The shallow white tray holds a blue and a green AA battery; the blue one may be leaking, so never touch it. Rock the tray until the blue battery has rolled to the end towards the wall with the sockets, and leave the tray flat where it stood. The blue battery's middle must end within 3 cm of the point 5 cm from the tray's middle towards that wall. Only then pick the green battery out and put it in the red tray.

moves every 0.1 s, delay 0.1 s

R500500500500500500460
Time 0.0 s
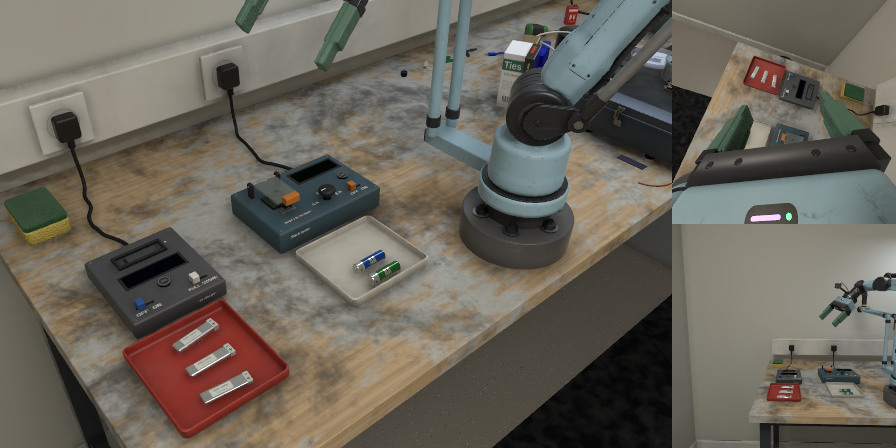C538 R486572433452571448414474543094

R502505498500499500460
R504514495500497499460
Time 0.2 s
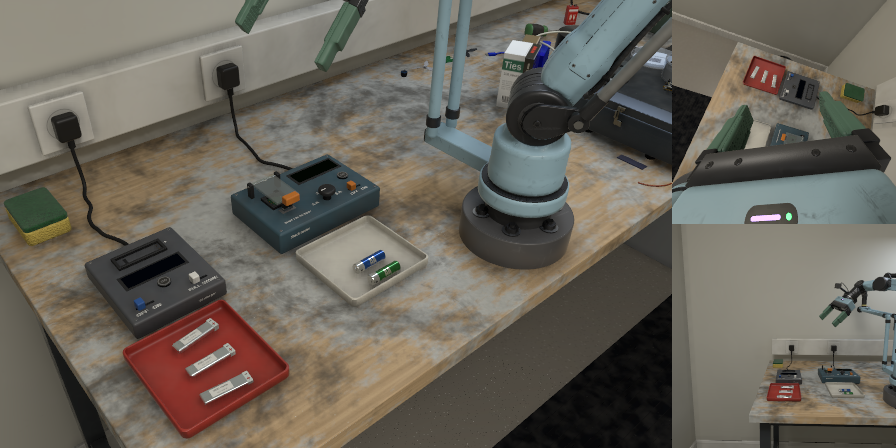C538 R486572433452571448414474543094

R509529489501493498460
R513546484502488496460
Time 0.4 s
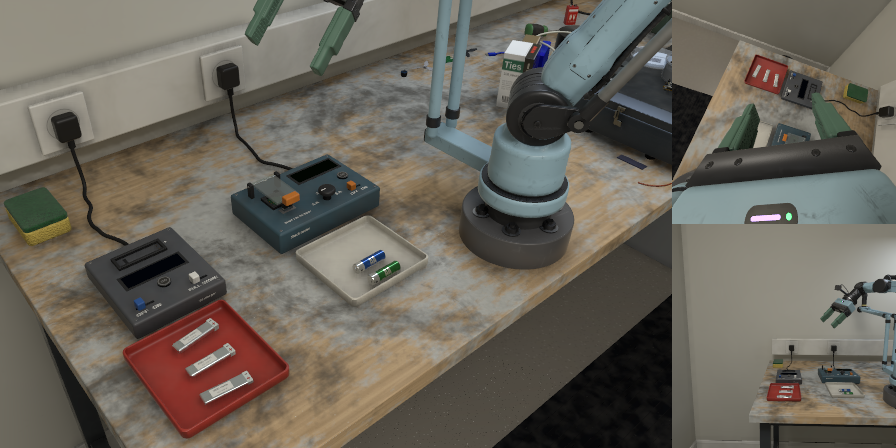C538 R487576432454572447412474541067

R517558480502482495460
R518563478503477493464
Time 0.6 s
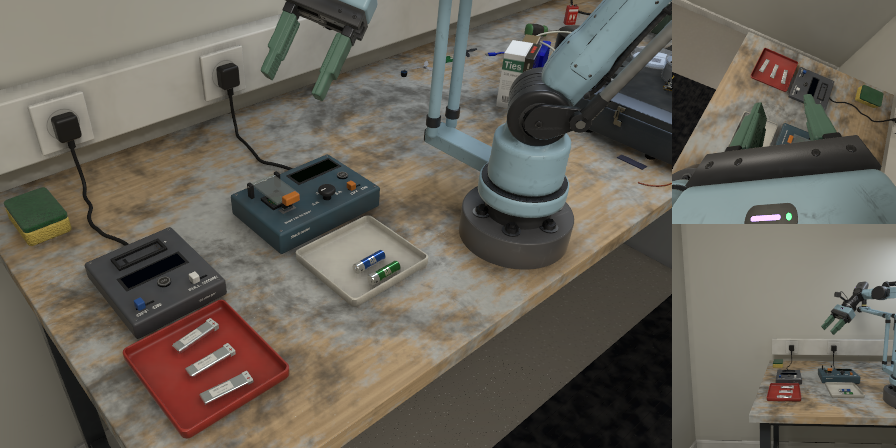C538 R490586428461573444409476532053

R518563478505472492500
R517561480507469492500
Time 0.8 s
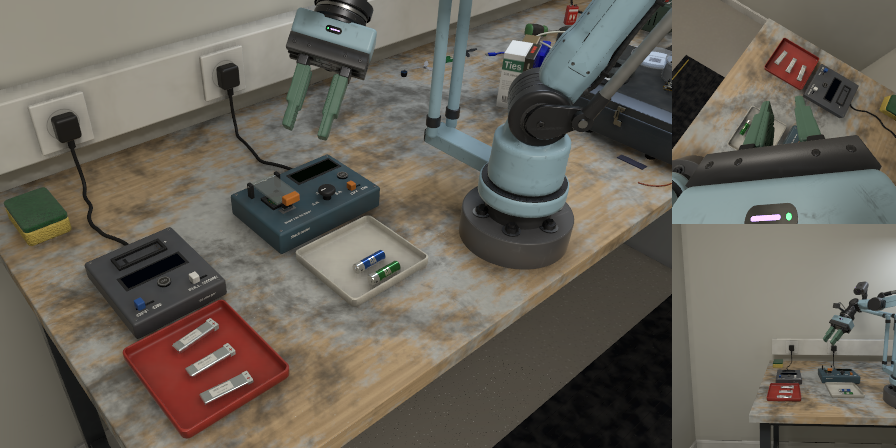C538 R494598424474576441403480516024

R516558481508466492500
R516556482509464493500
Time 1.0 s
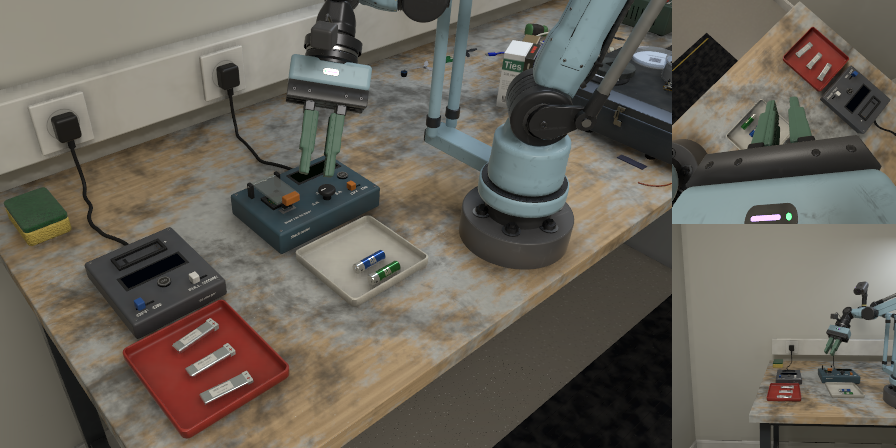C538 R497610420491580441401485494018

R514553484510464494500
R512549487511465495500
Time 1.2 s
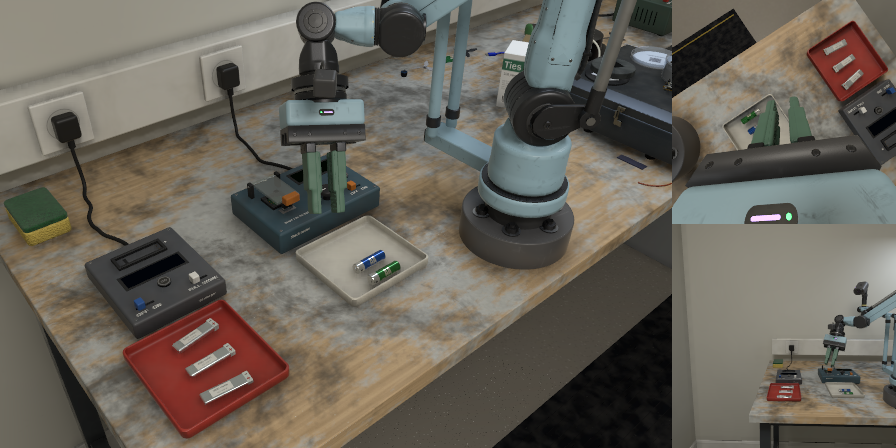C538 R500621416509583446405490469018

R508541490510471497500
R505530493507480498500
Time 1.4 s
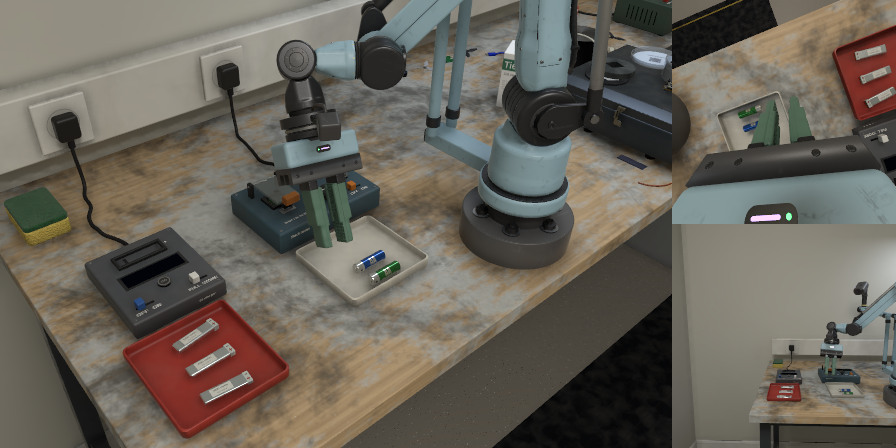C538 R502631414524587456415496447018

R502517497504489499500
R501507499
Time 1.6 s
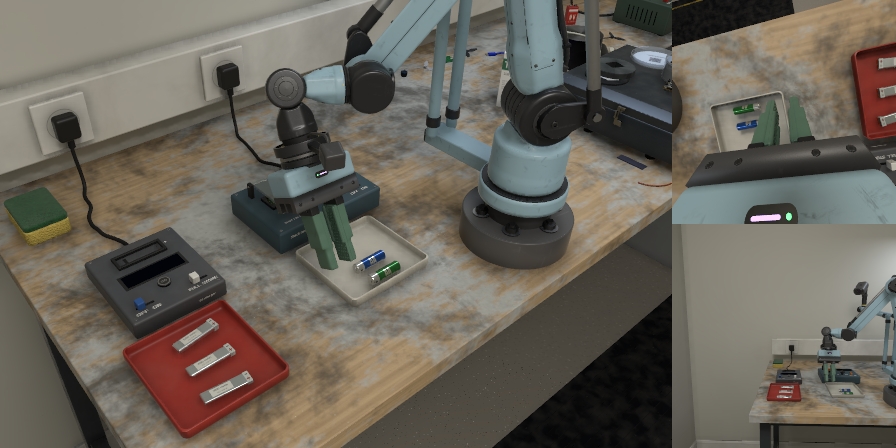C538 R503636412529588463422500438018

hold
hold
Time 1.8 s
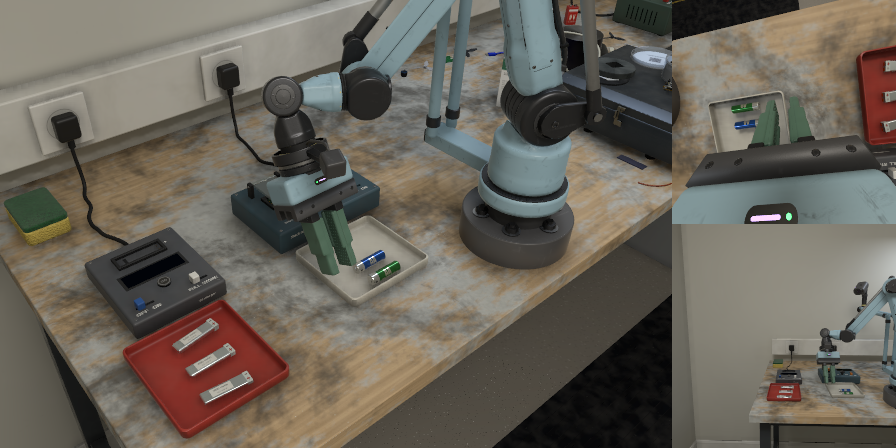C538 R503637412530588464423500436018

R500501500
R501509501
R502519501
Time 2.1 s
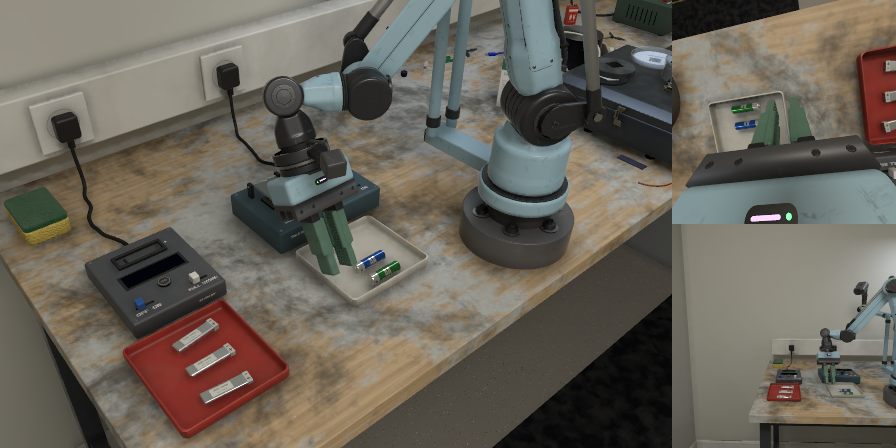C538 R503637412530588464423500436018

R502523500
R501520499
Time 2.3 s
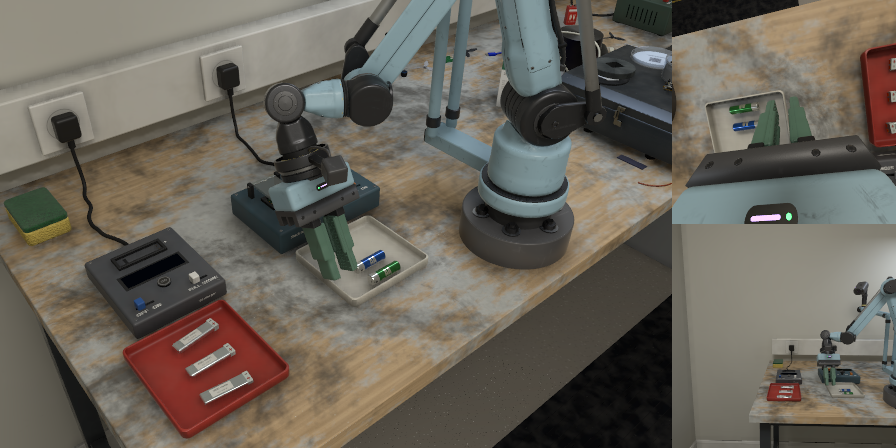C538 R504640412530588464423500436018

R501514499
R500508500
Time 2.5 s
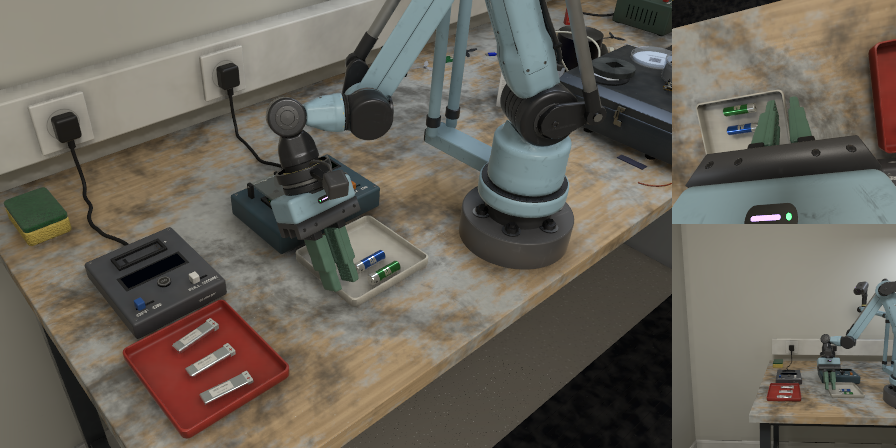C538 R504645412530588464423500436018

R500503500
hold
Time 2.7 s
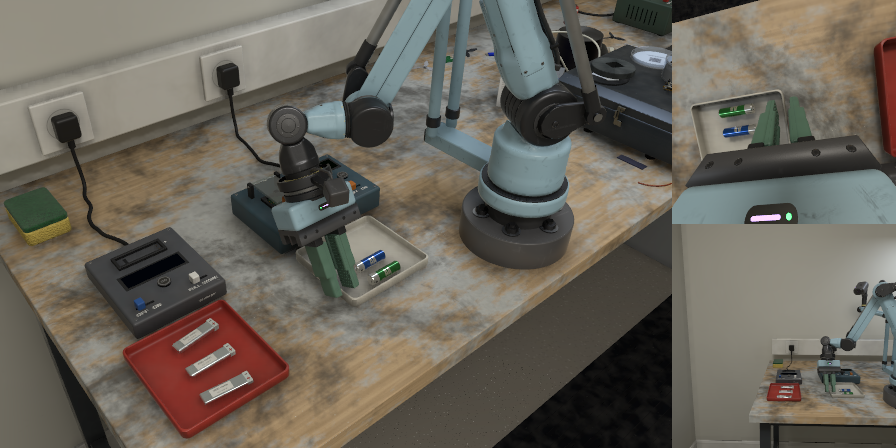C538 R504647412530588464423500436018

R500500500
R500500500500501500482
hold
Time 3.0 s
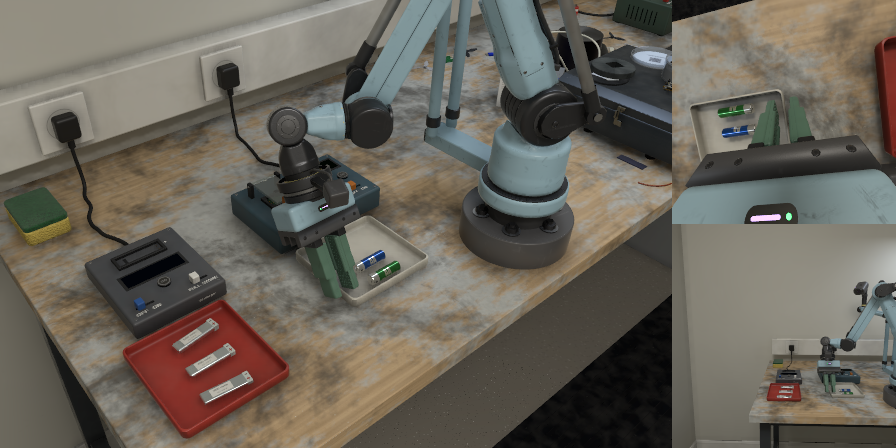C538 R504647412530588464423500436018

hold
hold
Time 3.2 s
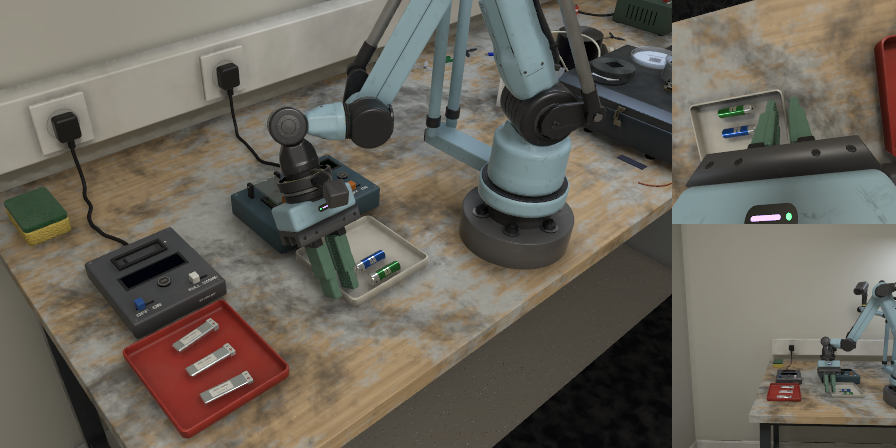C538 R504647412530588464423500437018

hold
hold
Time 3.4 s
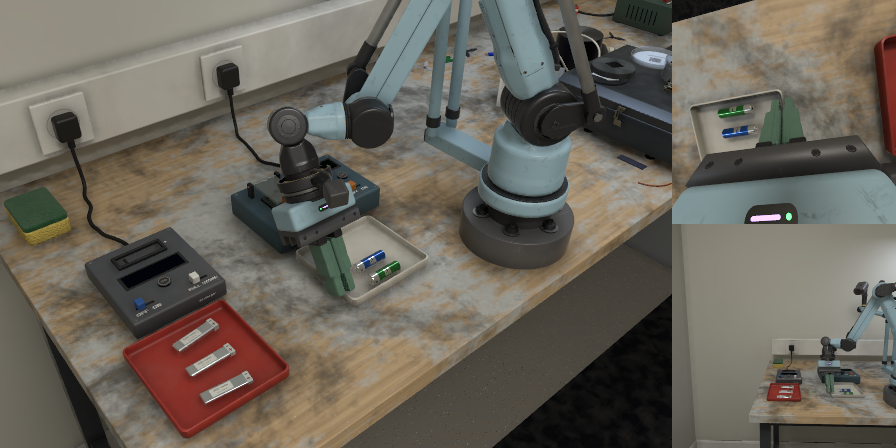C538 R504647412530588464422500437002

hold
hold
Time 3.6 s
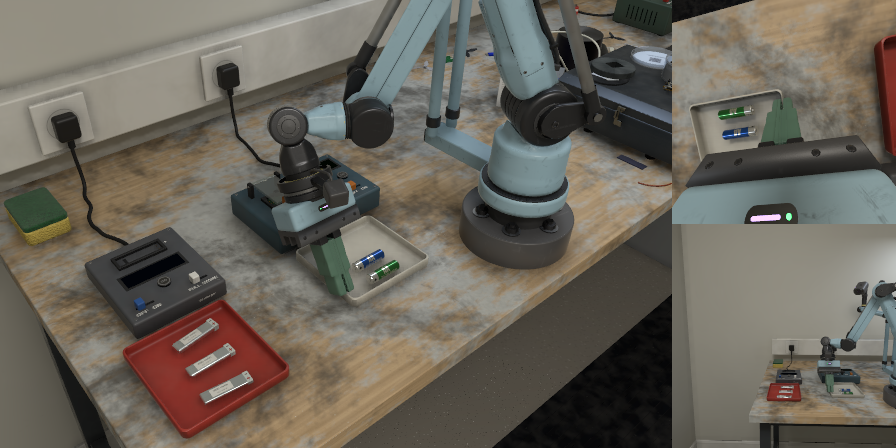C538 R504647412530588464423500437002

hold
hold
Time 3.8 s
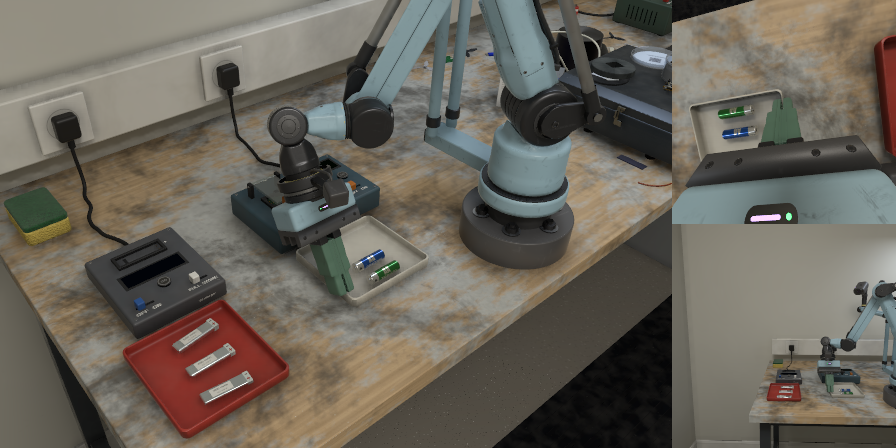C538 R504647412530588464423500437002

R500498500498500499500
R500496501496500498500
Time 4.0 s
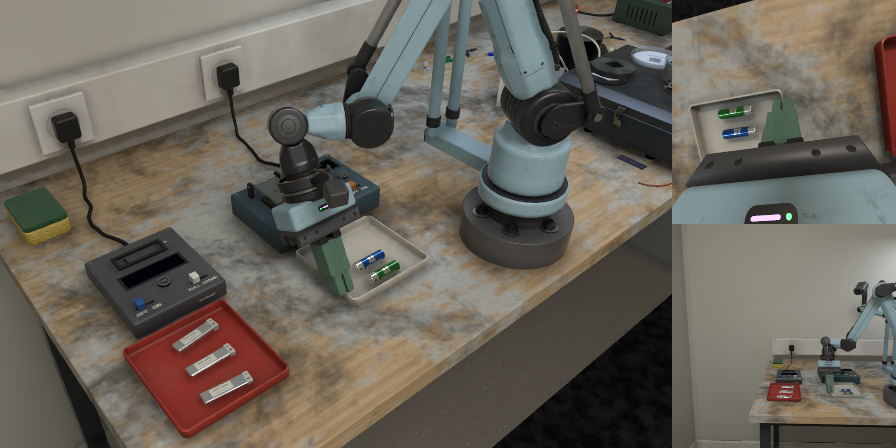C538 R504647412530588464423500437002

R499494501495500496500
R499494501495499495500
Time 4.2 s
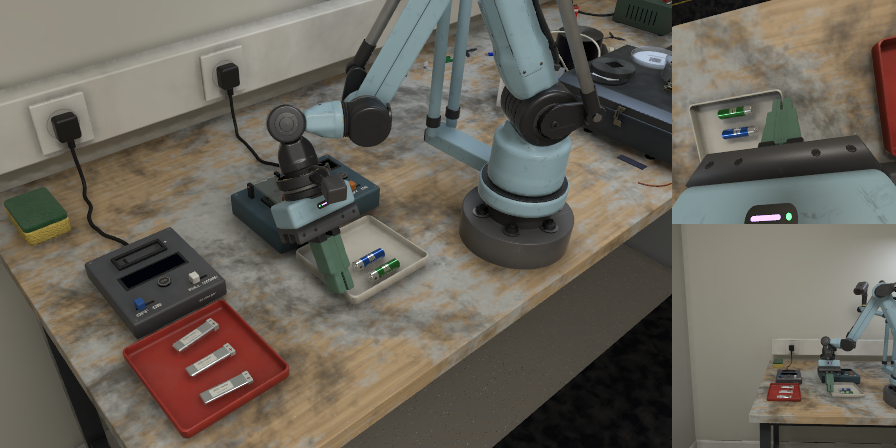C538 R504646412531587461423500437002

R499494501495500496500
R500495501496500497500
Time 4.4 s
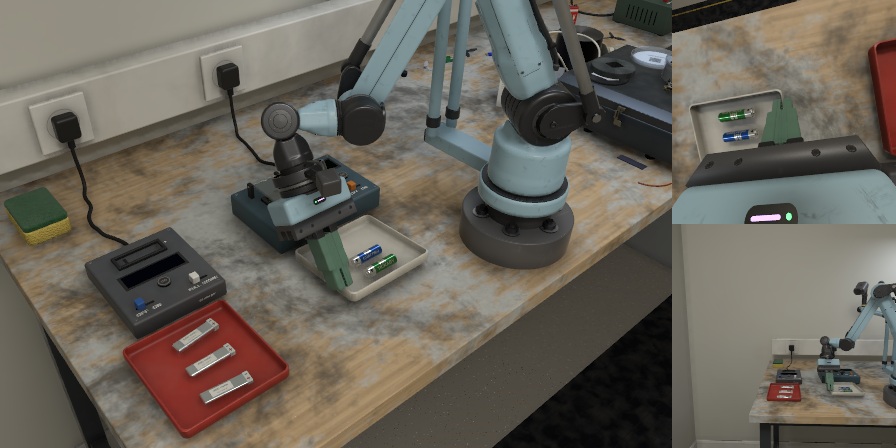C538 R504645413535584458423500436002

R500497500497500498500
hold
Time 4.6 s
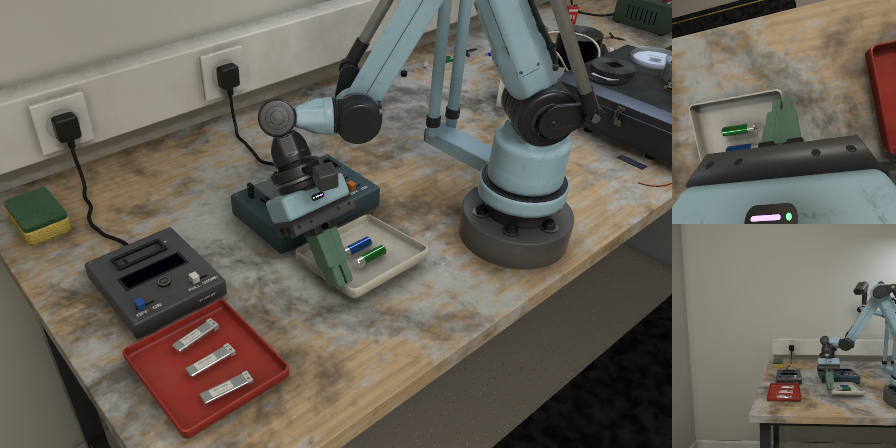C538 R504644413536582456423500437002

hold
hold
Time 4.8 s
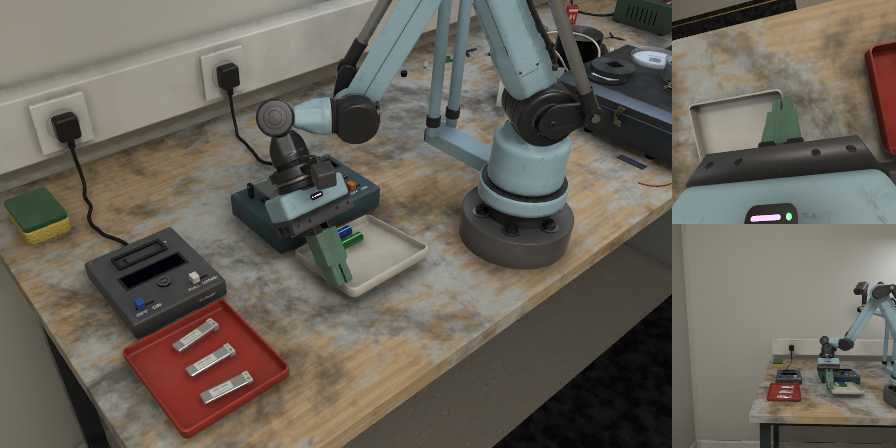C538 R504644413536582455423500437002

R500502500502500502500
R501505499504500503500
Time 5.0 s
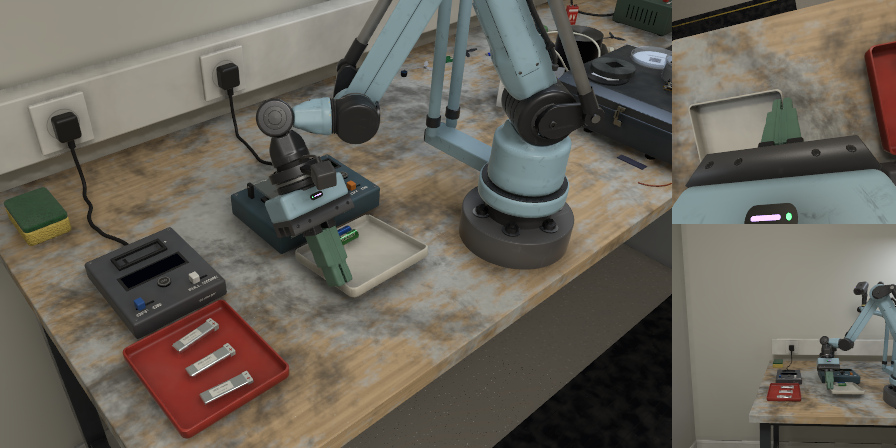C538 R504644413536582456423500436002

R501506499506500504500
R501506499506500505500
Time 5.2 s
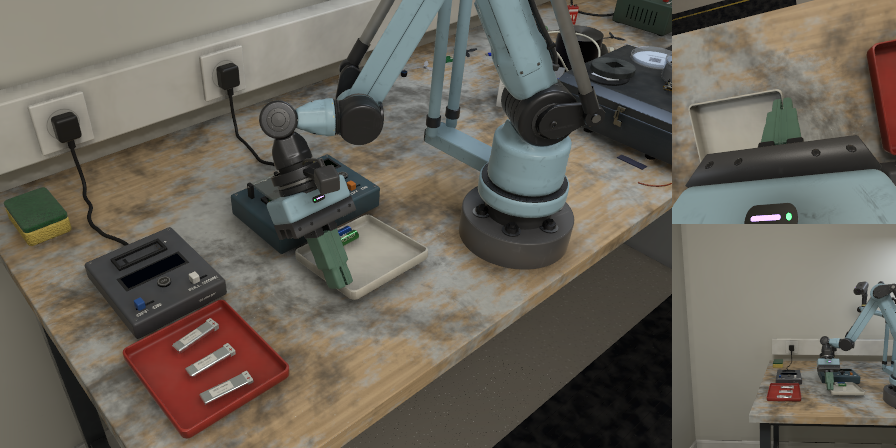C538 R504645413534584458423500436002

R500505499505500504500
R501504499503500503516
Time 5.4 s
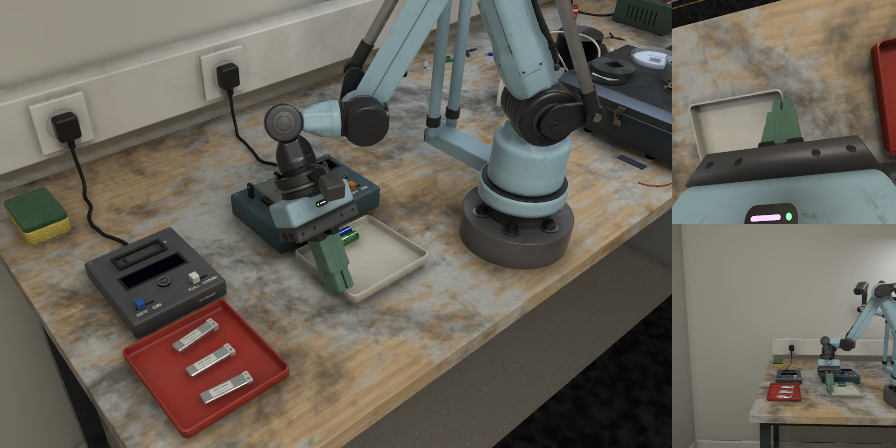C538 R504646412531587462423500436002

R500503500
hold
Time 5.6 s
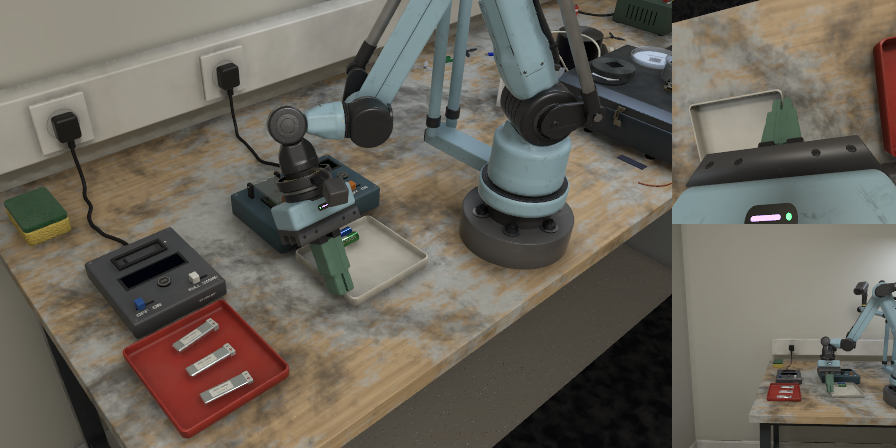C538 R504647412530588463423500436002

hold
hold
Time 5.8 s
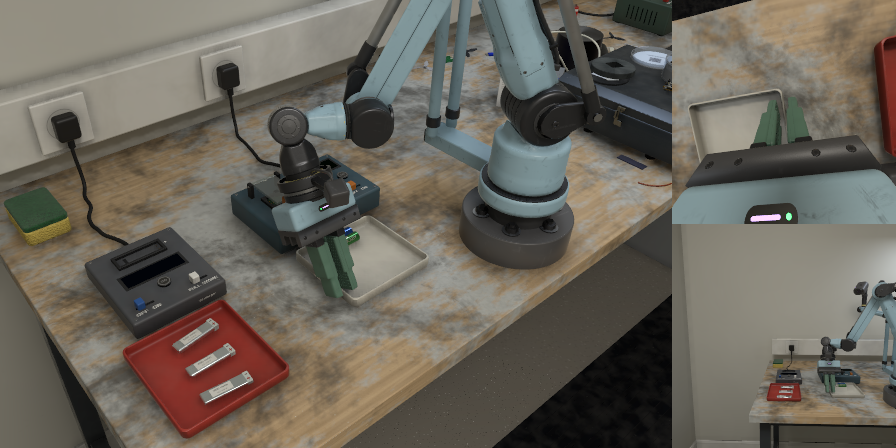C538 R504647412530588463423500436018

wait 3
R501491503
R501482508501500500540
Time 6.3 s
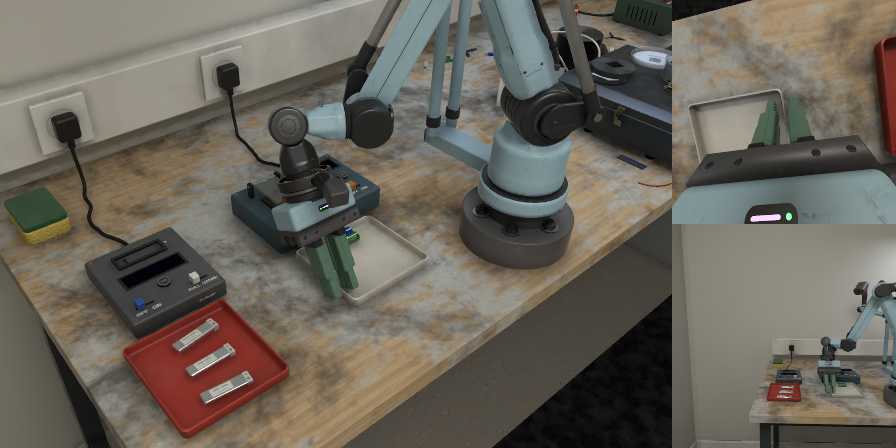C538 R504647412530588463423500436018

R503476522502500501540
R504477535503500502540
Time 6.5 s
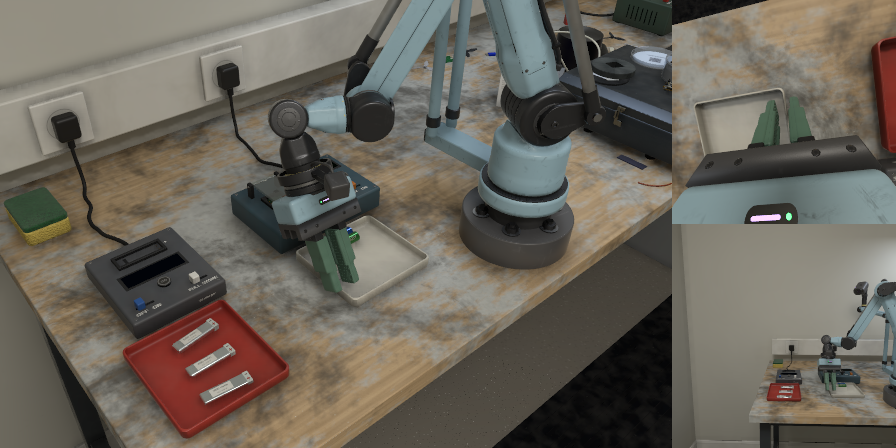C538 R504644414530588464423500436018

R506483545504500503540
R506491547505500504530
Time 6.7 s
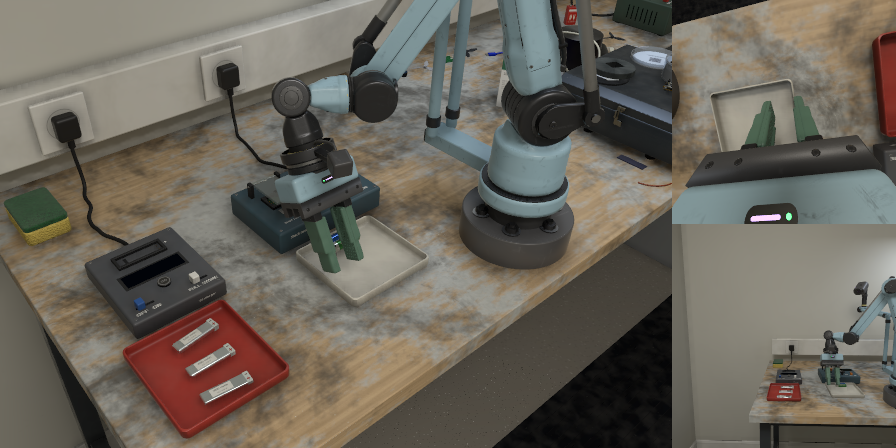C538 R505639420529589465423500436036

R505500538505500504500
R503505525504500503500
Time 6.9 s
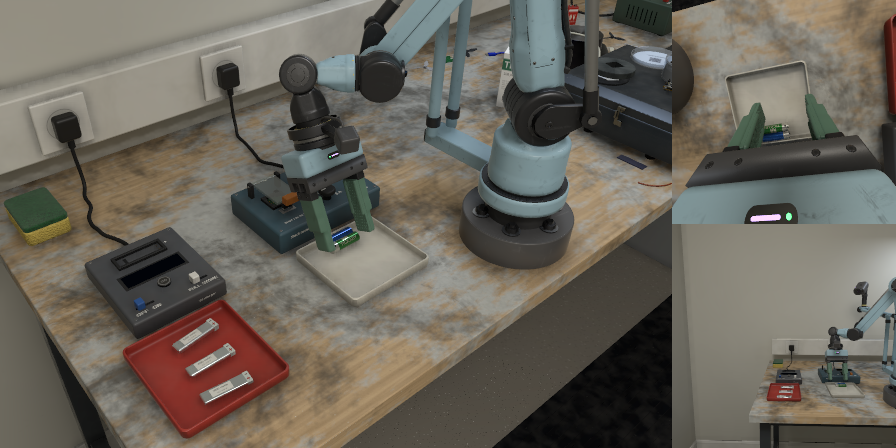C538 R506637429526591468423500437065

R501505512
hold
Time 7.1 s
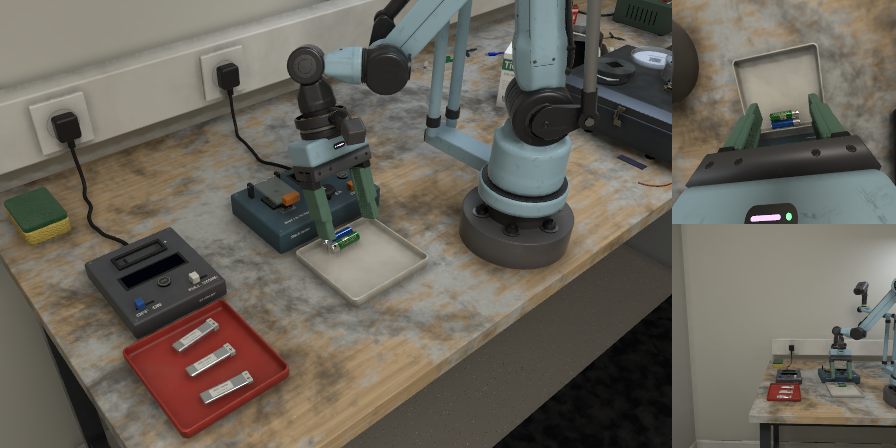C538 R507637435524592470423500437066

hold
R500500500
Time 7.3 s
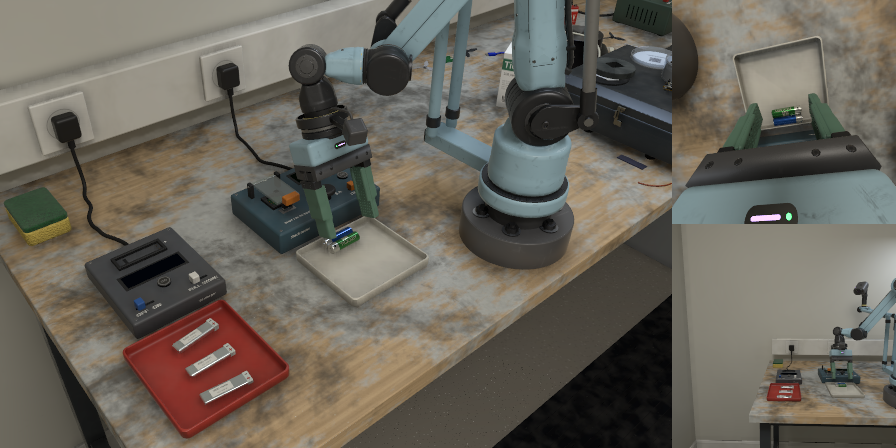C538 R507638436524593471423500437066

hold
R500505500
R500513500
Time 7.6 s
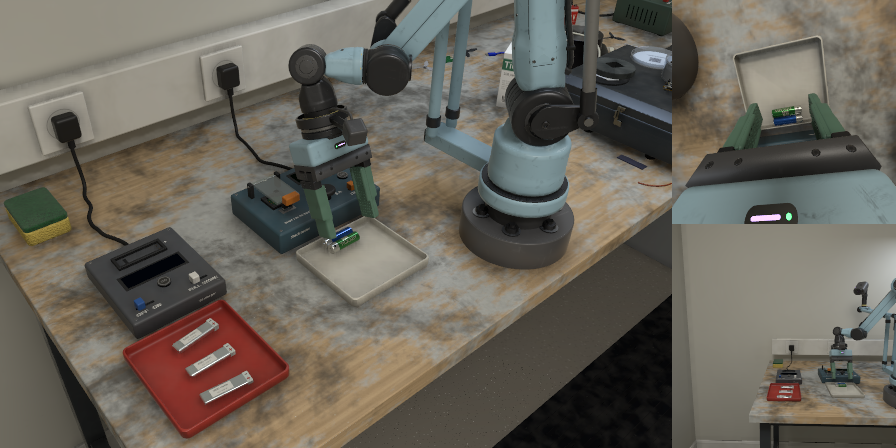C538 R507638436524593471423500436066

R499519500
R499519500
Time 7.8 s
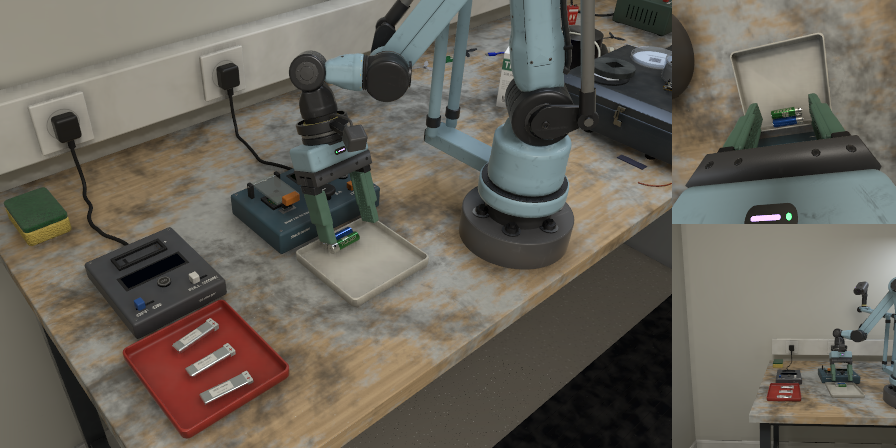C538 R507641436524593471423500436066

R499516500500501500500
R500511500
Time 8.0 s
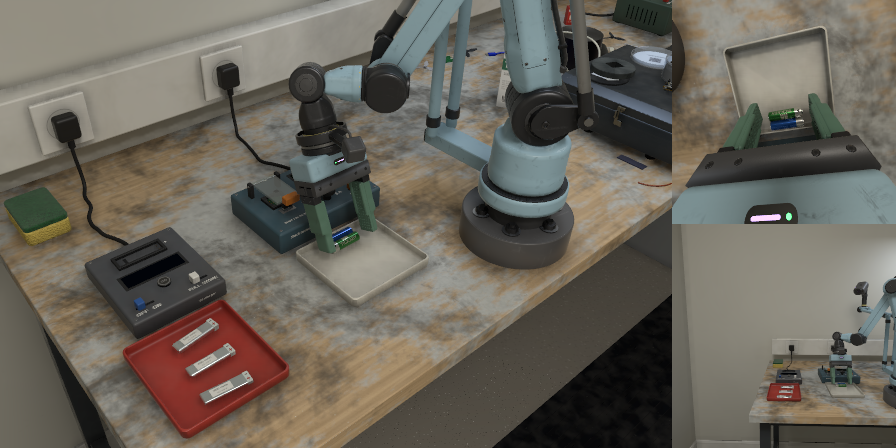C538 R507645436524593471423500437066

R500506500
hold
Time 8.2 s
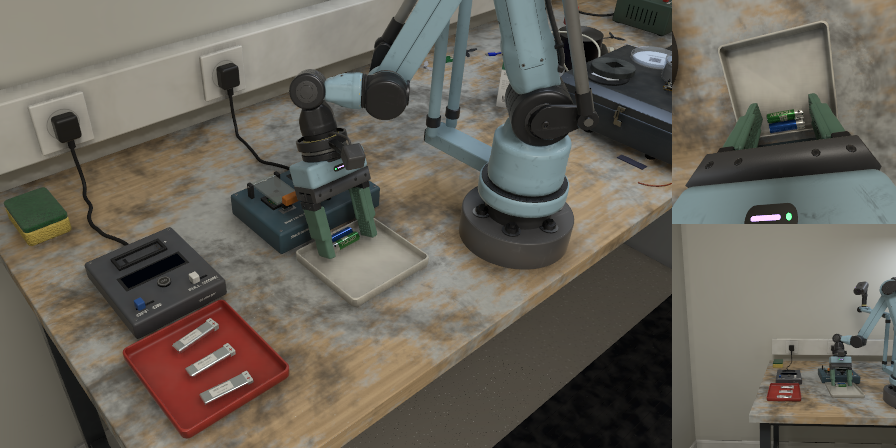C538 R507647436524593471422500437066

hold
hold
R500500500500500500477
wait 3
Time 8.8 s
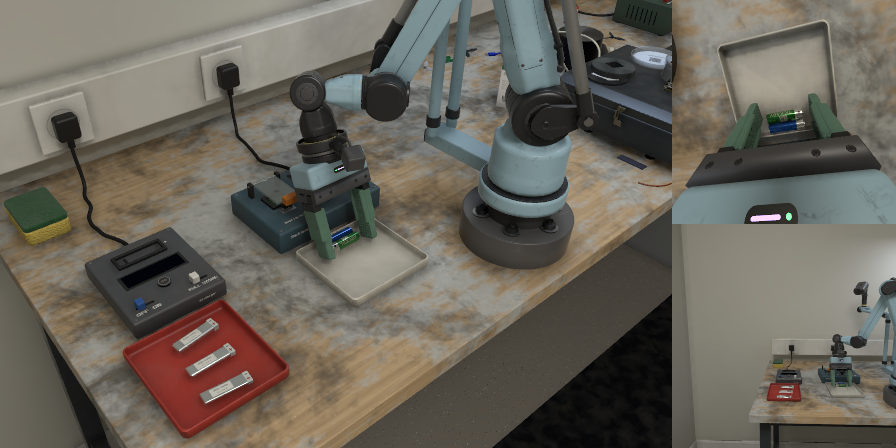C538 R507647436524593471422500437066

hold
hold
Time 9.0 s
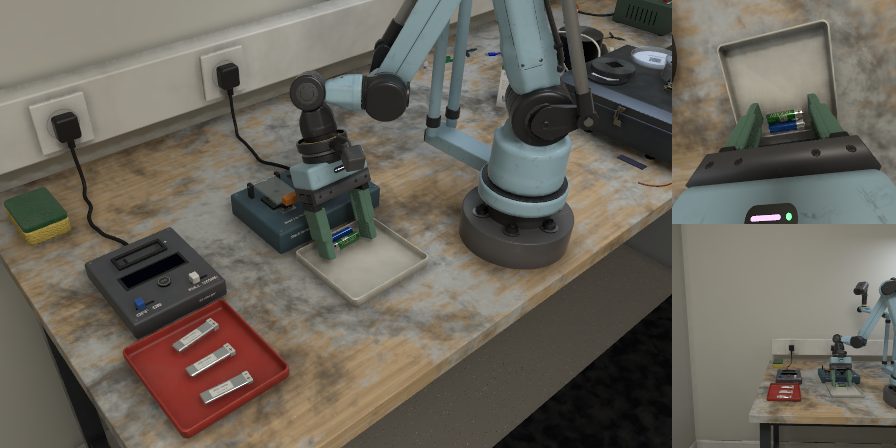C538 R507647436524593471422500437056

hold
hold
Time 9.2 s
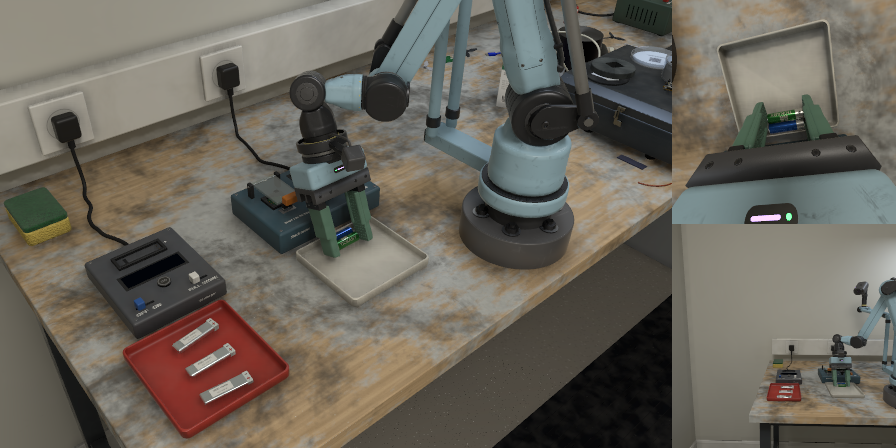C538 R507647436524593471422500437049

R500500500500500500492
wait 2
R501494499
R502487497
R501477496
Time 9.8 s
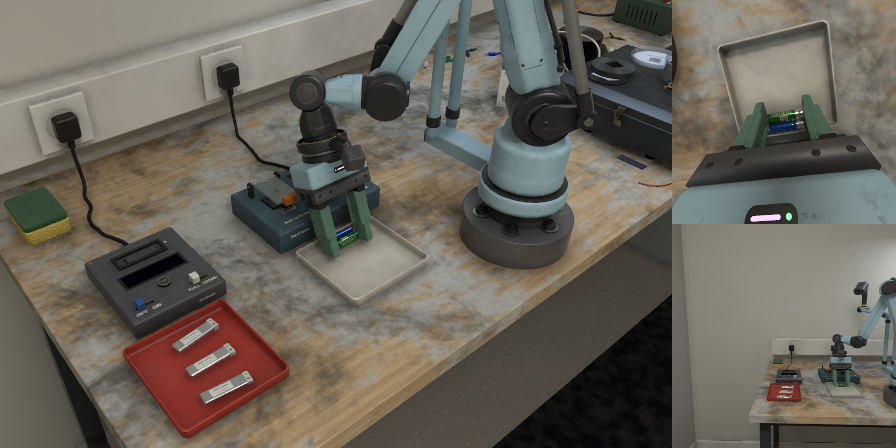C538 R507647436524593471422500437049

R498470495
R495470493
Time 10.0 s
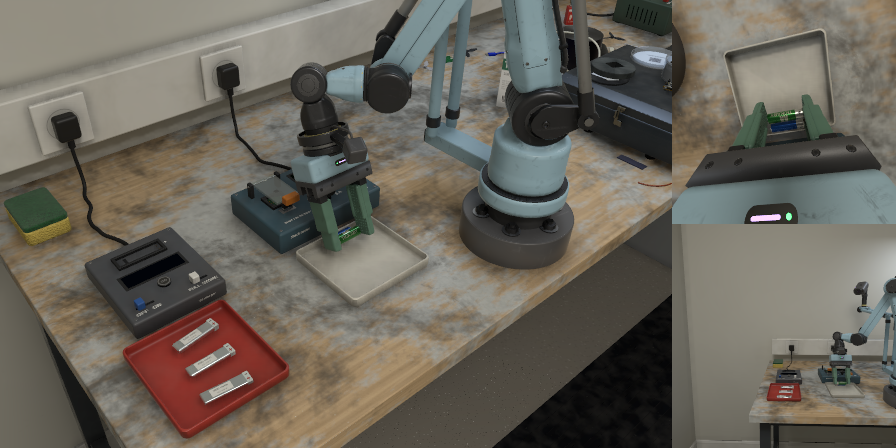C538 R507643435523593471422500437049

R493475491
R494485493
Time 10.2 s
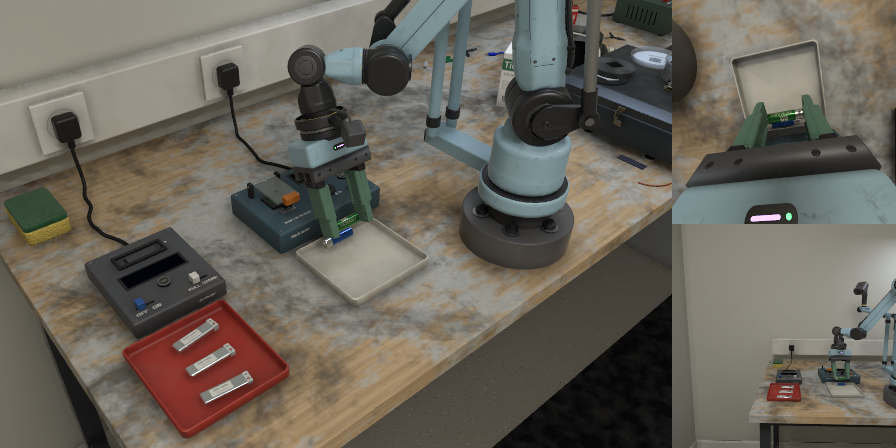C538 R506636434524593471422500437049

hold
hold
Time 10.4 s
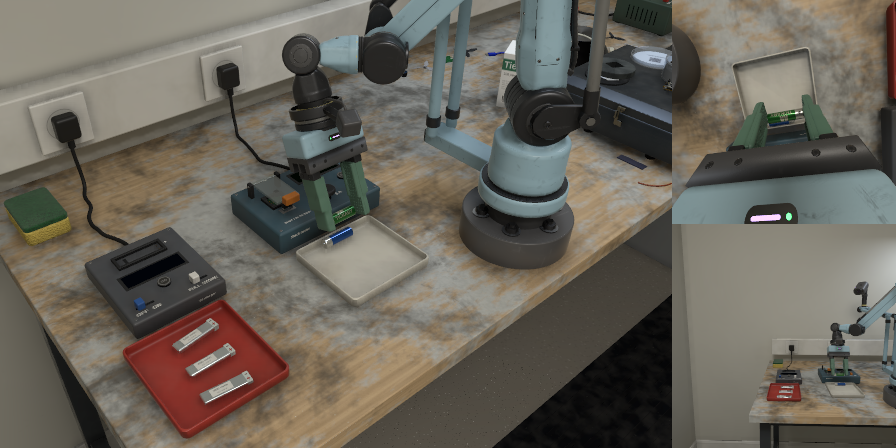C538 R505633432524593471422500437049

hold
hold
R495498495499503499500
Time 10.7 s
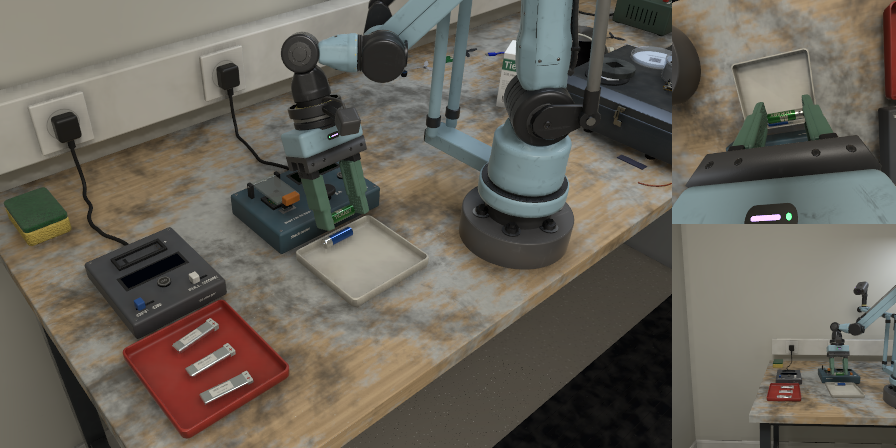C538 R505632432524593471422500437049

R488496488499508499500
R478493477497516498500
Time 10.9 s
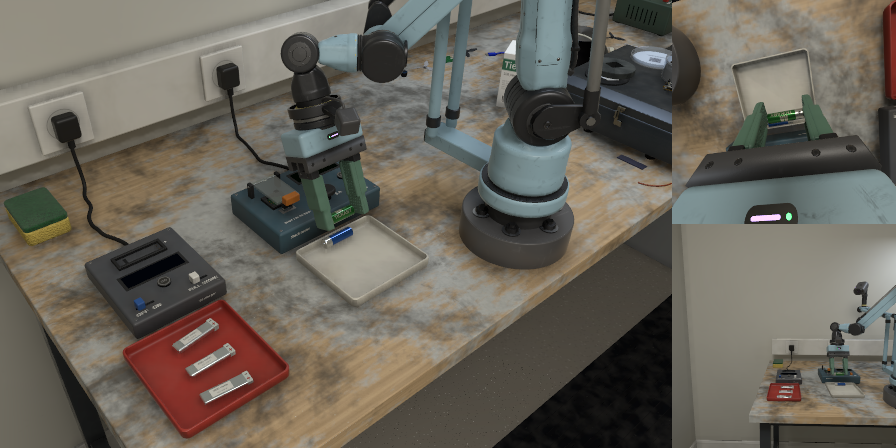C538 R504632432524593470421500438049

R470492468495523497500
R465492463493528497500
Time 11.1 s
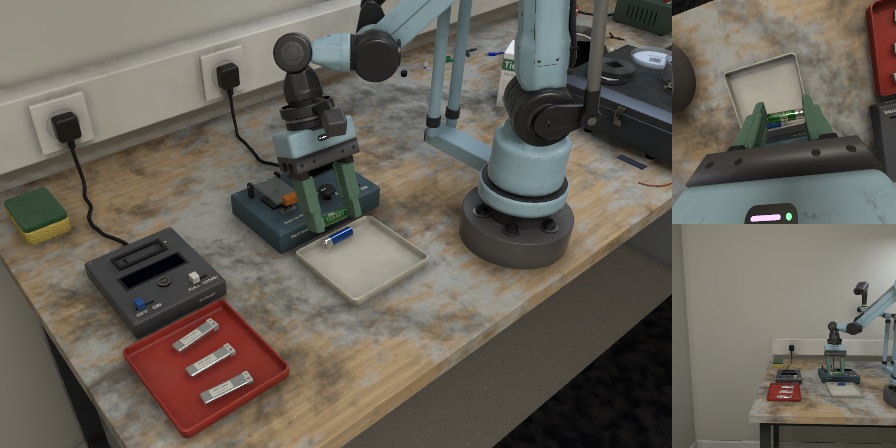C538 R500631428522592467416500445049

R463494462492531498500
R463496462492532499500
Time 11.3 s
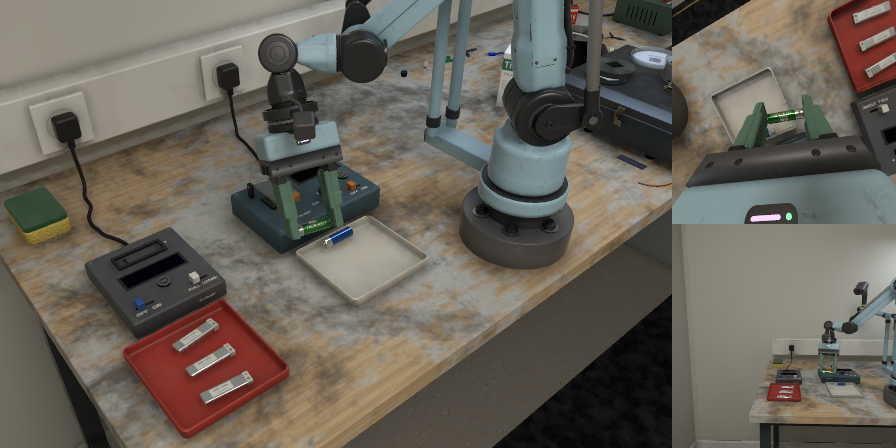C538 R494630420517590460408501462049

R463497462492533499500
R465499463491533500500
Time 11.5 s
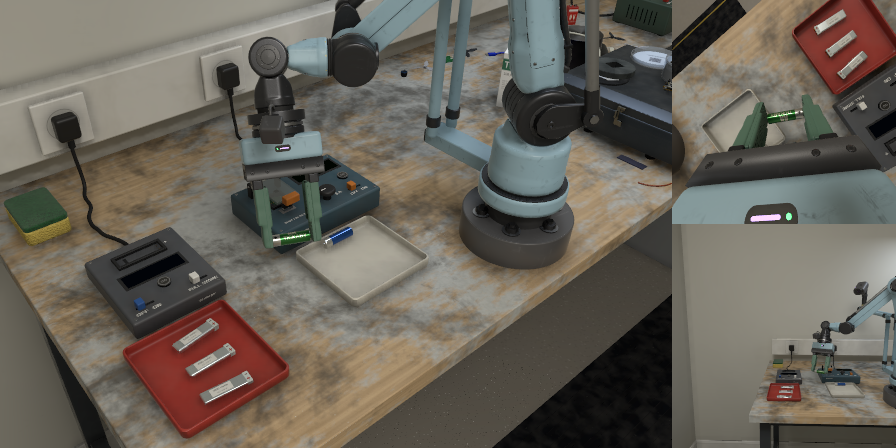C538 R487629413509587452402500482049

R465501463491533501500
R466503464492533502500
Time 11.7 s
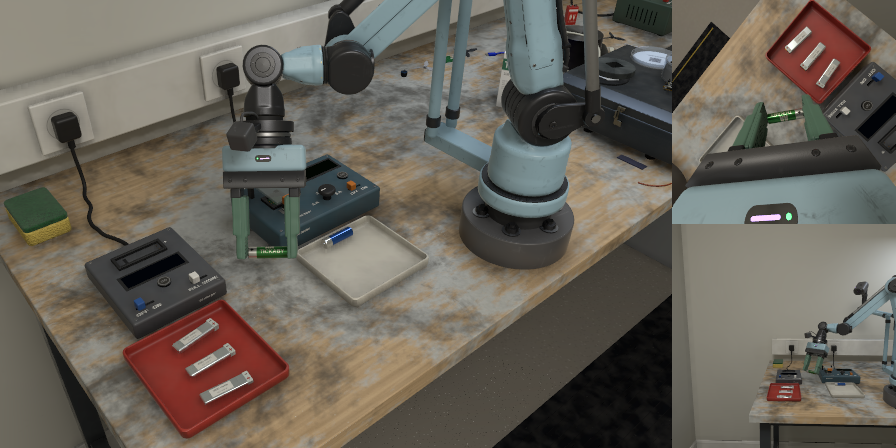C538 R480628406498585447400501504049

R465504464492534503500
R466506465492533504500
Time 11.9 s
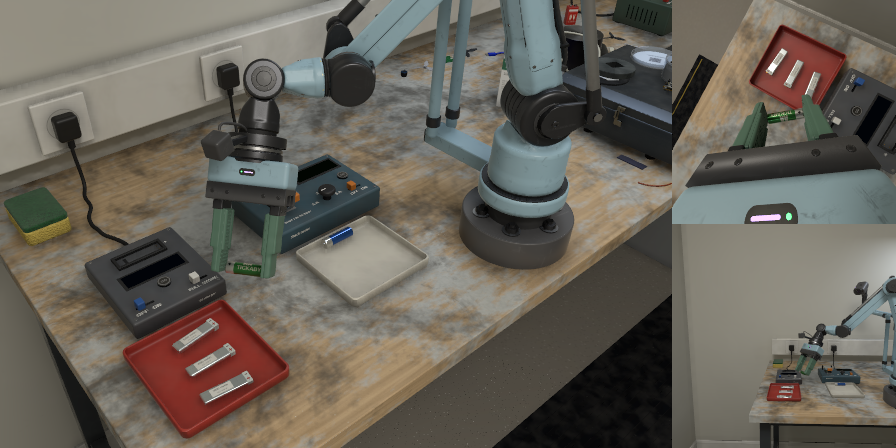C538 R473629398485582444403501526049

R466509466493533505500
R468513468494532505500
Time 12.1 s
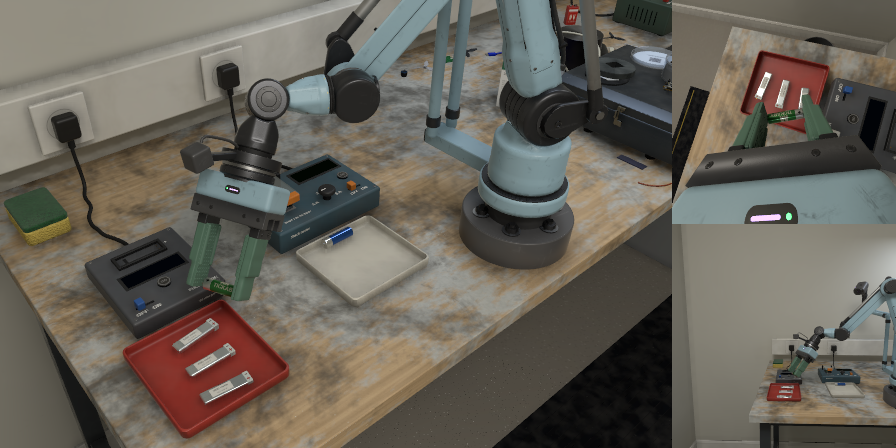C538 R466630392471578445412501547049

R471515470495529505500
R478514477496521505500
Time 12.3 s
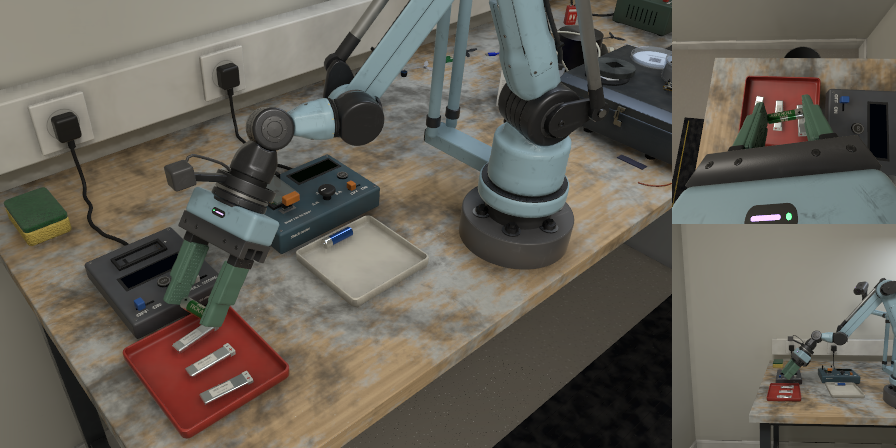C538 R460632385457575449424500565049

R486512485498513503500
R493508493
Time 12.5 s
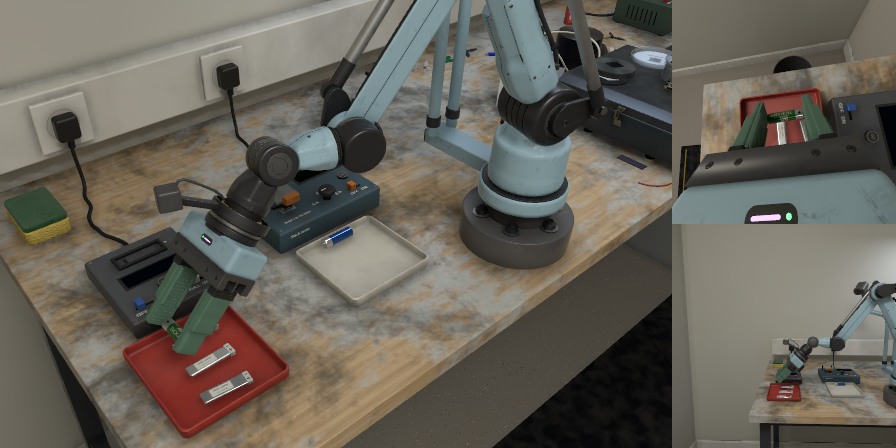C538 R455635380447572455435500576049

hold
hold
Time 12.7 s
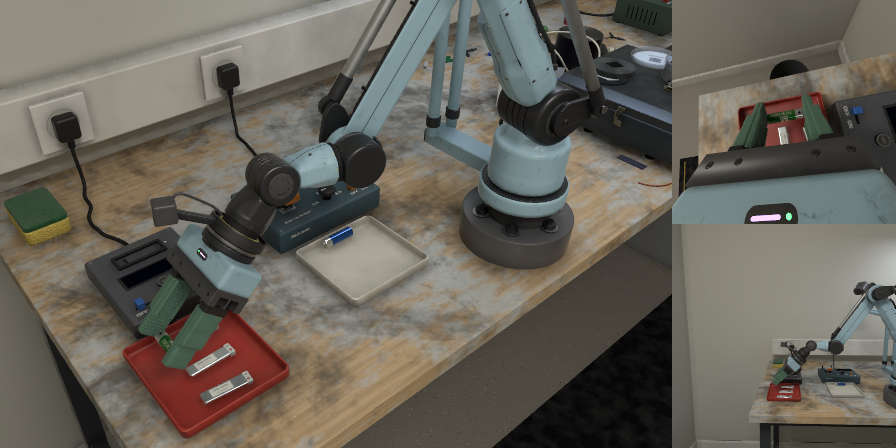C538 R453637378444571457439500579049

hold
R498508499
R497516498
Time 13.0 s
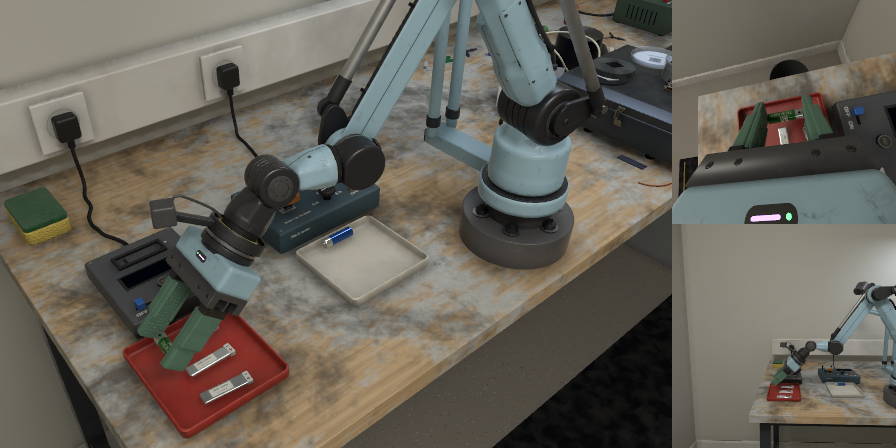C538 R453637378444571457439500579049

R496520497
R497518498
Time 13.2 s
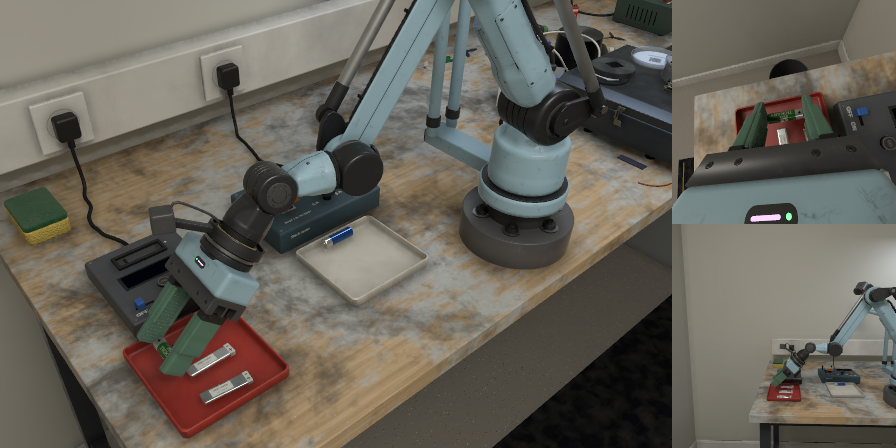C538 R453640378444571457439500579049

R498513499
R499508500500500500511
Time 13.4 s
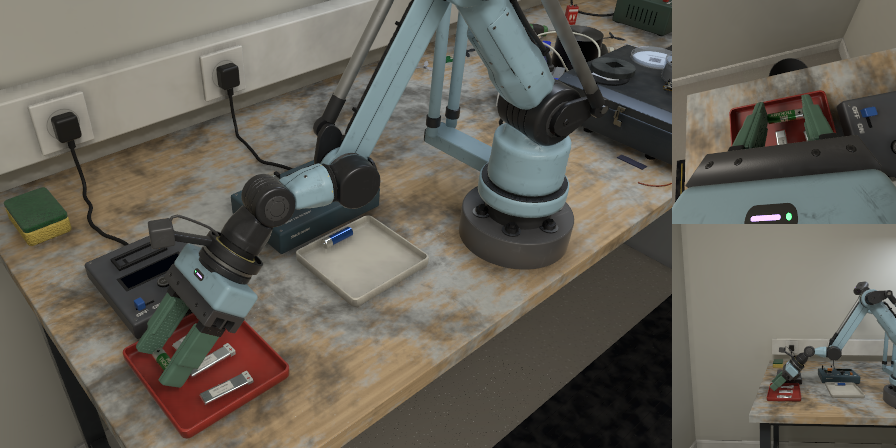C538 R452644377444571457439500579049

R500503500
hold
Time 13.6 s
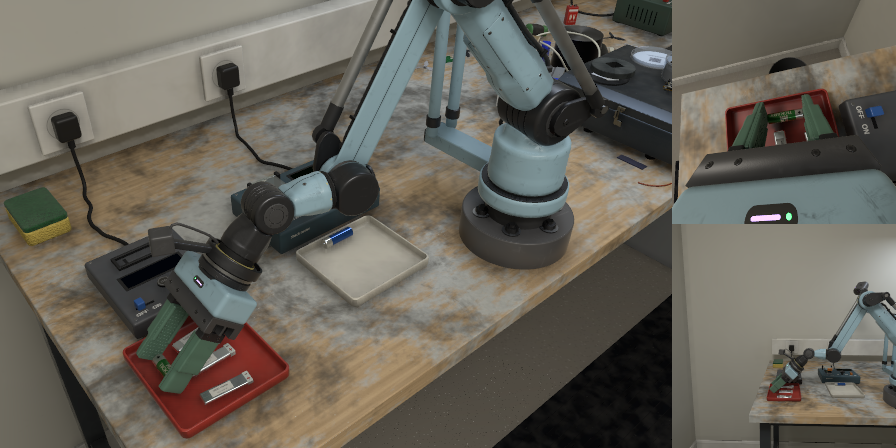C538 R452646377444571457439500579049

hold
hold
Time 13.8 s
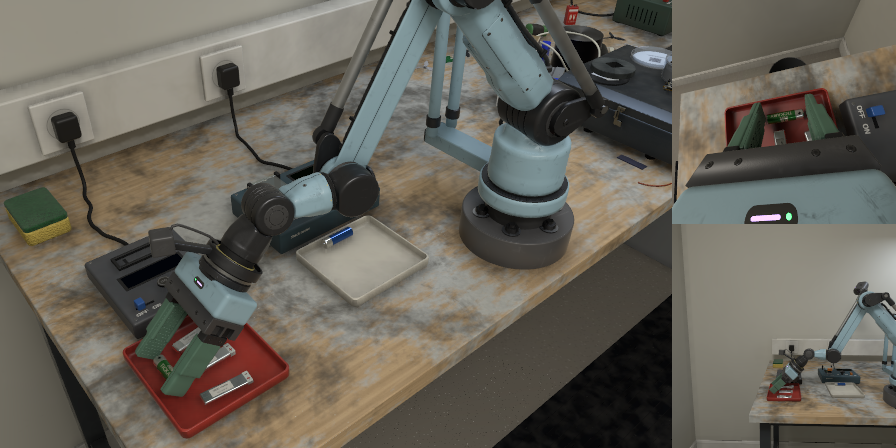C538 R452646377444571457439500579060

hold
hold
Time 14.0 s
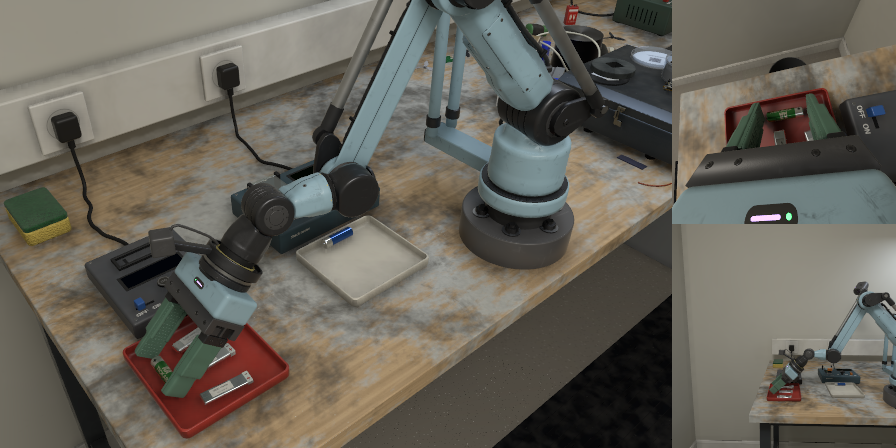C538 R452646377444571457439500579060

R502492501
R504483503
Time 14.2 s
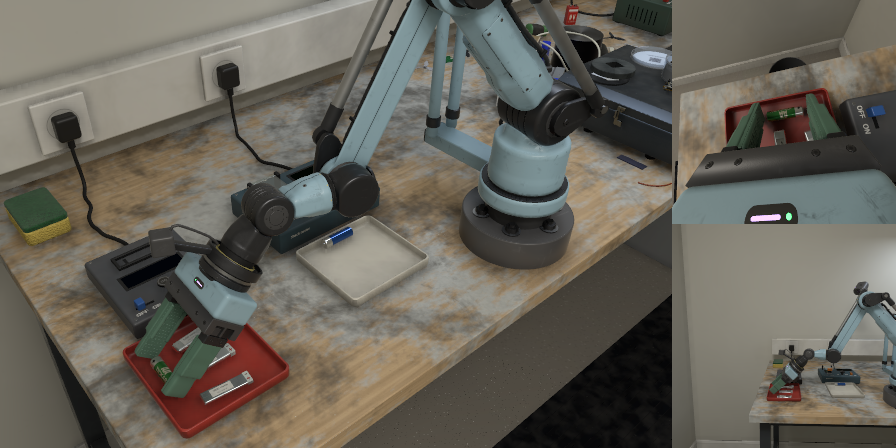C538 R452646377444571457439500579060

R510470508
R516461513500500500534
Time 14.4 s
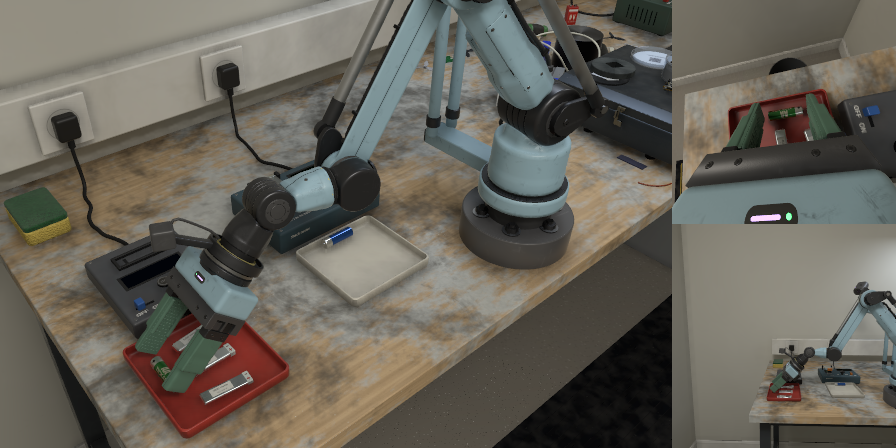C538 R453643377444571457439500579060

R523454517
R525454519
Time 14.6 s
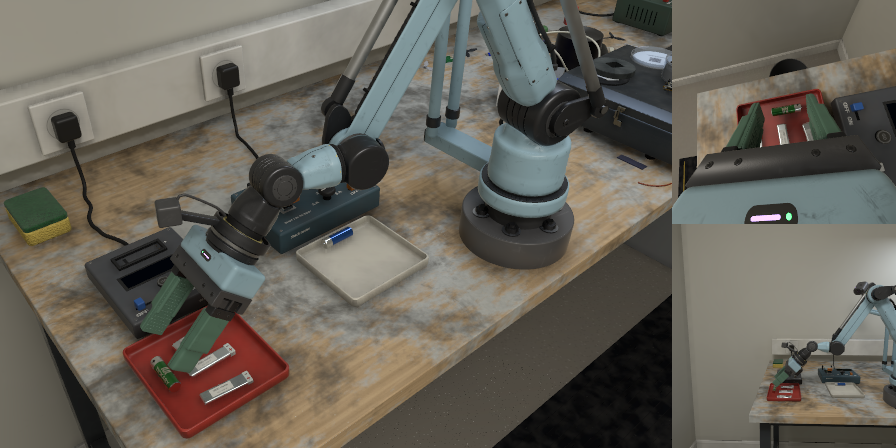C538 R456635380444571457439500579060

R523461517
R517471513
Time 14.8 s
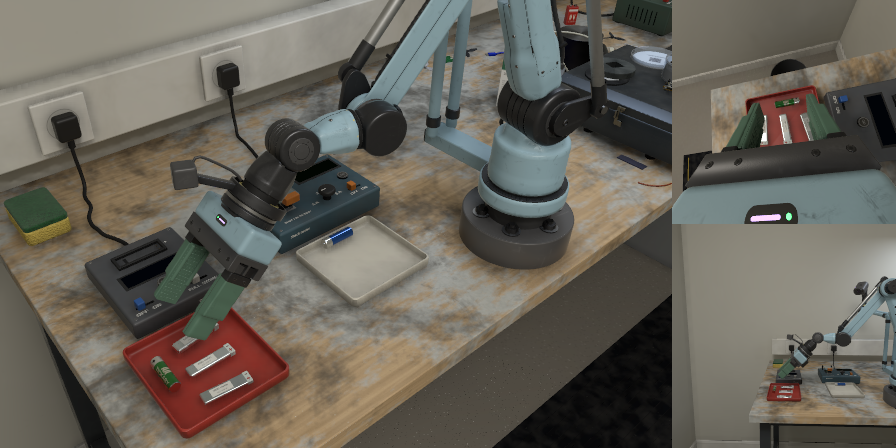C538 R460626383444571457439500579060

R510484507
R504493503
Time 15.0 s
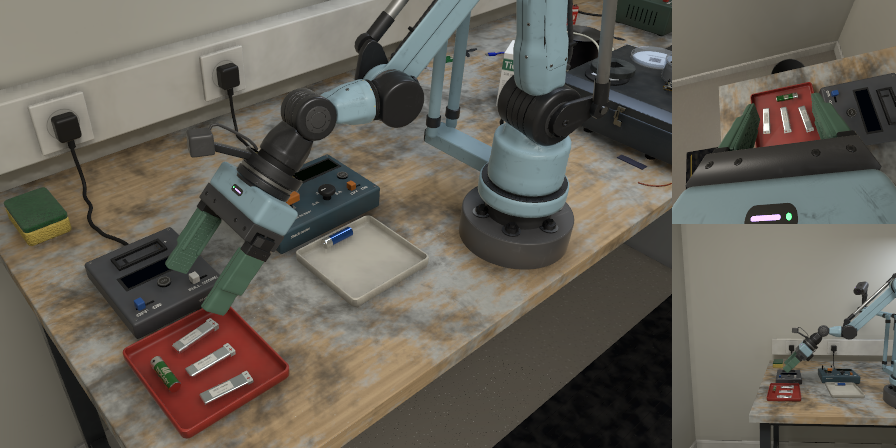C538 R464620386444571457439500579081

hold
hold
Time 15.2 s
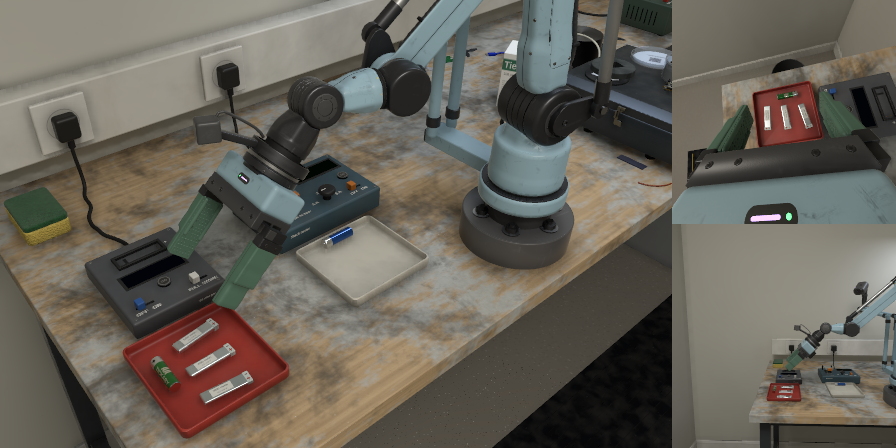C538 R465618387444571457439500579094

hold
hold
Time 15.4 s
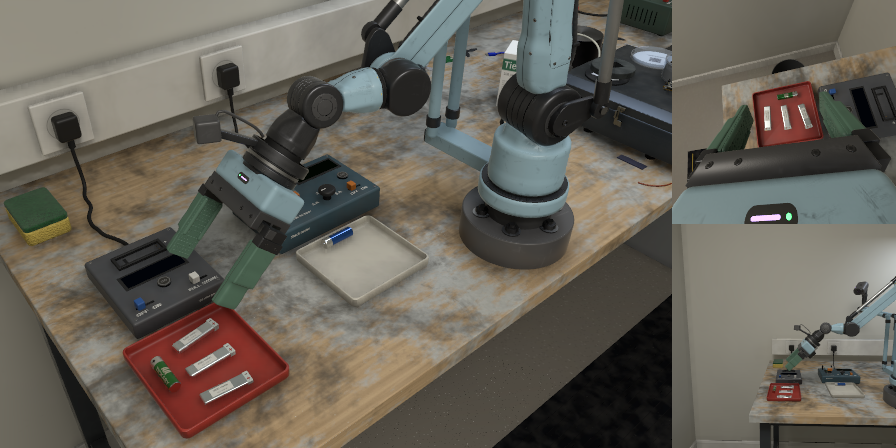C538 R465618387444571457439500579094

hold
hold
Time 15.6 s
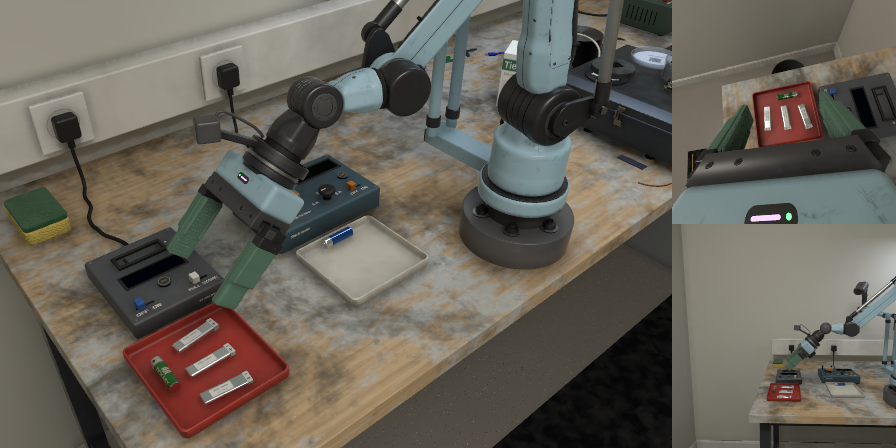C538 R465618387444571457439500579094

hold
hold
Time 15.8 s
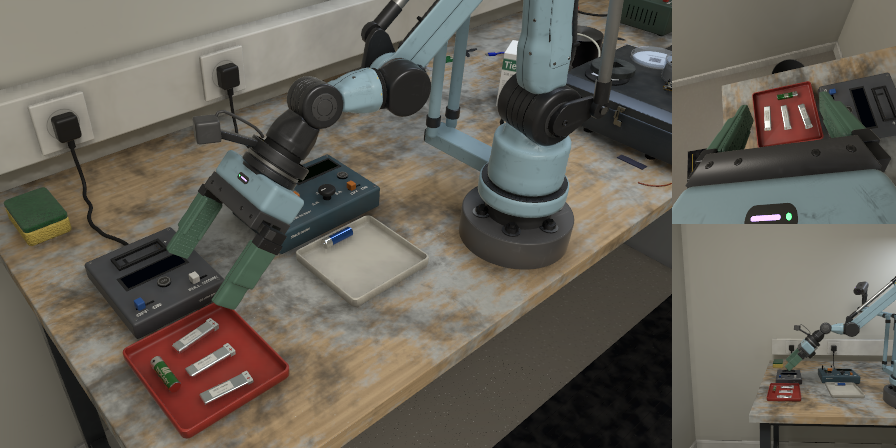C538 R465618387444571457439500579094

hold
hold
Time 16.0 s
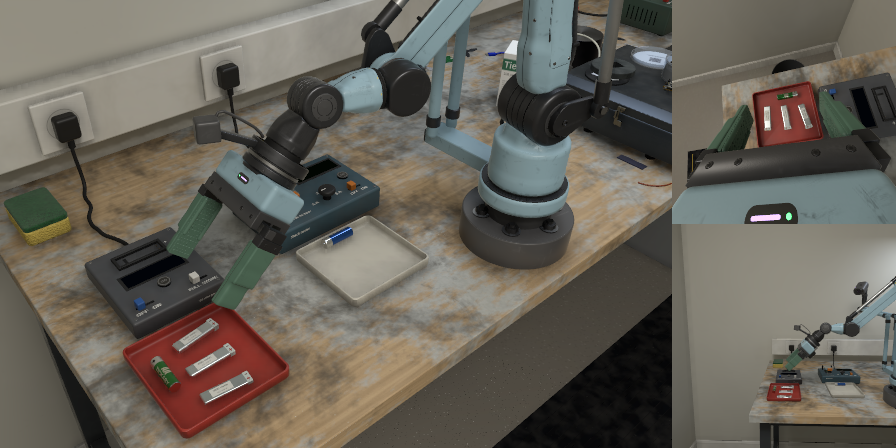C538 R465618387444571457439500579094

done
